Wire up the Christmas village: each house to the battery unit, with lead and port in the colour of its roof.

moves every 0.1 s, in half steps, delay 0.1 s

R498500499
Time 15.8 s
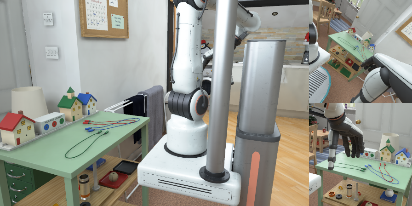C514 R572542530500600501406500535136t521485675i530648677m506649678r482650673l460647646e531462454

Ri499500500m500497500
Ri497500500m500473498r500485502l500497502
Ri494500500m501438479r501441491l502469509
Ri493500499m502425446r502417458l509424494
Rm503448440r503433425l510416453
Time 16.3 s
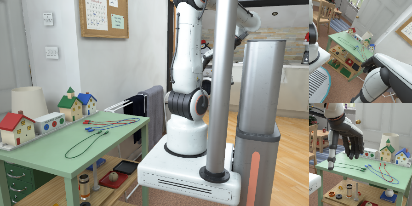C514 R572542530500600501406499535125t521485675i526649677m506613672r482623674l461636651e531462454

Rm502480460r501473440l505452435
Rr501495474l502489452
Rm500499492r501500497l500500484
Rm500500494r501500497l501500497
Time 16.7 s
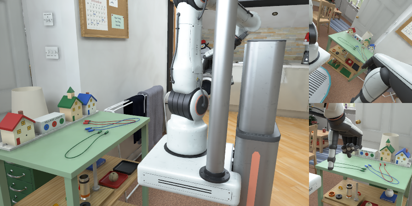C514 R572542530500600501406500535097t521484675i522643678m509562613r485557600l469554596e531462454

Rr501500497l501500497 B505500500
Rr500500497l501501496 B518499500
Rr500500497l500500498 B534499500
Rl500500499 B546498501
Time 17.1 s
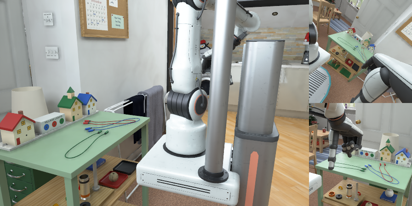C514 R570542531499600501406499535097t521484675i522643678m509562606r486556597l470555586e528462455

Rr500501498 B547498501
B541498501
B528499500
hold
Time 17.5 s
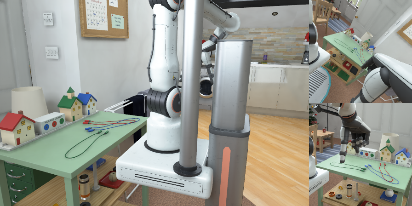C514 R551542539500600501406500535097t521484675i522643678m509562606r486557594l470555585e510462463

R504498498
hold
hold
hold
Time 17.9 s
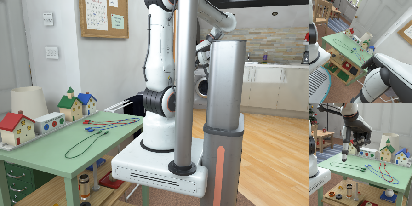C514 R549542540500600501406500535097t521484675i522643678m509562606r486557594l470555585e508462464

hold
hold
hold
R498502499
R498510499e500512500
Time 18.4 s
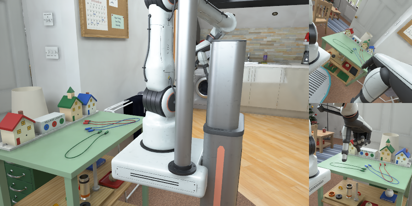C514 R549542540500600501406500535097t521484675i522643678m509562606r486557594l470555585e508462464

R497522500e500524500
R497532500e500534500
R500540500e500538500
R500548500e502542501
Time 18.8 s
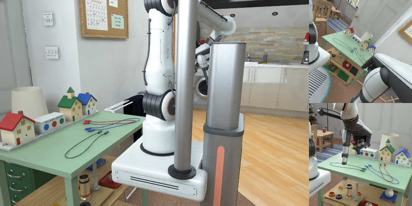C514 R549547540500600501406500535097t521484675i522643678m509562606r486557594l470555585e508466464

R498552499e502542501
R497544500e500540500
R498540499e500540500
R498536499e498540499
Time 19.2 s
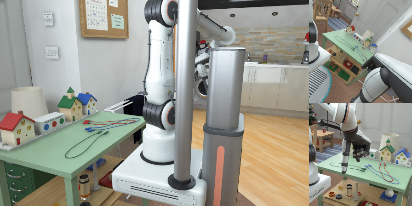C514 R549558540500600501406499535097t521484675i522643678m509562606r486557594l470555585e508475464

R498538499e498540499
R497536500e500540500
R499538502e500540500
R500540500e500542500
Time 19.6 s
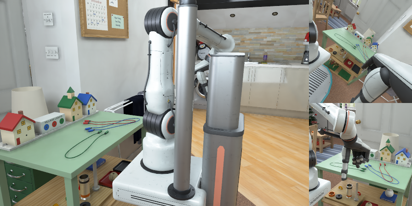C514 R549566540500600501406499535097t521484675i522643678m509562606r486557594l470555585e508484464

R498542499e500542500
R498538499e498542499
R497540500e500542500
R498540499e500542500
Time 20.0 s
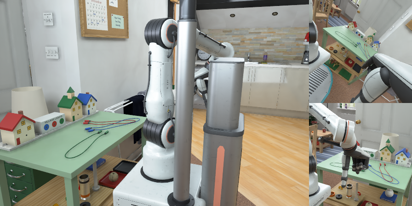C514 R549575540500600501406499535097t521484675i522643678m509562606r486557594l470555585e508493464

R498540499e500542500
R500540500e500542500
R499542502e500542500
R497540500e500542500
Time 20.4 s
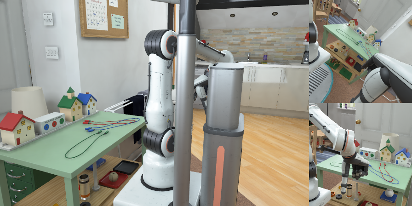C514 R549583540500600501406499535097t521484675i522643678m509562606r486557594l470555585e508502464

R498534499e498542499
R498524499e498536499
R498512499e498520499
hold
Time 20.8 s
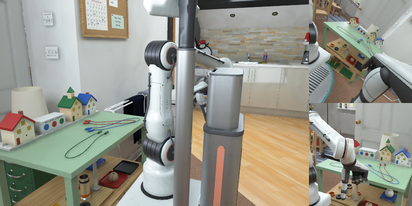C514 R549592540500600501406499535097t521484675i522643678m509562606r486557594l470555585e508511464

hold
hold
hold
hold
R471502507499504502500t500505501i500496500
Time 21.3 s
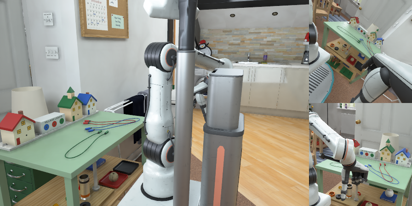C514 R549592540500600501406499535097t521484675i522643678m509562606r486557594l470555585e507512464

R439504514497508500500t500511501i500491500
R414504518496512499500t500514501i500492499
R400504521496514502500t500513500i500494498
R395504521497514505500t500512500i500493499
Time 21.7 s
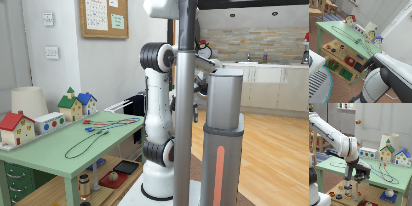C514 R535593543499600497409501541078t522498677i522632678m509562606r486557594l470555585e504512459

R392506522497514505500t500513500i500488500
R392508522498514503500t500512500i500487500
R392510522499514504500t500511500i500487498
R392510522498516506500t500509498i500487490
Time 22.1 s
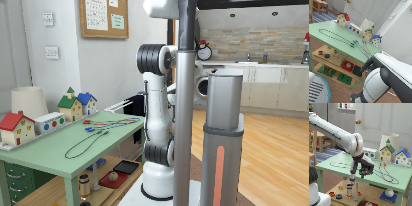C514 R512595548498600493414501550055t522514677i522618678m509562606r486557594l470555585e501513450

R392512522498516506500t500509492i501488482
R393514520500516507500t500510485i501489483
R392514522500516507500t500506488i502490490
R395514522500514507500t500504491i501490496
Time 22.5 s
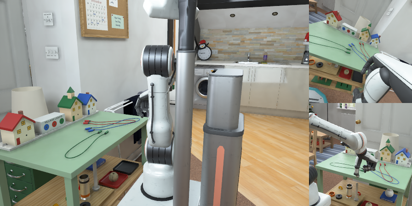C514 R489598552494599489420501560032t522527665i523600658m509562606r486557594l470555585e504514444

R395516522500514507500t502507492i501494499
R395518522500516507500t502512494i500495500
R395518522498516506500t502510496i501495500
R395518522500516507500t501507499
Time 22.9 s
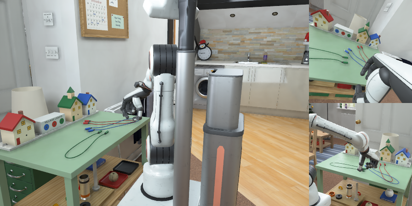C514 R469601557490599487426501567020t523535656i524593657m509562606r486557594l470555585e510513447

R395520522500516507500
R395522522500516507500
R397524521500514507500t500501500
R396524520500514507500t500501500
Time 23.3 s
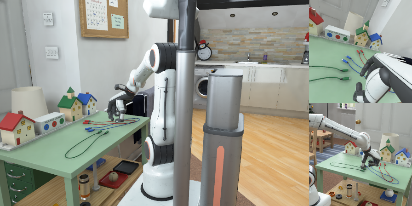C514 R446606561486598486434502575012t524542655i525589656m509562606r486557594l470555585e511512456

R399524519499514509500t500502500
R411520516500514507500t500500499i500498499m500500499r500500499
R430516512501512506500t500502498i500495498m500500497r500500497l500501497
R460508509t500501500i500499500m500501500r500500499l500501500
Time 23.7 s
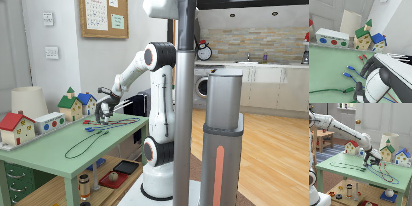C514 R425611566482597485441502581010t524544655i525589656m509562605r486557594l470555585e507512468

R486502502502502504500t500503500i500499500m500500499r500500499l500500499
Rt500501501i500502501m500500502r500500502l500500502
Rr500500501
hold
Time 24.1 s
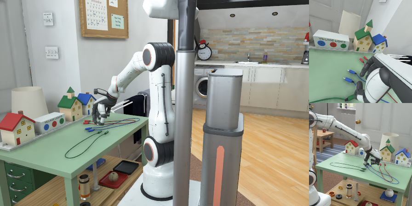C514 R420612567480597486444500583007t524546655i525588656m509562605r486557593l469556584e505512470

Rl501500500
R500504497500504500500
R497508493500512500500
R495514489500520500500
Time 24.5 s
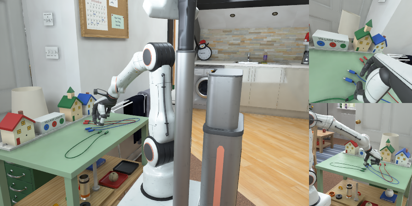C514 R420613566479597486446500584008t524546655i525588656m509562605r486557594l470556585e505512470

R494518488500524500500
R492520487502526501500
R491516489502526501500
R491514489500524500500
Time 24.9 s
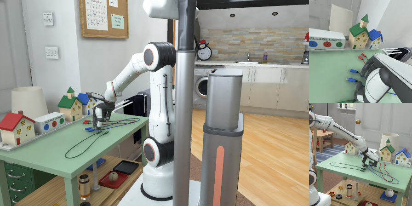C514 R418617564477597491462500592008t524546655i525588656m509562605r486557594l470556585e506512468

R489516488500516500500
R488518486
R488512489500492500500
R490504493500480500500
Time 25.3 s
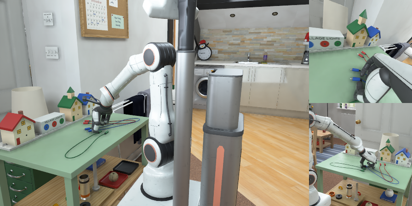C514 R415620562476597493470500595007t524546654i525588656m509562605r486557594l470556585e506512468

R493504495500474500500
R493504495499472502500t500499501
R492508494499470502500t500498501i499500501
R492508494499478502500
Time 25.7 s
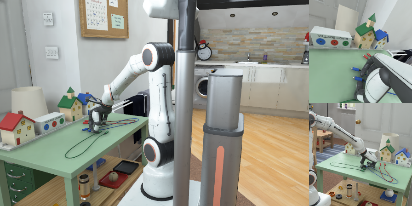C514 R414620561478597488452499588007t524546654i525588656m509562605r486557594l470556585e505512469

Ri499500501
R498508496499496502500
hold
R500508497498500499500t501498502
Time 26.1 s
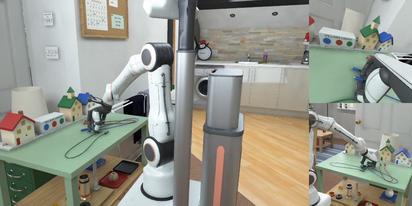C514 R413620560478597487445499584007t524546654i525587656m509562605r486557594l470556585e504512471

Ri499501501
Rt501497502
hold
R500506497t500503501i500496501
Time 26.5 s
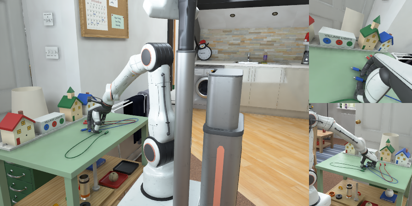C514 R413620560479597487446499584007t524546654i525587656m509562605r486557594l470556585e504512471

R500504497t500504501
Ri501495500
Rt500503500i501495500
Rt500503500i501495500
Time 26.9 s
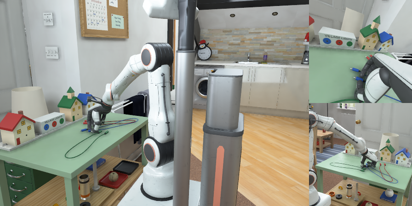C514 R413620560479597487446500584001t525550654i526583656m509562605r486557594l470556585e504512471

R500504497i500495500
Rt500499500i500499500
Rt500502499i500497498m500500497r500500498l500500498
Rm500499495r500500496l500500496
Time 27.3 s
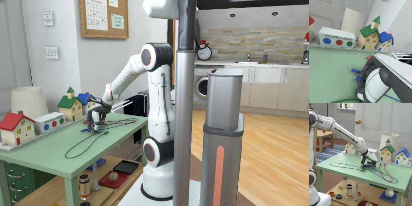C514 R413620560479597487446500584000t525551654i526580657m509562605r486557594l470556585e504512471

Ri500497499r500500496
Rm500500495r500500496l501501496
R501502498m500500496r500500496l501501497
R501496498m500500496r500501496l500501497
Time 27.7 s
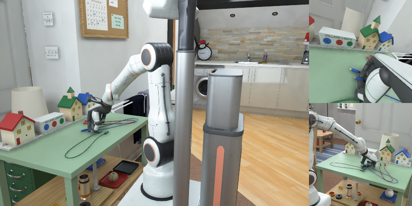C514 R413620560479597487446500584000t524551654i526579656m509561599r486557588l470556579e504512471

R501488498m500501497l500501497
R500476500r499502498
R500464500l501500500
R500458500m500500501r499501500
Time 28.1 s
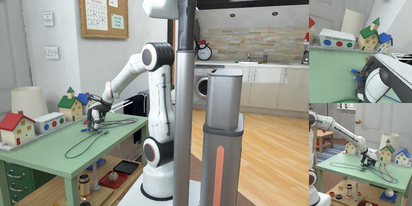C514 R413617560479597486446500584000t524551654i526579656m509562595r486559585l470558576e504512470

R500460500r500500501
R501474498
hold
hold
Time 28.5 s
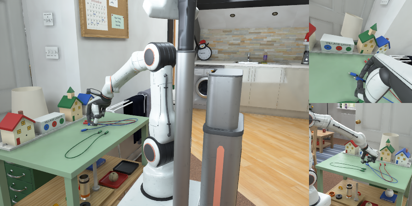C514 R413611560479597486446500584000t524551654i526579656m509562596r486559585l470557577e507512467

hold
R503496519500508500500
R506492541500518500500
R509488557500526500500
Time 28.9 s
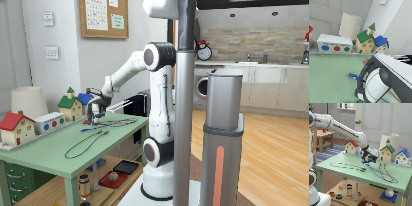C514 R413610563478597487449500586000t524551654i526579656m509562596r486559585l470557577e506512468

R510486566500532500500
R510488570502534501500
R511490571503534500500
R511492571501534498500
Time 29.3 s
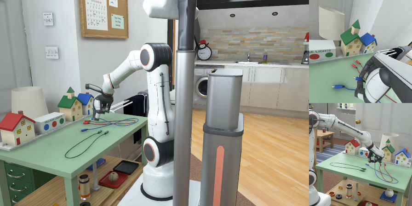C514 R415608577475596492471500596000t524551654i526579656m509562596r486559585l470557577e503512473

R510494573501534498500t500503499m500501499r500500499
R510498573503536500500r500501499
R511500571503536500500l500500499
R511500571503534500500i501497499m500500499r499501499
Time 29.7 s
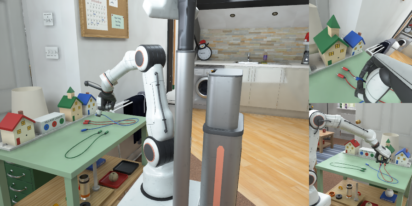C514 R417607594474596498496501600000t524551654i526579656m509563595r486559585l470557577e497514480

R510502573501534498500
R510504573501536498500
R510508573504536498500
R510510570504534498500
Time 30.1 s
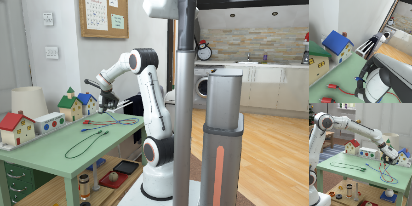C514 R420608610474597504522502597000t524551654i526579657m509563594r485559584l469557576e490517490

R509512567501534498500
R508510559501530498500
R507508546503522500500
R504504525503512500500
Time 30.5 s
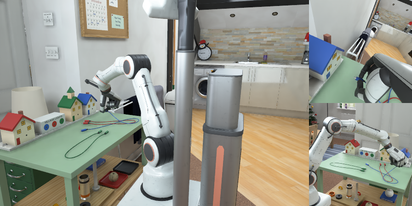C514 R421610624477597510544501590000t524551654i527579657m509563594r485559584l469557576e483524502

hold
Ri500497499
Rt501502500m500500501l501500501
Rm500500502r500499501
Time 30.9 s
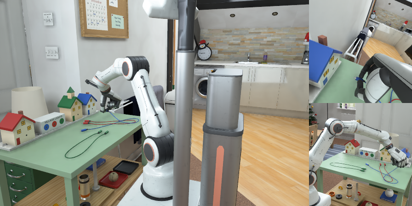C514 R422611626477597512547500588000t524551654i526579657m509563594r485559584l469557576e481526504

Ri500498499
R502496497
hold
R502496497
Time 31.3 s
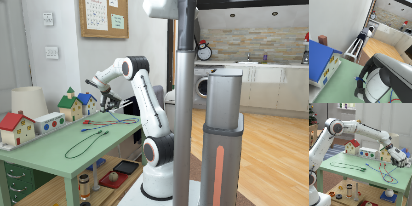C514 R422611626477597512547500588000t525551655i526579657m509563596r486559585l469557577e481525504

hold
hold
R481496506t500503498i501496498m500500501r500500501l501500501
R458496515t501508496i502492496
R442496523t501513494i502488493m500500499r500501498l500500499
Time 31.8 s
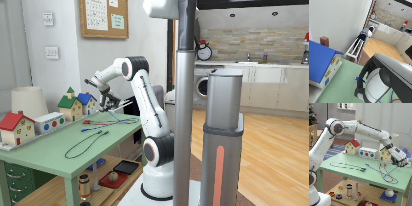C514 R419610627477597512547500588000t525551654i526579657m509562596r486559586l470557578e481526505

R440496524t502517492i503484491m500500496r500501496l500501497
R447496519t503520490i504482489
R458498515t503522488i504479487m500500496r500501497l500501497
R470496511t504525486i504477485m500501497r500501497
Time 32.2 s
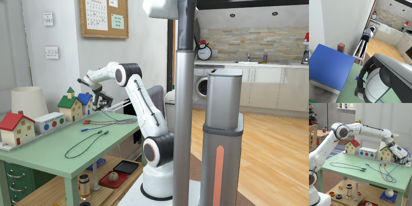C514 R407610632478597511547500588000t525553654i526578656m509563593r486560582l469558575e473534511

R477496508t504527484i506475483m500501497r500501497l500501498
R483496507r499501498
R487498505t503523487i505478486m500501498r499501498l500501499
Rt502519490i504482489m500501497r500502498l500501498
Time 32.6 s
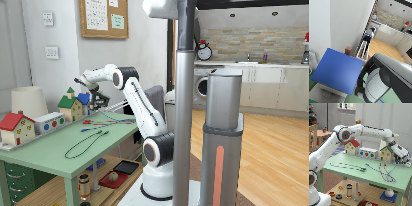C514 R402610634478597511547500588000t525553654i526578656m510564589r486561580l468559572e469538514

R498496499t502515492i503485491r500502498
Rm500500499r500501499
Rt503519490i504482489m500500501l501500501
Rt503523487i505478486m500500502r500499501l501499501
R496496502t504526484i506476483
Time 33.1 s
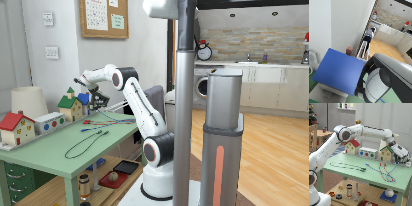C514 R402610634477597512547500588000t525553654i526578656m510564587r486562578l468560571e469539514

R492496504t504529482i506473481
R487496505
R484496506
R480498508
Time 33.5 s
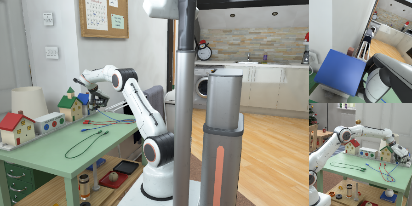C514 R400610635477597512547500588000t523553654i526578656m510564588r486561579l468559572e468540515

R480498508
R485498504500502500500
R488498504
hold
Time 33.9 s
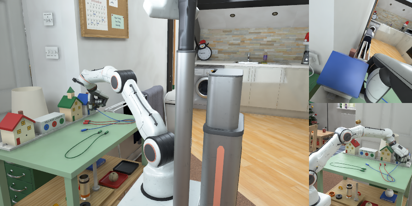C514 R399610636477597512548501588000t520554654i526578657m510564588r486561579l468559572e466542516

hold
R498498499t504515492i503485491
R505498496t501500500i500499500
R506498495t500499500i500501500
R509498494t500498500i500502500
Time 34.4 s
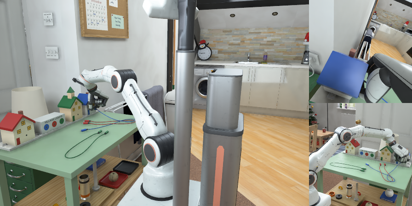C514 R399610636477597512547500588000t521553654i526578657m510565588r486561579l468559572e467541516

R528490485t500498500i500502500
R550480477t500497500i500502500
R560468474t501493500i499509499m500498506r500498505l501498505
R553466476t503495500i499507499m500499508l501498504
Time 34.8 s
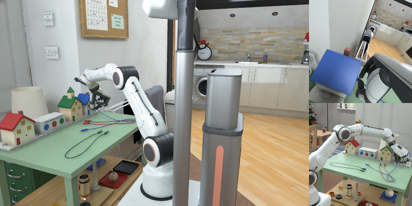C514 R405608633477597512548500588001t521550654i526581657m510565588r486561579l468559572e471536513

R533478484m499499508r500497510l501498508
Rm499500509l501499505
R501500498t501500500m500499508r500500505
Rm500499505r500500503l500500502
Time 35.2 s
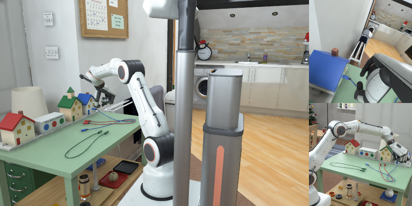C514 R412604630477597512548500588009t523545654i525588656m509563597r486558588l469557579e476530508

Rm500500503r500500503l500500502
Rl500500502
R501496488500494500500r500500502l501500502
R502496472500486500500
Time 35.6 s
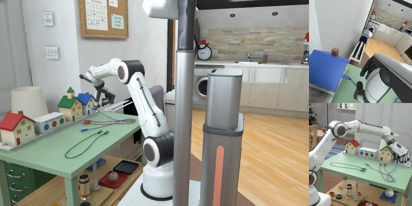C514 R412604630477597512548500588008t524545654i525589656m509562605r486558593l469556582e476530508

R504494459500478500500l501499502
R505492445500472500500
R505494437500468500500
R505496437499466502500
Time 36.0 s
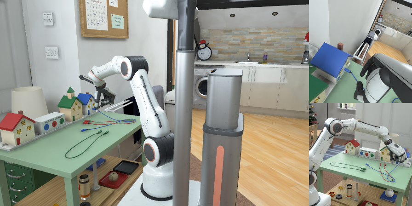C514 R412603622476597508533500594008t524545654i525589656m509562605r486558594l470555584e481524501

R506498436499466502500
R506500436499466502500
R503504436499466502500
R505506437499466502500
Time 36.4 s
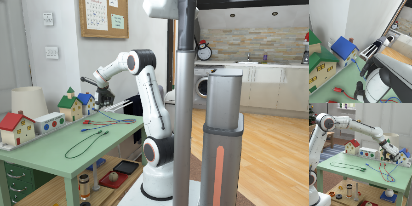C514 R413603608475597503508500600008t524545654i525589656m509562605r486558594l470555585e489518491

R505506437499466502500
R503508436497466500500
R503510436498466499500
R503512436499466502500
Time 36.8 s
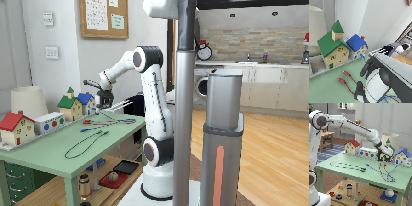C514 R413605596475597497486499599008t524545654i525589656m509562605r486558594l470555585e496514483

R503516436499466502500
R504518439497466500500
R501518442497468500500
R502514452497474500500
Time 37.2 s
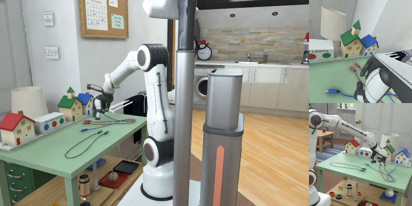C514 R414609580477597491459499591008t524545654i525589656m509562605r486558594l470555585e500513477

R500510468497482500500
R500504486
hold
hold
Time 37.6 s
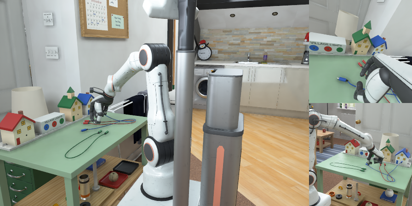C514 R414611573479597487447499585008t524545654i525589656m509562605r486558594l470555585e501512475

hold
R486506485499496502500
R470514469500492500500
R460522460500490500500
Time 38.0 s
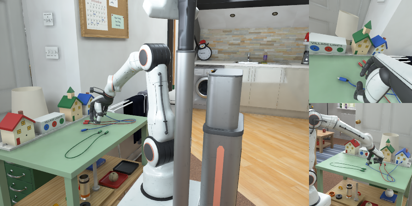C514 R413612572478597486446500584008t524545654i525589656m509562605r486558594l470555585e501512475

R457522460500490500500
R466524469499492502500
R477524477499494502500
R489522488
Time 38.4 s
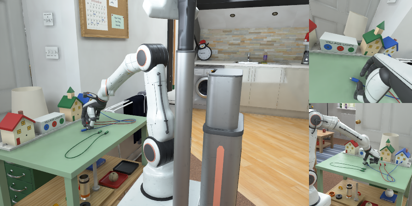C514 R404617564480597485440500580008t524545654i525589656m509562605r486558594l470555585e499513477

R496518492
R500510497
hold
Rt501499501i500500501
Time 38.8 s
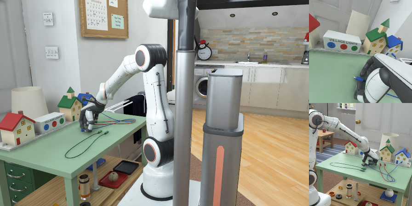C514 R403620562479597484439500579008t524546654i525588656m509562605r486558594l470555585e498513478

Rt501501500i500499500
Rt500503499i500497499m500500497r500500497l500501497
R500502497t500504499i500496499m500500495r500500496l501500496
Rr500500496l501501496
Rm500500495r500500496l501501496
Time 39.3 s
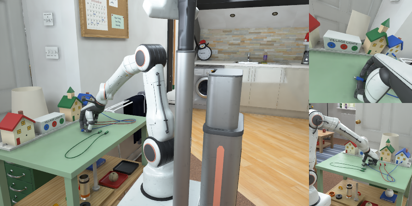C514 R403621562479597484439500579003t524549653i525585655m509562601r486557591l470556581e498513478

Rm500500496r500500496
Rt500501501m500500496r500501496l500501497
Rm500500496r500501496l500501497
Ri500499501m500501496
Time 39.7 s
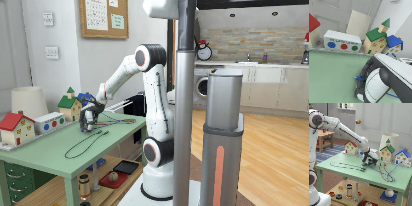C514 R403621562479597484439500579002t525550653i526584655m509562596r486558586l470557577e498513478

Rt500501500m500501498r499501498
Ri500499500r499502499
Rt500502500i500499500
Rm500500501
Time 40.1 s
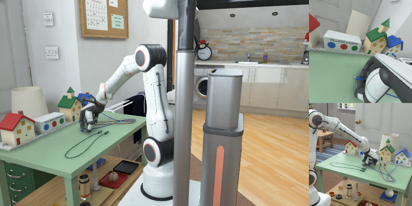C514 R403621562479597484439500579001t525551653i526583655m509563593r486559583l470558575e498513478

Rt500502500i500498500m500500499r500500499
Rt500502500i500497500r500501498l500501498
Rt500502500m500501497r500501497
Rt500503499l500501498
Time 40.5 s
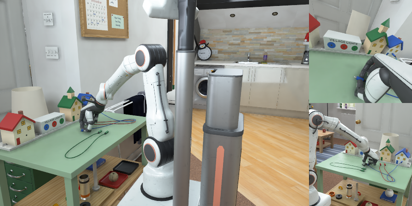C514 R403621562479597484439500579000t525552653i526582656m509563592r486560582l469559574e498513478

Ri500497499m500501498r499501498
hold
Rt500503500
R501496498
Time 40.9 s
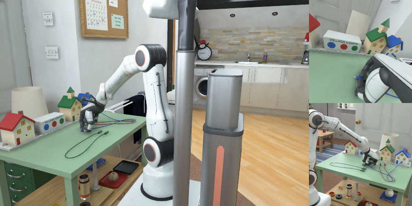C514 R402621562479597484439500579000t525553653i526581656m509564589r485561580l469559573e498513478

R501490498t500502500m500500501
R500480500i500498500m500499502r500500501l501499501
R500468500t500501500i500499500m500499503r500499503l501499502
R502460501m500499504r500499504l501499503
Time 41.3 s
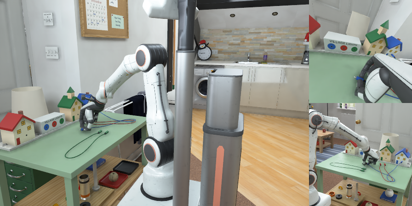C514 R402618562479597484439500579000t525553654i526581656m509563591r485561581l469559573e498513477

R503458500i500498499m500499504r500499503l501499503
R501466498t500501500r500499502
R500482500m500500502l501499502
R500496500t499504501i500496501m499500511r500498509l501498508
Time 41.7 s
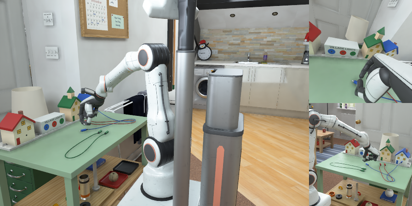C514 R403610562479597484439500579000t525554654i526580656m509562595r486559585l469557577e501512474

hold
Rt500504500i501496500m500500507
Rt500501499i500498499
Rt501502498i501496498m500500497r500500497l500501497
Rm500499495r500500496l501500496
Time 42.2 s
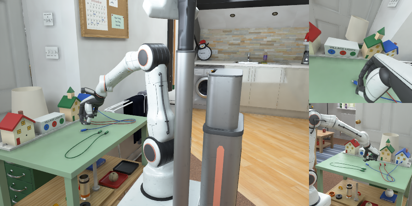C514 R403610562479597484439500579000t524558655i526577657m509561605r486557593l470555584e500512474

Rm500500495r500500496l501501496
R503498502t500501500i500499500m500500497r500500497
R514498512t500498500i499502500m500501500r500500499
R524500522t500492501i499508500m500500503r500500503l500500502
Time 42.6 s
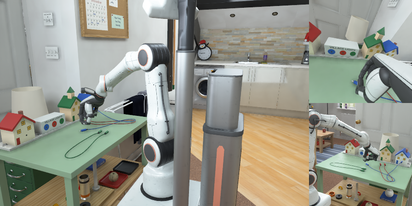C514 R403610562479597484439500579000t525558654i527576656m509561599r486557589l470557580e500512474

R530504526t500488501i498511500m500499505r500501504
R529508525i499509500m500500503r500500503l500500502
R519506515t500495500i499505500m500501503r500500503l500500502
R505500503501500498500
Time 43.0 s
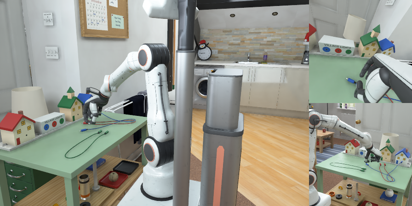C514 R408611567479597484439500579005t525547655i525586656m509561604r486558592l470557582e501513476

R501498498l500499502
hold
R500502497500502500500l501499501
R486514485500506500500
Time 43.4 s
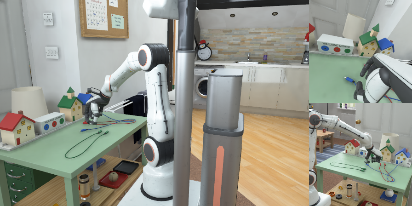C514 R409612568480597484439500579008t524545655i525588657m509562605r486557594l469556584e501513476

R475526473500512500500
R472532471500512500500
R479530478502508501500
R488528486502504501500
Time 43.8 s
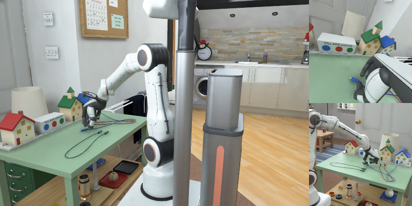C514 R405616564479597486444500583008t525545655i525588657m509562605r486557594l470555585e500513475

R493522493
R498510496
hold
hold
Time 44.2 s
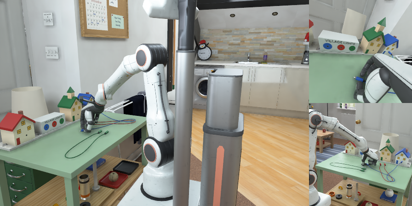C514 R403620562478597487446499584008t525546654i525588656m509562605r486557594l470555585e499513476

Rt500504501i501496501
R501502498
Ri501495500
Rt500502500i500495500
Rt500502500i500495500
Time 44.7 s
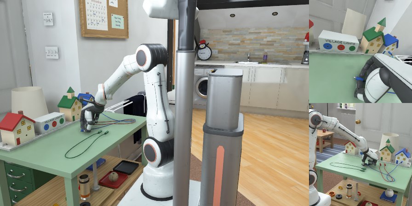C514 R403620562478597487446499584002t525550654i526584657m509562605r486557594l470555585e499513476

Rt499502500i500495500
Rt500498500i499500500
Rt500501499i500499499m500500498r500500498l500500498
Ri500498499m500499495r500500496l501500496
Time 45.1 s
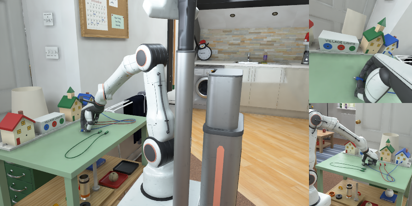C514 R403620562478597487446499584000t525550654i526580656m509562605r486557594l470555585e499513476

Rt500502500r500500496
R501500498m500500495r500500496l501501496
R501494498m500500495r500500496l500501497
R500486500
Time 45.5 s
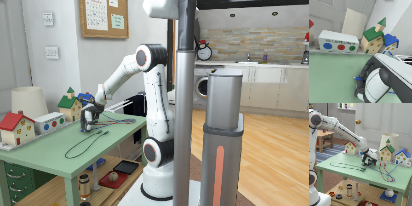C514 R403620562478597487446500584000t525551654i526580656m509562599r486557589l470556580e499513476

R500474500t500503499i500497499m500501497r500501497l500501497
R501466498t500502499i500498499l500501498
R503460500r499502499l500501499
R500458500m500500501l500500501
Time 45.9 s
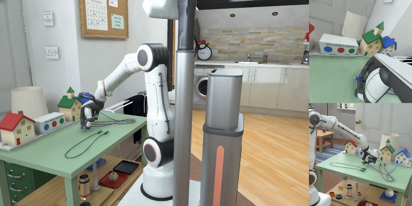C514 R403615562478597487446499584000t525551654i526579656m510563595r486558585l470557577e500512474

R500472500
R500490500
hold
hold
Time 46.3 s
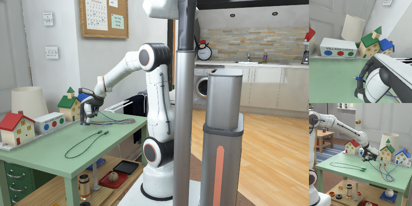C514 R402610562478597487446499584000t525551654i526579656m510562596r486559586l469557577e501512473

hold
hold
hold
R500500500
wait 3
R497498490500510500500
R491496481500518500500
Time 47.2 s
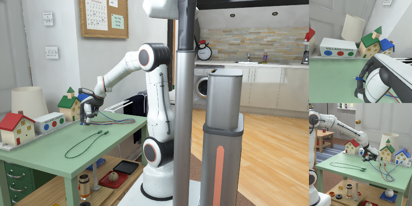C514 R402611562478597487447500585000t525551654i526579656m510562596r486559586l469557577e501512473

R487494476500524500500
R486492475500526500500
R482492473500528500500
R479494471500532500500
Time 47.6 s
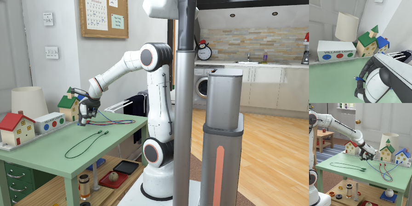C514 R399610557476597490463500593000t525551654i526579656m510562596r486559586l469557577e503512470

R479494471500534497500t500503499i500497499l501500500
R479494471500534497500m499500499r500500499l501500499
R479496471500534500500
R480500469500534500500m500500499r500500498
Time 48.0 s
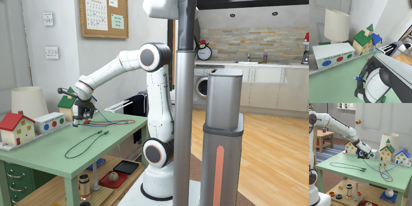C514 R395608551475597497488500599000t524551654i526579657m509562596r486559585l469557577e502512469

R480500469500532500500
R479500468500532500500
R479502468498534499500
R477504470498534499500
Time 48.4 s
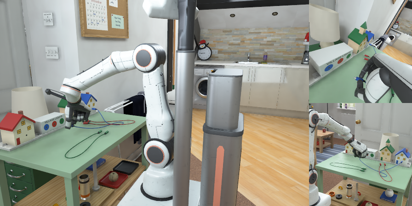C514 R390608545474597504513500599000t524551654i526579657m509562595r486559584l469557576e497512470

R479506468498534499500
R480508469498532499500
R482506473498530499500
R484506477498526499500
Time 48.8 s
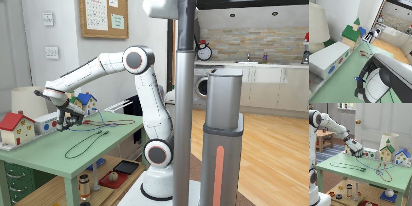C514 R385610539476597510538500593000t524551654i526579657m509562595r486559584l469557576e487514471

R489504485497516500500
R497502493499506502500
R503500500
Rt501502499m500500499
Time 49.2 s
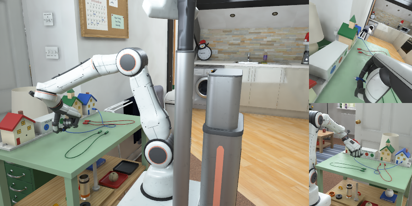C514 R383610536477597512548500588000t524551654i526579657m509562595r486559584l469557576e481516472

R502498501498500499500i500498499m499500500r500500501
Rm500500501l501500501
hold
R490500503t501505498i501495498m500500502r500500501
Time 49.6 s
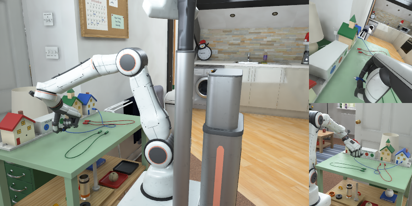C514 R383610536477597512547501588000t525551654i526579657m509562595r486559585l470557577e481516472

R471500514t501510496i502490495m499500500r500501500
R453500521t502514494i503487493m500501498r500501497l500501498
R444500524t502515493i503486492m500500496r500501496l500501497
R442500523t502518491i503483490m500500496l500501497
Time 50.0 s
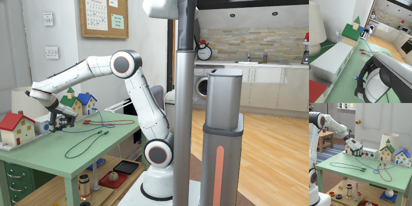C514 R376611539478597511548501588000t525552654i527578656m509563594r486559584l469558576e475518473

R453500521t503521489i503481488m500501496r499501497l500501498
R467498516t503523487i504479486l500501498
R475496512t504526485i506476484r500501498
R483498507i505476484m500501499r500501498
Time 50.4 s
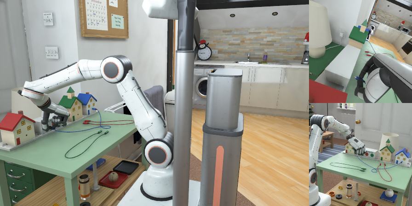C514 R366611543478597511548501588000t525553654i526578656m509564590r485560580l469559573e466523477

R485500507t503521488i505480487m500501497r500502498l500501498
R489498505t502517491i504483490m500501496r500501497l500501498
Rt502513493i503487493m500501498r499502498
R500498503t502516492i503485492r499501500l501500500
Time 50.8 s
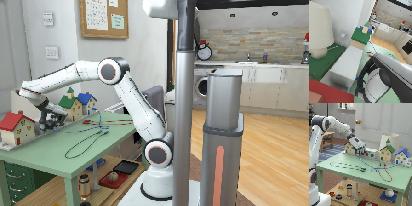C514 R363611544478597511547501588000t525553654i526578656m509565586r486562578l468560571e463525477

Rt503519490i504482489m500499502r500500501l501499501
Rt504522488i504480487
R500498503t504526485i505476484m500499502l501499501
R498496503t505529482i506474481
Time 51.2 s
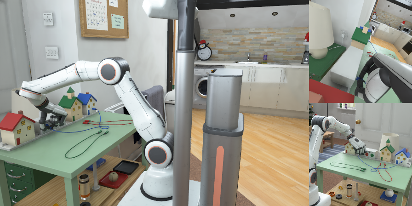C514 R363611544477597512547501588000t525553654i526578656m509564588r486562578l468560571e463525477

R491496506
R487496508
R483496510t505528483
R483496510
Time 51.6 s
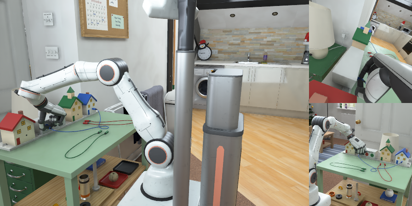C514 R362611545478597511547501588000t524553654i526578656m509564589r486562579l469559572e461526478

R483498510
hold
hold
hold
R498500503t504514493i503485492
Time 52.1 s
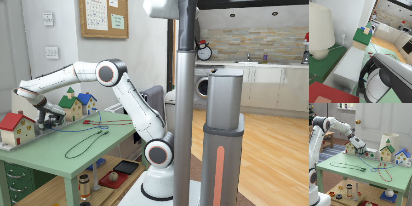C514 R361611545477597512548501588000t520554653i526578656m509564589r486562579l469559572e460527478

R507500500t501500500i500499500
R508500499t500499500i500501500
R510500497t500499500i500502500
R527492490t500499500i500502500
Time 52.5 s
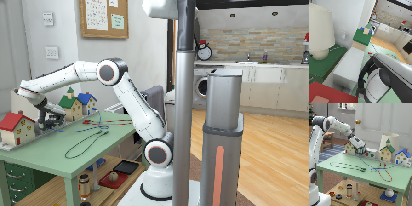C514 R361610545477597512547501588000t521552654i526579657m509564589r486562579l469559572e461526478

R550482481t499498500i499502500
R560470476t501492501i499508500m500498506r500498505l501498505
R555468477t502495500i499507500m500497510l500498504
R535478485t503497500m500498511r500497509l501497508
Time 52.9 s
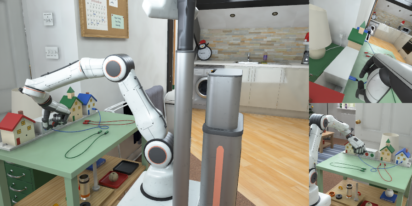C514 R370607542477597512547501588003t521549654i525583656m509563590r486561580l469559573e469521475

Rm500500509r500499506l501499504
Rm500500503r500500505l501500503
Rm500500503r500500503l501500502
R505498503m500501503r500500503l500500502
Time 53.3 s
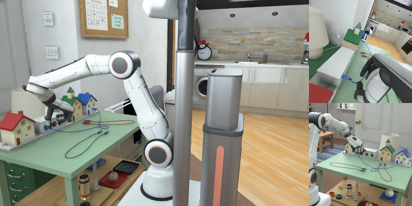C514 R374605540477597512547501588008t523545654i525588657m509561602r486559589l469556580e474519474

R517494524500496500500r500500503l500500502
R533494547500492500500r500499502l500500503
R548494570500488500500t501500500r500499502
R556494583500486500500
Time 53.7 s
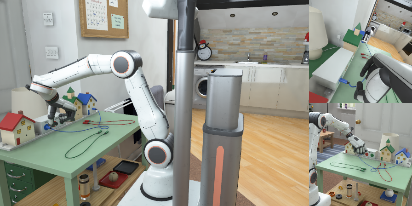C514 R377604545477597511545500589008t524545654i525588657m509562605r486558593l469556583e476518475

R560500586500486500500
R560506588500486500500
R560510588500486500500
R561514587502486501500
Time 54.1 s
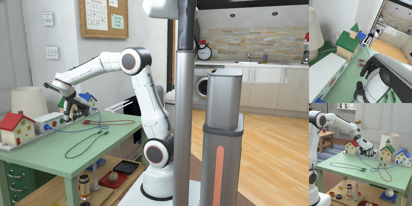C514 R389605563476597507535501594008t524545654i525588657m509562605r486557594l469556584e484516478

R560520586502486501500
R556524583503488500500
R548522570503490500500
R540520555503492500500
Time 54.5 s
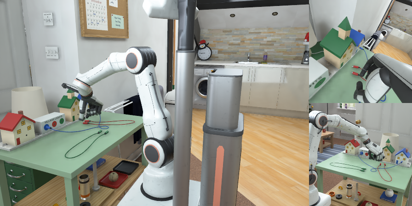C514 R401609582476597504524502597008t524545654i525588657m509562605r486557594l469556584e488516482

R523510530
hold
R500498500
R501500498502500501500
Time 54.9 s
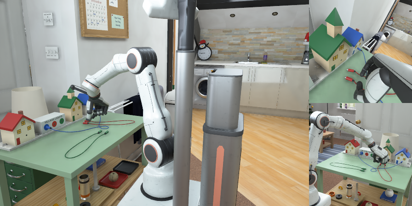C514 R407612589476597504520501598008t524545654i525588657m509562605r486557594l469556584e489516484

hold
hold
R479510502
R459522506
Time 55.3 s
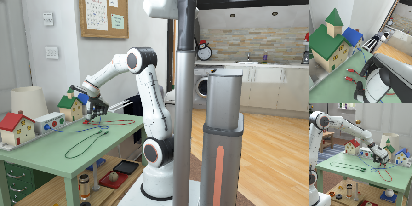C514 R407612589475597505520501598008t524545654i525588657m509562605r486557594l469556584e489516484

R459530506
R471526504502502501500
R483524500
R491520499
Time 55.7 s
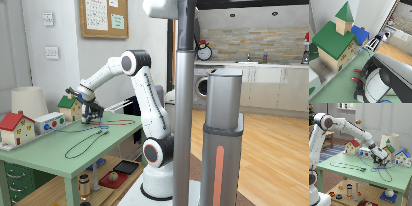C514 R399618591476597505521501598008t524545654i525588657m509562605r486557594l469556584e482519489

R498510499
hold
Rt500500501
hold
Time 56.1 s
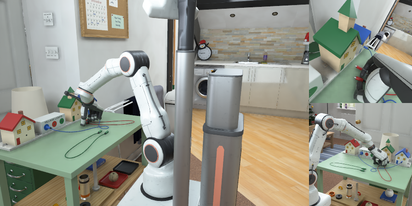C514 R397620591475597505521500598008t524545654i525588656m509562605r486557594l469556584e481520489

Rt500502501i500498501
Rt500504500i501495500
R500500500t500504500
Rt500503500i501495500
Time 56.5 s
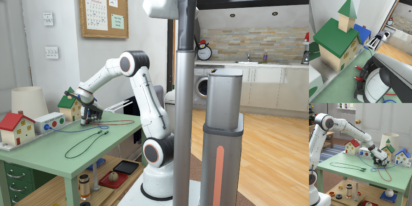C514 R397620591475597505521500598005t525547654i525586657m509562605r486557594l469556584e481520489

Rt500502500i500496500
Rt500502500i500495500
Rt500503500i500495500
Rt500499500i500499500
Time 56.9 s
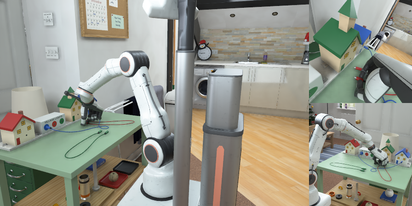C514 R397620591475597505521500598000t525551654i526580657m509562605r486557594l469556584e481520489

Rt500501499i500498498m500500497r500500497l501500497
Rm500499495r500500496
Rt500503499i501497499r500500496l501501496
R501498498m500500495r500500496l501501496
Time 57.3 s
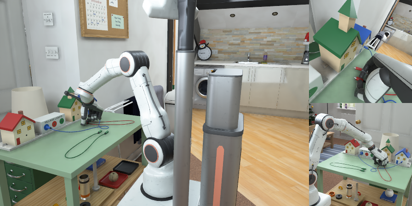C514 R397620591475597505521500598000t525550654i526579656m509562602r486557591l470556582e481520490

R501492498m500500495r500500496
R501484498r500501496l500501497
R501472498m500501497
R503464500i500498499r499502498
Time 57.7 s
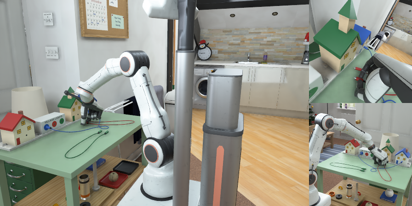C514 R397619591475597505521500598000t525551654i527579657m509561596r486558586l470557577e481519489

R502460501t500502500m500501500
R502460501r499500500l500499501
R501474498m500500502r500500501
hold
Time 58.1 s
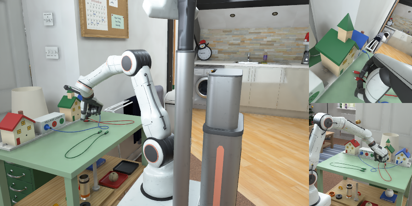C514 R397611591475597505521500598000t524551655i526579657m509563595r486559585l469558577e483518488

hold
hold
R497492476497504500500
R491488450493510500500
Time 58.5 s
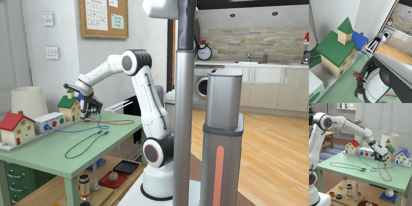C514 R397610590475597505522501598000t524551655i526579657m509563596r486559585l469557577e483518487

R487484428490514500500
R484488415489516502500
R482492407488516504500
R483498405485516504500
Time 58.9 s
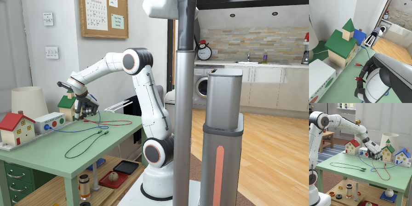C514 R394608577474597502530506595000t524551655i526579657m509563596r486559585l469557577e485517482

R485504406485516504500t501503499l501500500
R484508411486516502500t501504498i500497499m500500499r500500499
R485510424486514502500m500500498l501501499
R489510439489512502500
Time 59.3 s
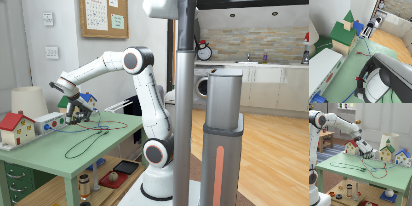C514 R390609554471596496543517589000t525551654i526579657m509563596r486559585l470557577e486515477

R497506466r500501499
R499502487
R501500498497500500500
R502500501497500500500t500502499i500498499
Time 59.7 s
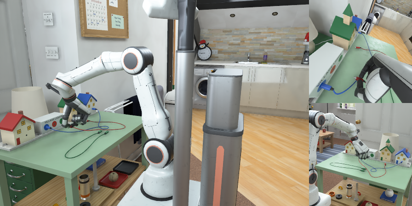C514 R389610548470595494546520586000t525551654i526579657m510563595r486559584l470558576e485515476

R502498501m500500501r499499501l500499501
hold
Rm500500502
hold
R492498504t501506498i501494497r500500501l501500501
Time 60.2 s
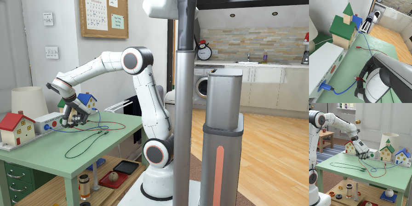C514 R389610548470595493546521586000t525551654i526579657m510562596r485558585l469557577e485515476

R472500512t502510496i502490495m499500499r500501500l501500500
R452500520t502514493i503486492m500500497r500501497l501501498
R440500526m500500496r500501496l501501497
R443500526t502517492i503484491m500500496r500501496l500501497
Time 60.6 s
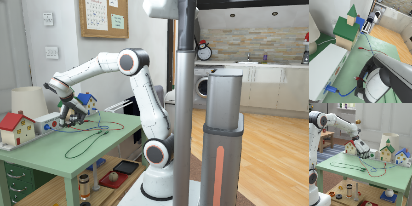C514 R383610550470595493546521586000t525552654i526578656m509562595r486559585l469557577e480517479

R455500520500500503500t502520490i503482489m500501497r500501497l500501497
R465498515t503523488i504479487m500501497r500501497
R476496510t503525486i504477485m500501498r500501498
R480498508t504527483i505474482
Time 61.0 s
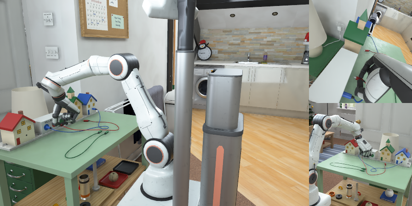C514 R372611555470595493547521586000t525553654i527578656m509563590r486560580l469559573e471522483

R484498506t504524486i505477485m500501499r499502499l500501499
R490498503t503520489i504481488m500501497r499501497l500501498
Rt502516492i503485491m500501497r500501497l500501498
R500498503m500500499r500501499
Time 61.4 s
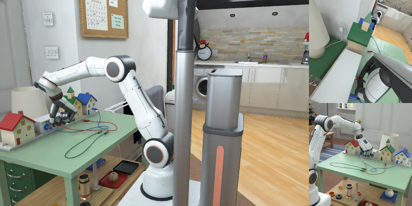C514 R368611556469595493546521586000t524553654i526578656m509565588r485561579l468560572e468524484

Rt503519490i504482489m500500501l501500501
Rt504522488i504479487r500500501
R499498502t505526484i506475483m500500502l501499501
R497496505t505529482i506473481r500500501
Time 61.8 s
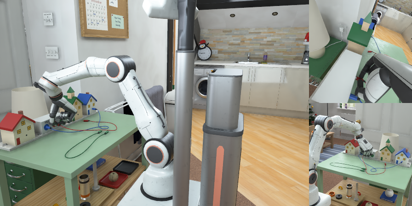C514 R368611557469595493546521586000t524553654i526578656m509565587r486562578l468560571e468524484

R491496506
R487496508
R484496509
R483498510
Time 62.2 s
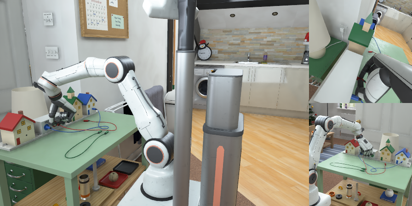C514 R367610557469595493546521586000t524553654i526578656m509565589r486562579l469559572e466525485

R484498509
R487498508
hold
hold
R500498503t504515493i503485492
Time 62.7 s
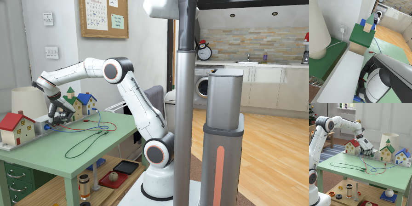C514 R366610558469595493547521586000t520554654i526578656m509565589r486562579l469559572e465526486

R508500499t501500500i500499500
R508500499t500499500i500501500
R510498497t500499500i500502500
R528490488t500499499i500502499
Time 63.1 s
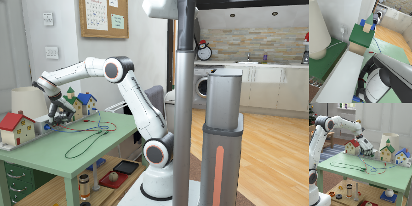C514 R366610558469595494546521586000t521552654i526579657m509565589r486562579l469559572e466525485

R551480479t500498499i500502499
R558470477t501493500i499508500m500498506r500498505l501498505
R554470479t502495501m500499508l500498504
R534480487t502497501m500500508r500497509l501497508
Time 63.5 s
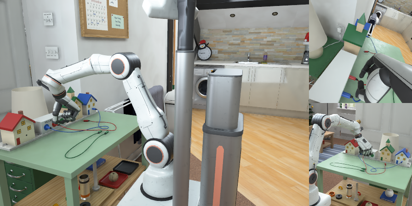C514 R375607554469595493546521586003t521549654i526583656m509564591r486561581l469559573e474520481

Rt502499500m500500508r500499506l501499505
Rm499499507r499501505l501500504
R500498500t501500500m499498506r500500503l501500502
Rm500500503r500500503l500500502
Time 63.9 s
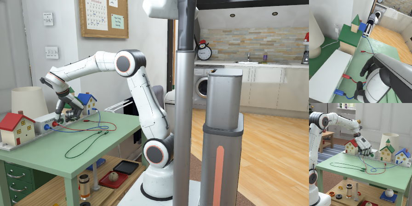C514 R379604552469595493546521586009t524545654i525589657m509563602r486559589l469556581e478518480

Rm500500502r500499502l500500502
R503498500r500499502l500500502
hold
R503496500r500499501l501499501
hold
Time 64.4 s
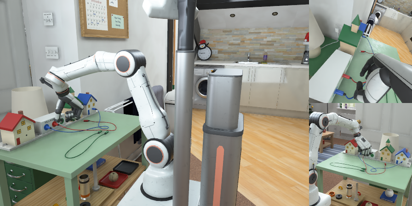C514 R379604552469595493546521586008t524545654i525589657m509562605r486558593l469556584e478518480

hold
hold
R512498496501510498500
R523498494502520497500
R533498491504528498500
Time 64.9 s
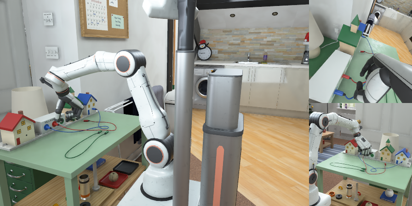C514 R380604552469595494549521585008t524545654i525589657m509562605r486557594l470555584e478518479

R538498490504534498500
R540496491503536495500
R542498493503538495500
R540502491503538495500
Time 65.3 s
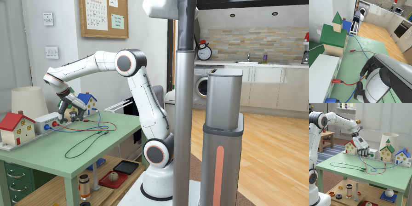C514 R387604551471596504568518571008t524545654i525589657m509562605r486557594l470555584e479518478

R538502490502536494500
R540504491502538494500
R540504491502538494500
R538506490502536494500
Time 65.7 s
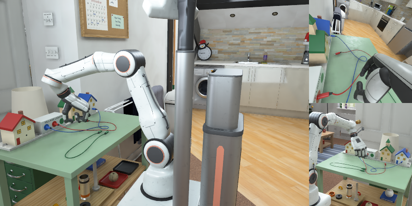C514 R396604550476596514586514550008t524545654i525589657m509562605r486557594l470555584e477518478

R539506493502536494500
R539508493502538494500
R539508493500538493500
R539510493500538493500
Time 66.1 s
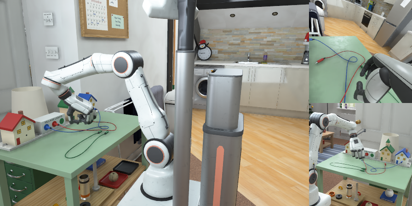C514 R405606548485597521596510525008t524545654i525589657m509562605r486557594l470555584e475519479

R539510493500538493500
R539512496500538493500
R539512496499538494500
R538514495499536494500
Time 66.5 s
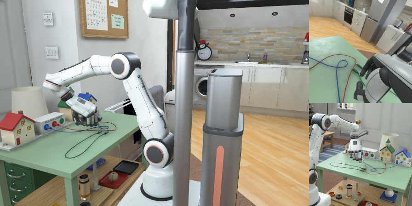C514 R414608547496597524600505496008t524545654i525589657m509562605r486557594l470555584e473521482

R538516495499536494500
R533512494499530494500
R527508497499524494500
R514504498500514497500
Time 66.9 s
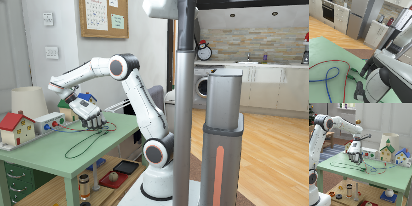C514 R422611546505597524596502470008t524545654i525589657m509562605r486557594l470555584e471522486

R506502499
hold
hold
R503524510500506500500
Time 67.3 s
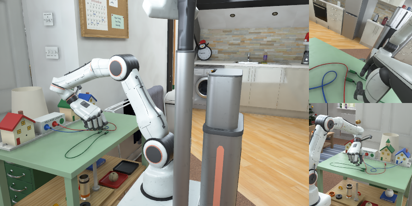C514 R424612545508597523593501465008t524545654i525589657m509562605r486557594l470555584e471523487

R503548519500510500500
R505544521
R506524519499502502500
R507508517
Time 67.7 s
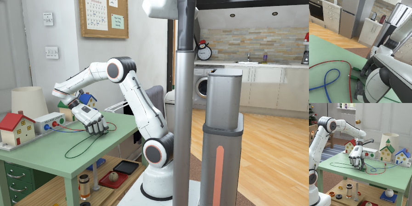C514 R424620549510597523592500460008t524545654i525589657m509562605r486557594l470555584e468526490

R507502517
R509502516
R507502515t500499501
R505502511
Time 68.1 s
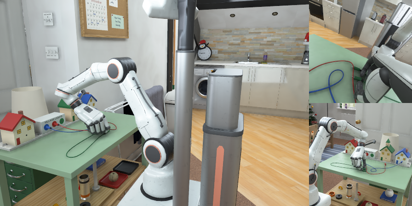C514 R426621552509597522592500460008t524546654i525588656m509562605r486557594l470555584e468526492

Ri499500501
hold
hold
Rt500503501i500496501
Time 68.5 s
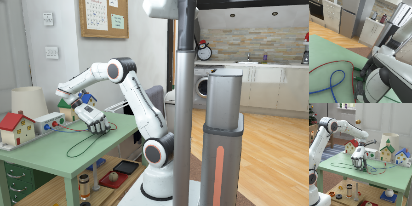C514 R426621553509597522592501460008t524546654i525588656m509562605r486557594l470555584e468526492

R502500501t500504500i500495500
hold
Rt500503500i500495500
Ri500495500
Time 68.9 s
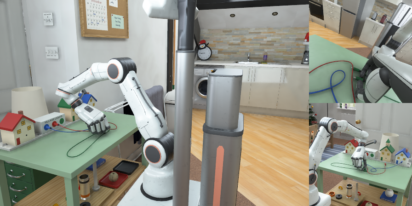C514 R426621554509597522592501460002t524550654i525584657m509562605r486557594l470555584e468527492

Rt500502500i500495500
Rt500503500i501495500
Rt501500500i500499500
Rt501502499i501497498m500500497r500500497l500501498
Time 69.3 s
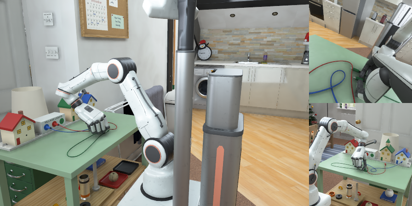C514 R426620554509597522592501460000t524551655i526580657m509562605r486557594l470555584e468526492

Rt500503499i500496498m500500495r500500496l501501496
Rr500500496
R502498497m500500495r500500496l501501496
R500496493m500500496r500500496l500501497
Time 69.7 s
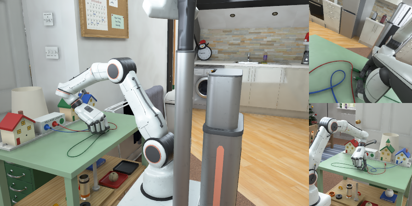C514 R426620554509597522592501460000t525551654i526579657m509562600r486557589l470556580e468527492

R498492486m500500496r500501496l500501497
R495492479m500501497
R496488478m500501499r500501499
R495478482
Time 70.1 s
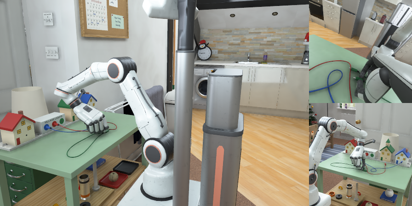C514 R425619550509597522592501460000t524551655i526579657m509563595r486558585l469557577e468526491

R496466488m500500501l501500501
R499458494
R501462498
R503478500
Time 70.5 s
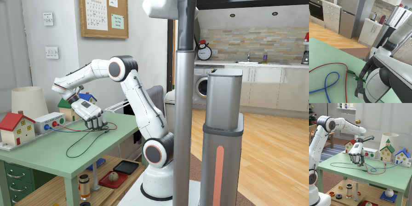C514 R424612548509597522592501460000t524551655i526579657m509563596r486558585l470558577e469524489

hold
hold
hold
hold
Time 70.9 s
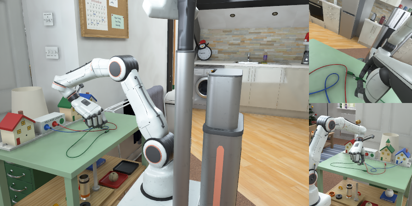C514 R424611548509597522592501460000t524551655i526579657m509563596r486558585l470558578e470524489

R494498501500490500500
R489496505500480503500
R484494506502474504500
R481492506501468506500
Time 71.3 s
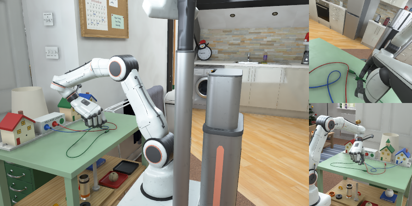C514 R422610549506597523595502469000t524551655i526579657m509563596r486558585l470558578e470524488

R480492508499466504500
R481494509499466504500
R479496510501464506500
R480494508501464506500
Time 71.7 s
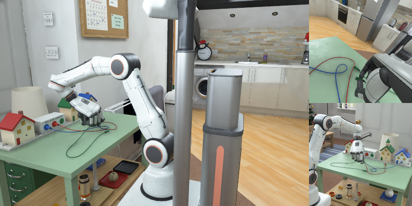C514 R417609551497597523600505494000t524551655i526579657m509563596r486558585l470558578e472522485

R480494511501466506500
R480496511498466506500
R479498510498466506500
R479496510498464506500
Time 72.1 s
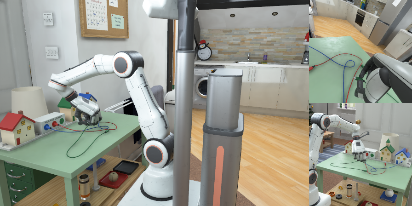C514 R412609553487597520598509520000t524551655i526579657m509563596r486558585l470558578e476519482

R479496510498464506500m500500499l500500499
R481498509499466504500r499501499
R480498511499466504500m500500499
R479500512498466506500m500500499r500501499
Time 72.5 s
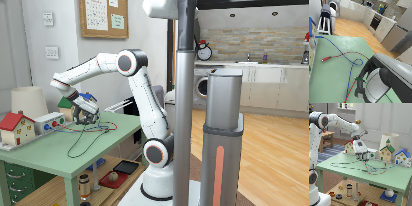C514 R406609555479597515588512546000t524551655i526579657m509563595r486559585l469558577e480518480

R479500512497466505500
R480500511497466505500
R479502512497464505500
R479502512497466505500
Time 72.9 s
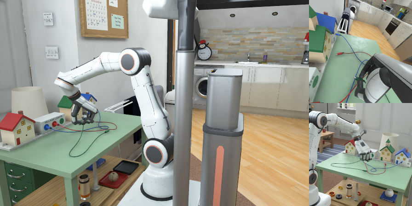C514 R402609557474596507575515564000t524551655i526579657m509563594r486559584l469558577e483516479

R479502512497466505500
R479502512497468505500
R482502512498470503500
R487502508498478503500
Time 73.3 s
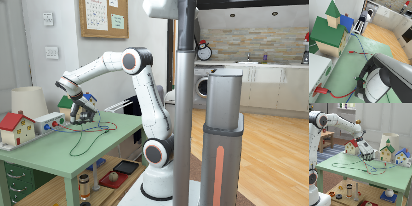C514 R396610560471596496553520582000t524551655i526579657m509563594r486559584l469558577e485516479

R495500504500488503500
hold
Rm500500501
Rr500500501
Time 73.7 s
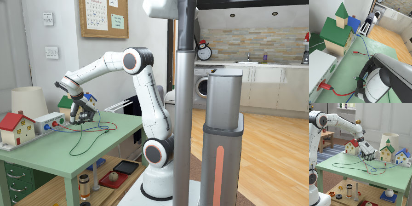C514 R394611560471595493546521586000t524551655i526579657m509563594r486559584l469558577e485516479

R497498500t501504498m500500502l501500501
R480498508t501508496i501492496
R460500519499500502500t502513494i503488493m500500499r499500499l500500499
R446500525t502514493i503486492m500501496r499501497l500501497
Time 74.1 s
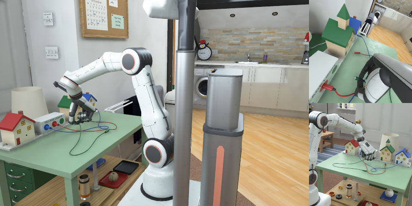C514 R393610561470595493546520586000t524552654i526579657m509562596r486559585l470558577e484516480

R442498528t502517492i503484491m500500496r500501496
R450498523t502520490i503482489m500501496r500501497l500501497
R461498517t503522488i504479487r500501497
R470498511t503525486i505477485m500501498
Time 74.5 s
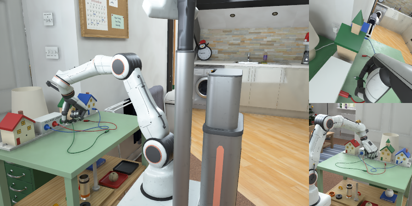C514 R379611567471595492546521586000t525553654i526578656m509563591r486560581l469559573e473522486

R477496508t504527484i506474483
R483498507t504529483i506473482
R488498506t504527484i506474483m500500499r499501499l501501499
R493498503t503523487i505478486m500501498r499502498l500501498
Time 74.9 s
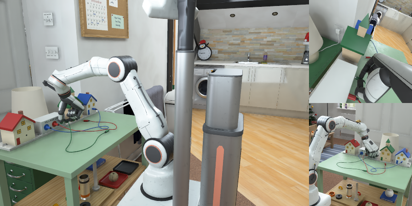C514 R375611569470595492546521586000t524554654i526578656m509564589r486561580l469559573e469525489

Rt503519489i504481488
Rt504522488i505479487
Rt504525486i505477485m500499501l501500501
Rt505529482i506473481r500499500
R497496500
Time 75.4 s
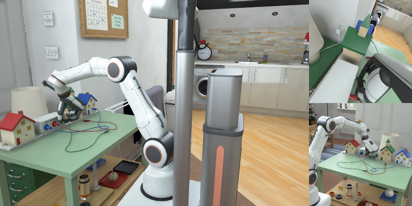C514 R374611569470595493546521586000t524553654i526578656m509564588r485562578l468560571e468525489

R493496503
R488496506
R484496509
R481496509
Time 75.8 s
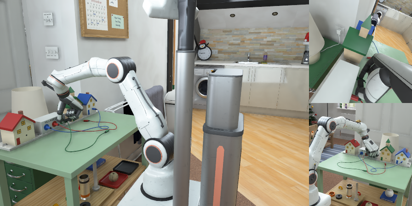C514 R372611570470595493546521586000t523554654i526578656m509564589r485561579l468560572e467526490

R481496509
hold
R487498505
hold
hold
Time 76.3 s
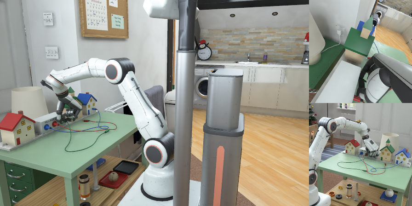C514 R371610570470595493547521586000t519554653i526578656m509564589r485561579l468560572e466527490

R499498502t507521488i504479486
R506498499t503508497i502492496
R507498497t500499500i499500500l500500501
R508496496t499499500i499501500l500500501
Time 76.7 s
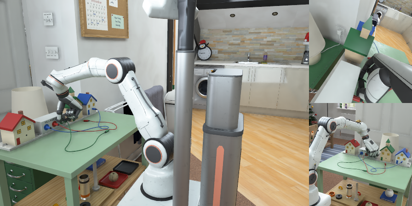C514 R372610570469595493546521586000t520554654i527578657m509564589r485561579l468560572e467526490

R528490488t499498500i499502500l501500500
R549482478t500498499i500502499l501500500
R559470475t500495500i499506500m500499503r500499502l501499501
R555468477t503494500i499507500m500499508l501497506
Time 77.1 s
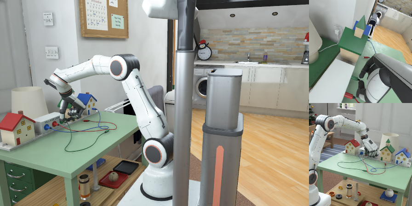C514 R378608567470595493546521586000t519551654i526581656m509564589r485561579l468560572e471523487

R536480486500500500500t504496501m500497510r500499507l501498505
Rm500499510r501496507l501498507
Rt502499500i500501500m499500508r500498509l501500505
Rm500500503r500499507
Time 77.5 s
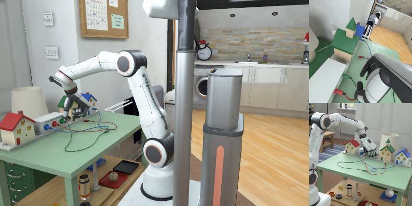C514 R384605565469595493546521586007t523546655i525588657m509561601r486557587l469557580e479519483

R505496503t501500500m500501503l501500502
R517496521503494500500r500500503l500499502
R531496543507486497500l500499502
R545498565510478497500
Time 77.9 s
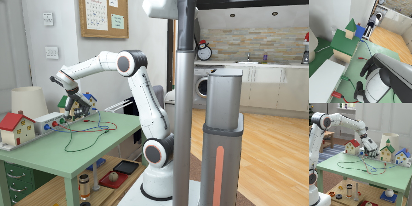C514 R387604568470595493543520588008t524545654i525588657m509562605r486557593l469556583e479519484

R552500576512474496500l501499501
R557506579514472498500
R557512579514472498500
R555520578514474500500
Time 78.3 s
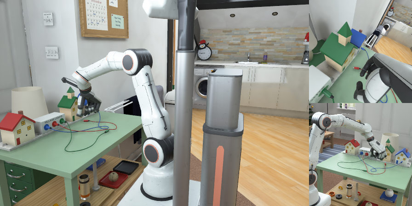C514 R398606585474596496525511596008t524546654i525588657m509562605r486557594l470555584e484518486

R554524577514474500500
R547524565513478502500
R538520551512484501500
R522510528507492500500
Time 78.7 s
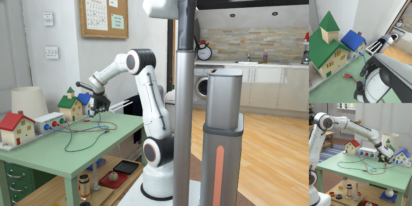C514 R408611600475597499507503600008t524546654i525588657m509562605r486557594l470555584e488518490

hold
hold
hold
hold
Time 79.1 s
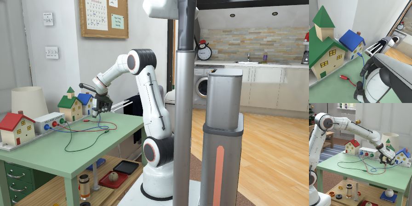C514 R410612603475597500504501600008t524546654i525588657m509562605r486557594l470555584e488518491

R501500498
R490504498
R471510497
R453516497500498500500
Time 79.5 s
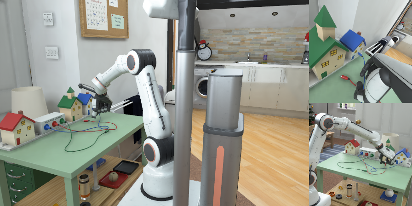C514 R408613603475597501505501600008t524546654i525588657m509562605r486557594l470555584e488518491

R443518497502498501500
R448520498
R465520498
R480520498
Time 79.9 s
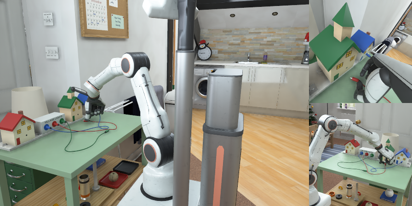C514 R397617602475597501504500600008t524546654i525588657m509562605r486557594l470555584e482521495

R491520499
R497514498
hold
Rt500499501
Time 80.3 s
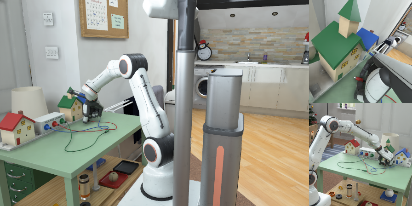C514 R395620602474597501504500600008t524546654i525588656m509562605r486557594l470555584e479523497

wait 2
R501502498t500504501i500495501
R501500498
Ri500495500
Rt500503500i501495500
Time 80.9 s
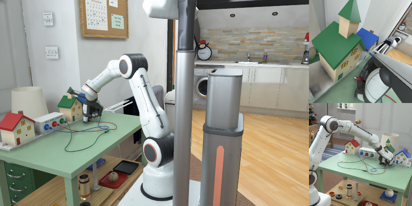C514 R395620602474597501504500600002t524549655i525584657m509562605r486557594l470555584e479523497

Ri501495500
Rt500503500i501495500
Rt500499499i500499499
Rt500501499i500498498m500500497r500500497l500501498
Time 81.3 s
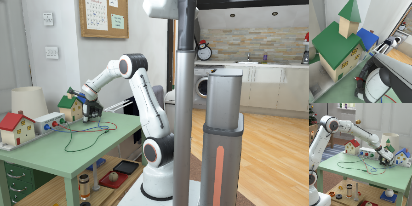C514 R395620602474597501504500600000t524551655i526580657m509562605r486557594l470555584e479523497

Rm500499495r500500496l501501496
Rt500503499i500497499m500500495r500500496
Rm500500495r500500496l501501497
R501492498m500500496r500500496l500501497
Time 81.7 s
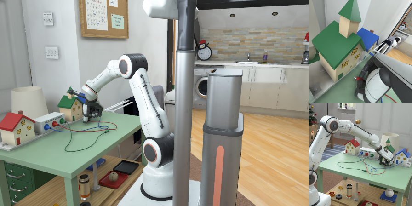C514 R395620602474597501504500600000t525551654i526579656m509562600r486557590l470556580e479523497

R501484498m500500496r500501496l500501497
R501472498t500502500
R501464498i500498499r500502498
R501458498m500500501
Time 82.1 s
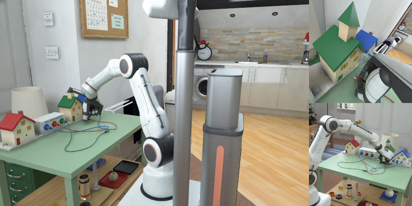C514 R395617602474597501504500600000t524551654i526579657m509562595r486558586l470558577e480522496

R501458498r499501500
R501472498l500499501
hold
hold
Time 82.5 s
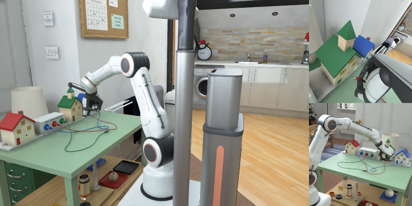C514 R395610602474597501504500600000t524551655i526579657m509562596r486559585l469557578e481521494

hold
R502498501
R498496486500502500500
R491492457500506500500
R483488427500510500500
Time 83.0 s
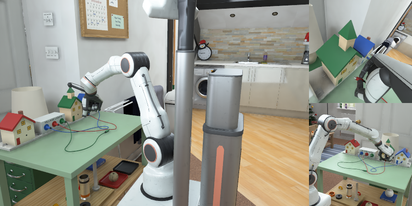C514 R395610601474597501504500600000t524551655i526579657m509562596r485559585l469557578e481521494

R480484406500512500500
R477486396500514500500
R476488395500514500500
R475492392498514499500
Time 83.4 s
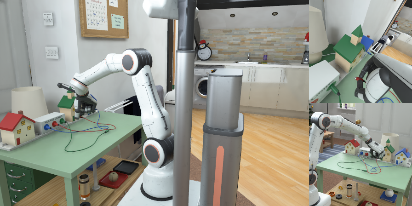C514 R389608580474596504515499599000t524551655i526579657m509562596r485559585l469557578e484517484

R475494392498514499500t501503499
R475496392498514499500i501497499m500500499r500500499l501501499
R474498391497514498500
R474498394497514498500l501501499
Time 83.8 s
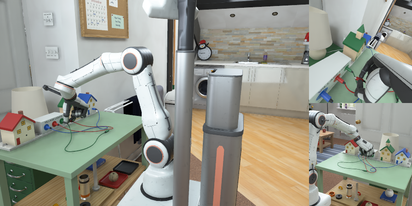C514 R384606557475596508526499597000t525551654i526579657m509562596r486559585l469557577e485515476

R474500394497512500500i500497499m500501499r500500499l501500499
R474504394497512500500
R475506392497514500500
R475510392496514499500
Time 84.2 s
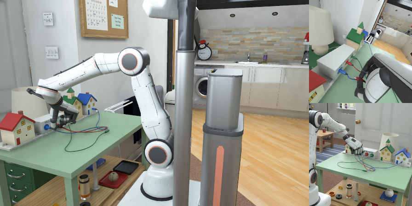C514 R378607534475596510536499593000t525551655i526579657m510563594r486559584l470558576e483516472

R476512395497514498500
R477514404498512499500
R480512417497510500500
R487506445497508500500
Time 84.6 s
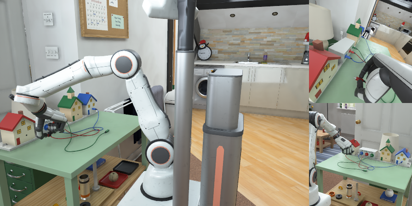C514 R373609513476596513545499589000t525551655i526579657m510563594r486559584l470558576e476518467

R496502475
R499500494
hold
Ri500498499m500499501l500500501
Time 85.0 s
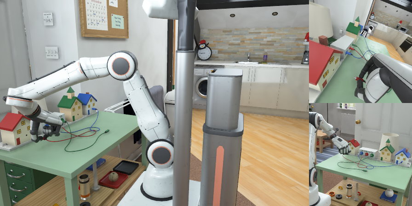C514 R371610508477596513548500588000t525551655i526579657m510563594r486559584l470558576e473519465

Rr500500501
R499498502t500504498i500497498m499500502r500500502
R483500510t501508496i502493496r500500501
R463500518498500499500t501513494i502488494m500500499r500500499l501500499
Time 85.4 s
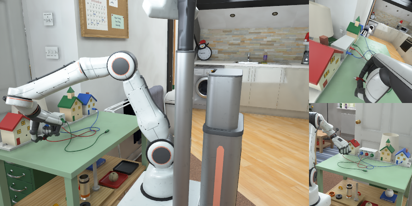C514 R370610508477596512547500588000t524552654i526579657m509562596r486559585l469557577e473519465

R447502524t502514494i503486493m500501496r500501497l501501497
R443500526t502515493i503485492m500500496r500501496
R450500523499498502500t502518491i503483490m500501496r500501497l500501497
R460498519t503521488i503481488r499501497l500501498
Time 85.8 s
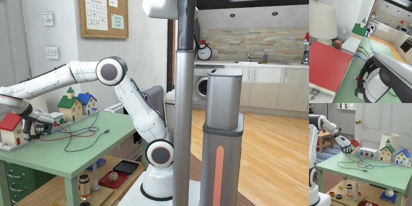C514 R359611513478597511547500588000t525553654i528578656m509563592r486560582l469558574e463524467

R471498514t504524486i503478486m500501498
R479498510i503478486m500501498r500501498
R485498507r500501499l500500499
R488496506t503520489i504482489m500500498r500502498l500501499
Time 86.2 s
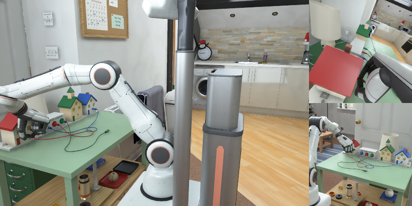C514 R353611516478597511547501588000t525553654i526578656m509564589r485560580l469559573e457528468

Rt502515492i503485492m500500498l500501498
Ri503486492m500500499l501500499
Rt503518491i503483490m500500501
Rt504521489i504481488r500500501l501499501
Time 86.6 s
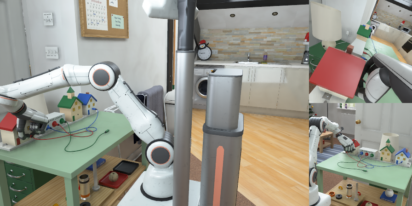C514 R352611516477597511547501588000t524553654i527578657m509564587r486562578l468560571e456529469

Rt504523486i502478485
R497496500t505527483i502474482
R498498503t506528482i505473481
R493496507t507528483
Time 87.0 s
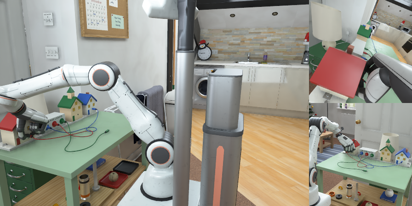C514 R351611516477597511547501588000t523554654i527578657m509564588r486562579l469559572e456529469

R487496508
R483498510
R480498511
R480498511
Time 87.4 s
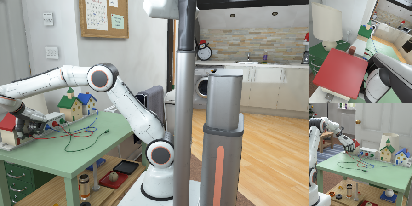C514 R350610517477597511547501588000t522554654i526578657m509564588r486562579l469559572e454530469

Rt507528483
hold
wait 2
R499500504t505516492i504483490
R507500500t501501499i501498499
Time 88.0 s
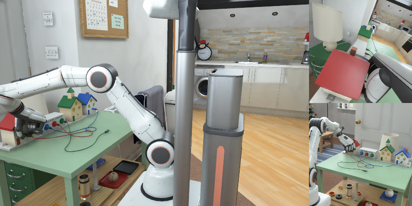C514 R349610517477597511547501588000t520554653i526578657m509564588r486562579l469559572e453531469

R508500499t500499500i500501500
R511500498t500499500i500502500
R529492491t500499500i500502500
R550482481t499498500i499502500
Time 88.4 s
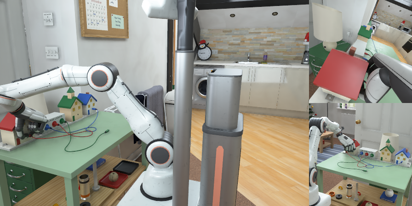C514 R350610517477597511547501588000t521551654i526580657m509564588r486562579l469559572e454530469

R559470475t501492501i499508500m500498506r500499502l500499502
R555468477t502494501m500499508r500497508l501497507
R535478488t503497500m500499508r500498505l501498505
R514492498500502497500t502500500i500501500m500500509r500498508l501498508
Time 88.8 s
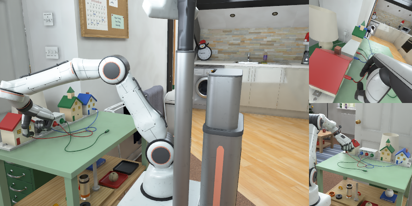C514 R361605512476596511547501589009t522545655i525588657m509563595r486559585l469557577e465523467

Rm500499508r500500505
Rt501500500m500500503r500500503l501499505
Rm500500503r500500503
Rl501500502
Rr500499502
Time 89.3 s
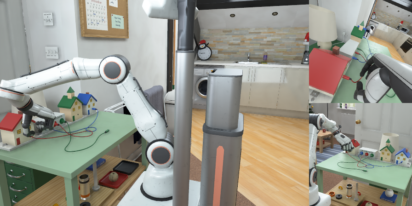C514 R362605512478597511547501588008t524545654i525588657m509562603r486559591l470555583e466522467

Rr500499502
hold
Rr500499501
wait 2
R519496508500510500500
R537496516500520500500
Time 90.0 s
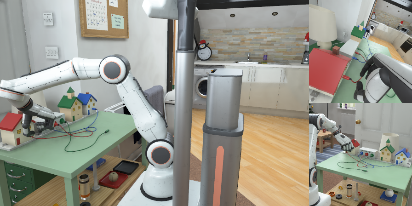C514 R362605512478597511547501588008t524545654i525588657m509562605r486557594l470555585e466522467

R554494523500530500500
R560494525500536500500
R563494525500538500500
R565496526500538497500
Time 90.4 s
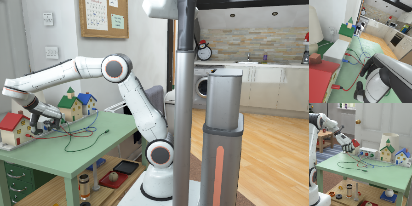C514 R372604516480597516564501577008t524545654i525588657m509562605r486557594l470555585e468521468

R565498529500538497500
R564500527500538500500
R564502528500540500500
R564504528500540497500
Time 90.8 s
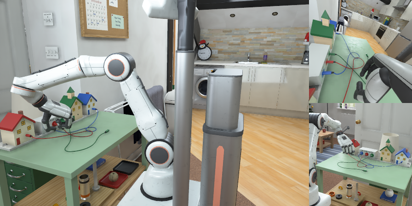C514 R386604522485597520583502556008t524545654i525588657m509562605r486557594l470555585e470520470

R564506528500540497500
R564506528500538497500
R564506528500538497500
R564508528500538497500
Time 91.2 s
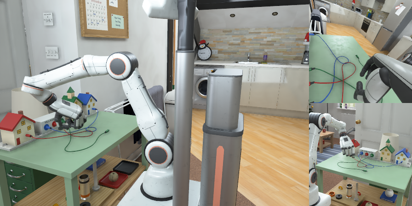C514 R400605528492597524596501529008t524545654i525588657m509562605r486557594l470555585e472520474

R564510528500538500500
R564510528500540500500
R562512526500538497500
R561514528500538497500
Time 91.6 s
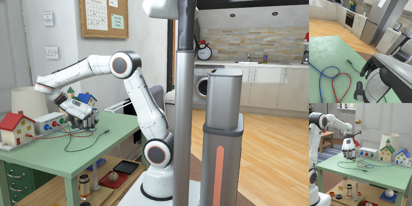C514 R414607534498597525600502500008t524545654i525588657m509562605r486557594l470555585e474519477

R564516528498538499500
R564516528500538500500
R554514523501532498500
R541510519500524497500
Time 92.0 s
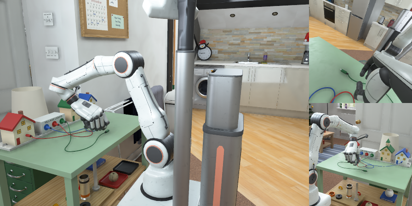C514 R427611540506597524596501472008t524545654i525588657m509562605r486557594l470555585e477519482

R525506510498514499500
hold
hold
hold
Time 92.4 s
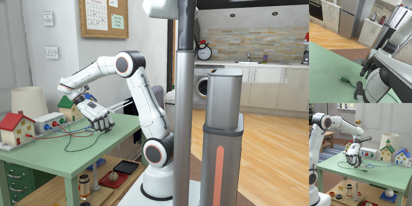C514 R433612543509597522592500461008t524545654i525588657m509562605r486557594l470555585e477519484

hold
R503506519502502501500
R507512539502504501500
R509518550500504500500
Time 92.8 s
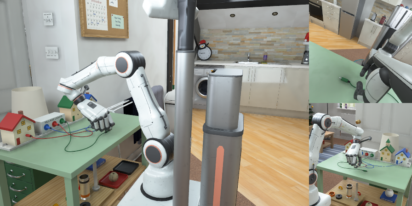C514 R433613544509597523592501460008t524545654i525588657m509562605r486557594l470555585e477520485

R508520552501504498500
R505522538501504498500
R504520522502502501500
R504520512
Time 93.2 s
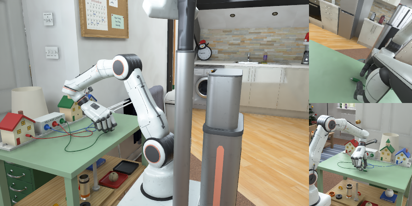C514 R435617554511597522590500457008t524545654i525588657m509562605r486557594l470555585e473523491

R504516505
R503510502
hold
hold
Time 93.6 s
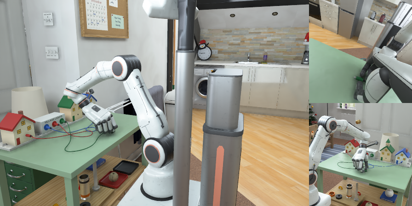C514 R435621556510597523590501457008t524546654i525588656m509562605r486557594l470555585e473524492

R503502500t500504501i500496501
R503500500
Ri500495500
Rt500503500i501495500
Ri501495500
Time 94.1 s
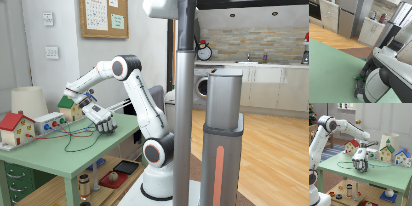C514 R435620556510597523590501457002t524549655i525584657m509562605r486557594l470555585e473524492

Rt500503500i501495500
Rt500499500i500499500
Rt500501499i500498499m500500498r500500497l500501498
Ri500498498m500499495r500500496l501500496
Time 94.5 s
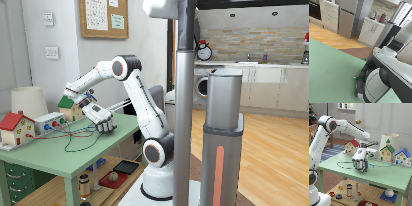C514 R435620556510597523590501457000t525551655i526580657m509562605r486557594l470555585e473524492

Rt500503499i500497499r500500496l501500496
R501498498m500500495r500500496l501501496
R501492498m500500496r500500496l500501497
R501486498m500500496r500501496l500501497
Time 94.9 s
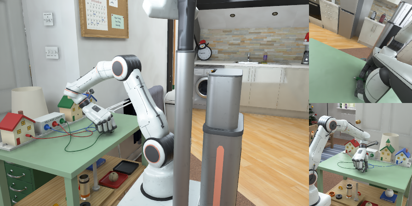C514 R435621556510597523590501457000t525551654i526579657m509561599r486557589l470556580e473524492

R500474500m500501497
R502466501m500501499r499502499
R503460500
R501462498m500500501
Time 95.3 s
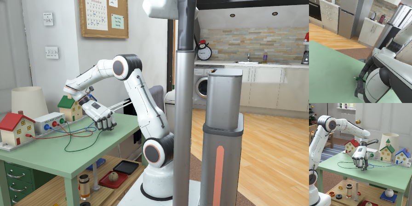C514 R435616556510597523590501457000t524551654i526579657m509562595r486558585l470557577e474523491

R500476500
R500492500
hold
hold
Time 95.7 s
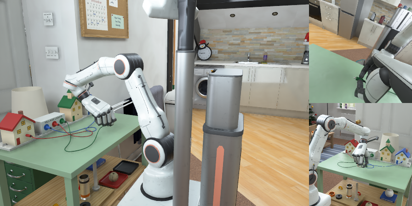C514 R435611556510597523590501457000t524551654i526579657m509562596r486559585l470557577e475522490

R503498500
hold
R498498503500496500500
R493496510500486500500
R487494518500476500500
R484492523500470500500
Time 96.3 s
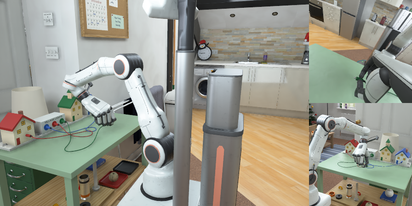C514 R434610557509597523592501461000t524551654i526579657m509562596r486559585l470557577e475522490

R481490528500466500500
R481490528500464500500
R481492528502464501500
R482494529502464501500
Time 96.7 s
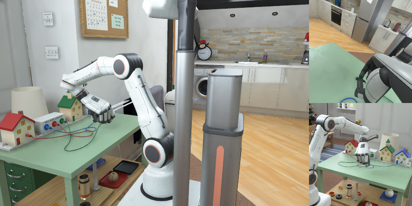C514 R430609563504597524599500485000t524551654i526579657m509562596r486559585l470557577e474522489

R482494529502464501500
R479494530502464501500
R481496528502464501500i501497498
R481498528502464501500m500500499r500500499
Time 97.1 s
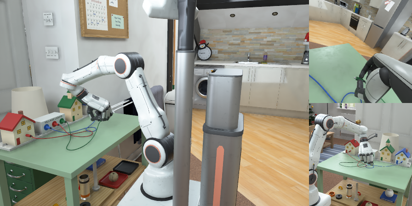C514 R425608570497597524599500512000t524551654i526579657m509562596r486559585l470557577e476521487

R481498528502464501500r500501499l500501499
R482496529502466501500i500497499
R482498529502466501500
R481500531502464501500
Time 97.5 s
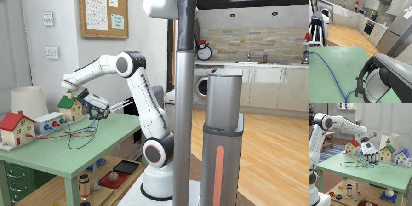C514 R420608576490597523593500538000t524551654i526579656m509562595r486559584l469558576e478520486

R482500529502464501500
R482500529502464501500
R481502531502464501500
R479504530500464503500
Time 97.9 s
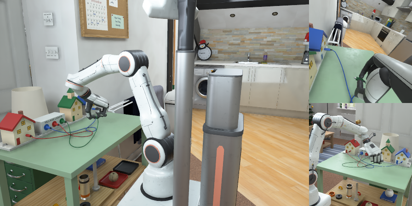C514 R415608583485597519579500562000t524551654i526579657m509562595r486559584l469558576e481519486

R481504531500464503500
R481504531500464503500
R483504527503468502500
R487502522503474502500
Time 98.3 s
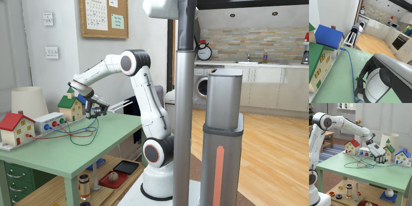C514 R410610589480597514559501581000t524551654i526579657m509562595r486559584l469558576e482518487

R492500514500482503500
hold
R500498500m500501499r500500499
Ri500498499
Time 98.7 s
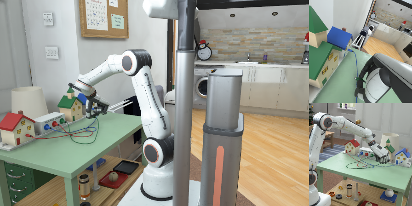C514 R408611593478597511547501588000t524551654i526579657m509562595r486559584l469558576e483518487

Rm500500501r500500501l501499501
hold
hold
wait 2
R481498506t501506498i501495497m499500502r500499501l500500501
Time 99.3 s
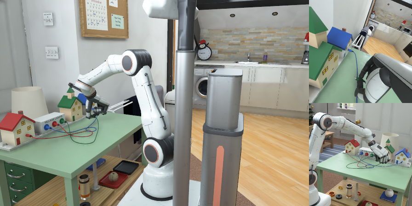C514 R408611593477597512547500588000t524551654i526579657m510562595r486559585l470557577e484518487

R458498515t502510496i502490495m499500500r499500500l501500500
R442500523t502514494i503487493m500501497r499501497l500501498
R438500525t502517492i503484491m500500496r500501496l501501497
R447498524t502519490i503482489m500500496r500501496l500501497
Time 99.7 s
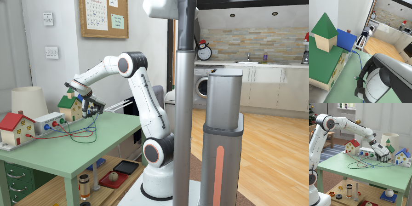C514 R400611596477597512547501588000t525552654i527578656m509563595r486559585l469557577e478521491

R456498518t503522488i504479487m500501497r500501497l500501497
R469498513t503525486i505477484m500501497r500502498
R478498507t504527484i505474482m500501498r500501498
R484496506t504528483i506473481
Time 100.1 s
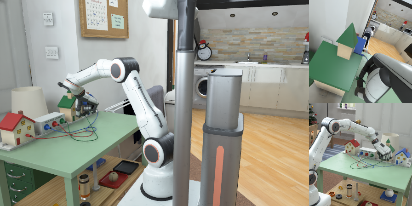C514 R390611600478597511547501588000t525553654i527578656m509564590r486560580l469559573e470527496

R487498505t503525486i505476484m500501499r499501498l500501499
R495498504t502521489i504480487m500501497r499501497l500501498
R499498502502500501500t502517491i503483490r499502497l500501498
Rt503518490i504482489m500500499r500501499l501500500
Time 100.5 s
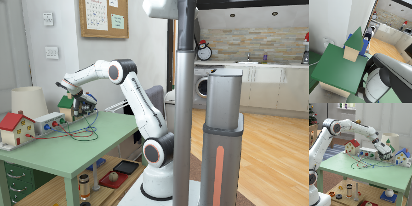C514 R387611601477597512547501588000t525553654i526578656m509565588r485561578l468560571e468528498

R500498500t503521488i503479486m500500501r500500501
Rt504525486i503476484
R502498501t505528483i506473481m500499502
R498498503l501499501
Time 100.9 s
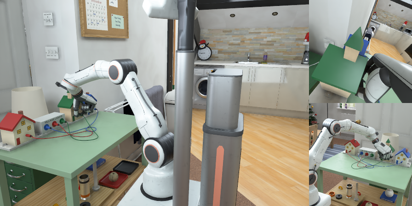C514 R387611601477597512547500588000t524553654i526578656m509565587r486562578l468560571e468528497

R492496504
R485496507
R483498507
R481498509
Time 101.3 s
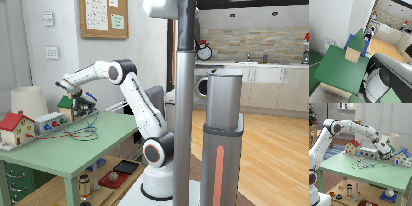C514 R386610602477597512547500588000t524553654i526578656m509564589r486561579l469559572e467529498

R483498507
hold
hold
R499500502t504515493i503485492
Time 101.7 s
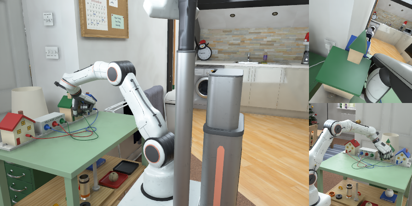C514 R385610602477597512548500588000t521554654i526578656m509564589r486561579l469559572e466530499

R508500499t501500500i500499500
R510500497t500499500i500501500
R511498495t499498500i499502500
R528492488t499498499i499502499
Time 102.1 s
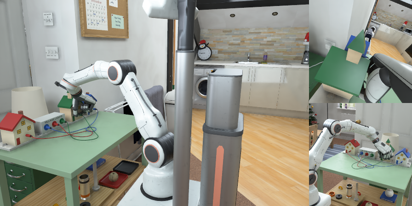C514 R385610602477596512547500588000t522552654i526579657m509564589r486561579l469559572e467529498

R547482479t499498499i499502499
R556470476t501494500i499508500m500499506r500498505l501498505
R552466478t502495501m500499508
R532478486498500499500t503497501m500500508r500497509l501498508
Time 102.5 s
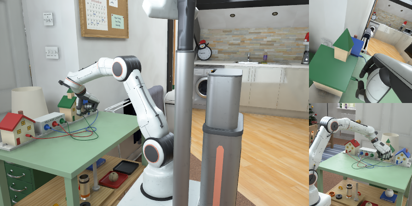C514 R394607599477596513547500588003t521549653i525583656m509563591r486561580l469558573e474524494

Ri500501500m500500508r500499506l500499505
Rm500500503r500500505l500500504
Rt501500500m500500503r500500503l501500502
R503494495t501497500i500502500m500500503r500500503l501500502
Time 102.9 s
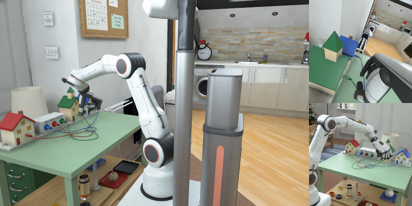C514 R398604597477597512547500588008t524546654i525588657m509562601r486558589l469556581e477522491

R509480480t500492500i499507500l501500502
R518464461t499486502i498512500m500500503r500499502l500499502
R524448441i498511501
R529438430500500497500r500499501l501499501
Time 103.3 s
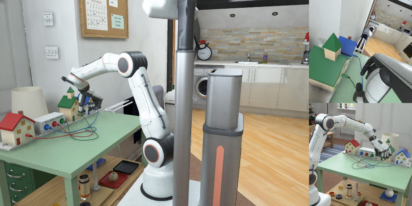C514 R399601593477597512547500588020t524537655i524596657m509562604r486558592l469556584e480520488

R531432424
R529438427
R528446436
R522458452
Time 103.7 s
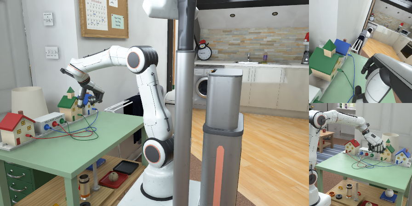C514 R405587577478597513547499588030t523531656i523602658m509562605r486557593l470555585e491514477

R512476472
hold
hold
hold
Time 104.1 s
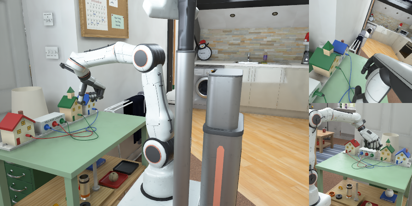C514 R408582571478597512547500588030t523531656i523602658m509562605r486557593l470555585e496513473

hold
hold
hold
hold
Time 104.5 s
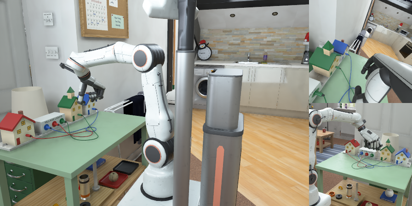C514 R408582571478597512547500588030t523531656i523602658m509562605r486557593l470555585e496513473

hold
hold
hold
hold
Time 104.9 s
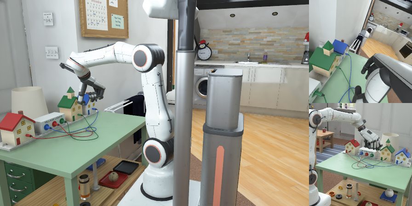C514 R408582571478597512547500588030t523531656i523602658m509562605r486557593l470555585e496513473

done
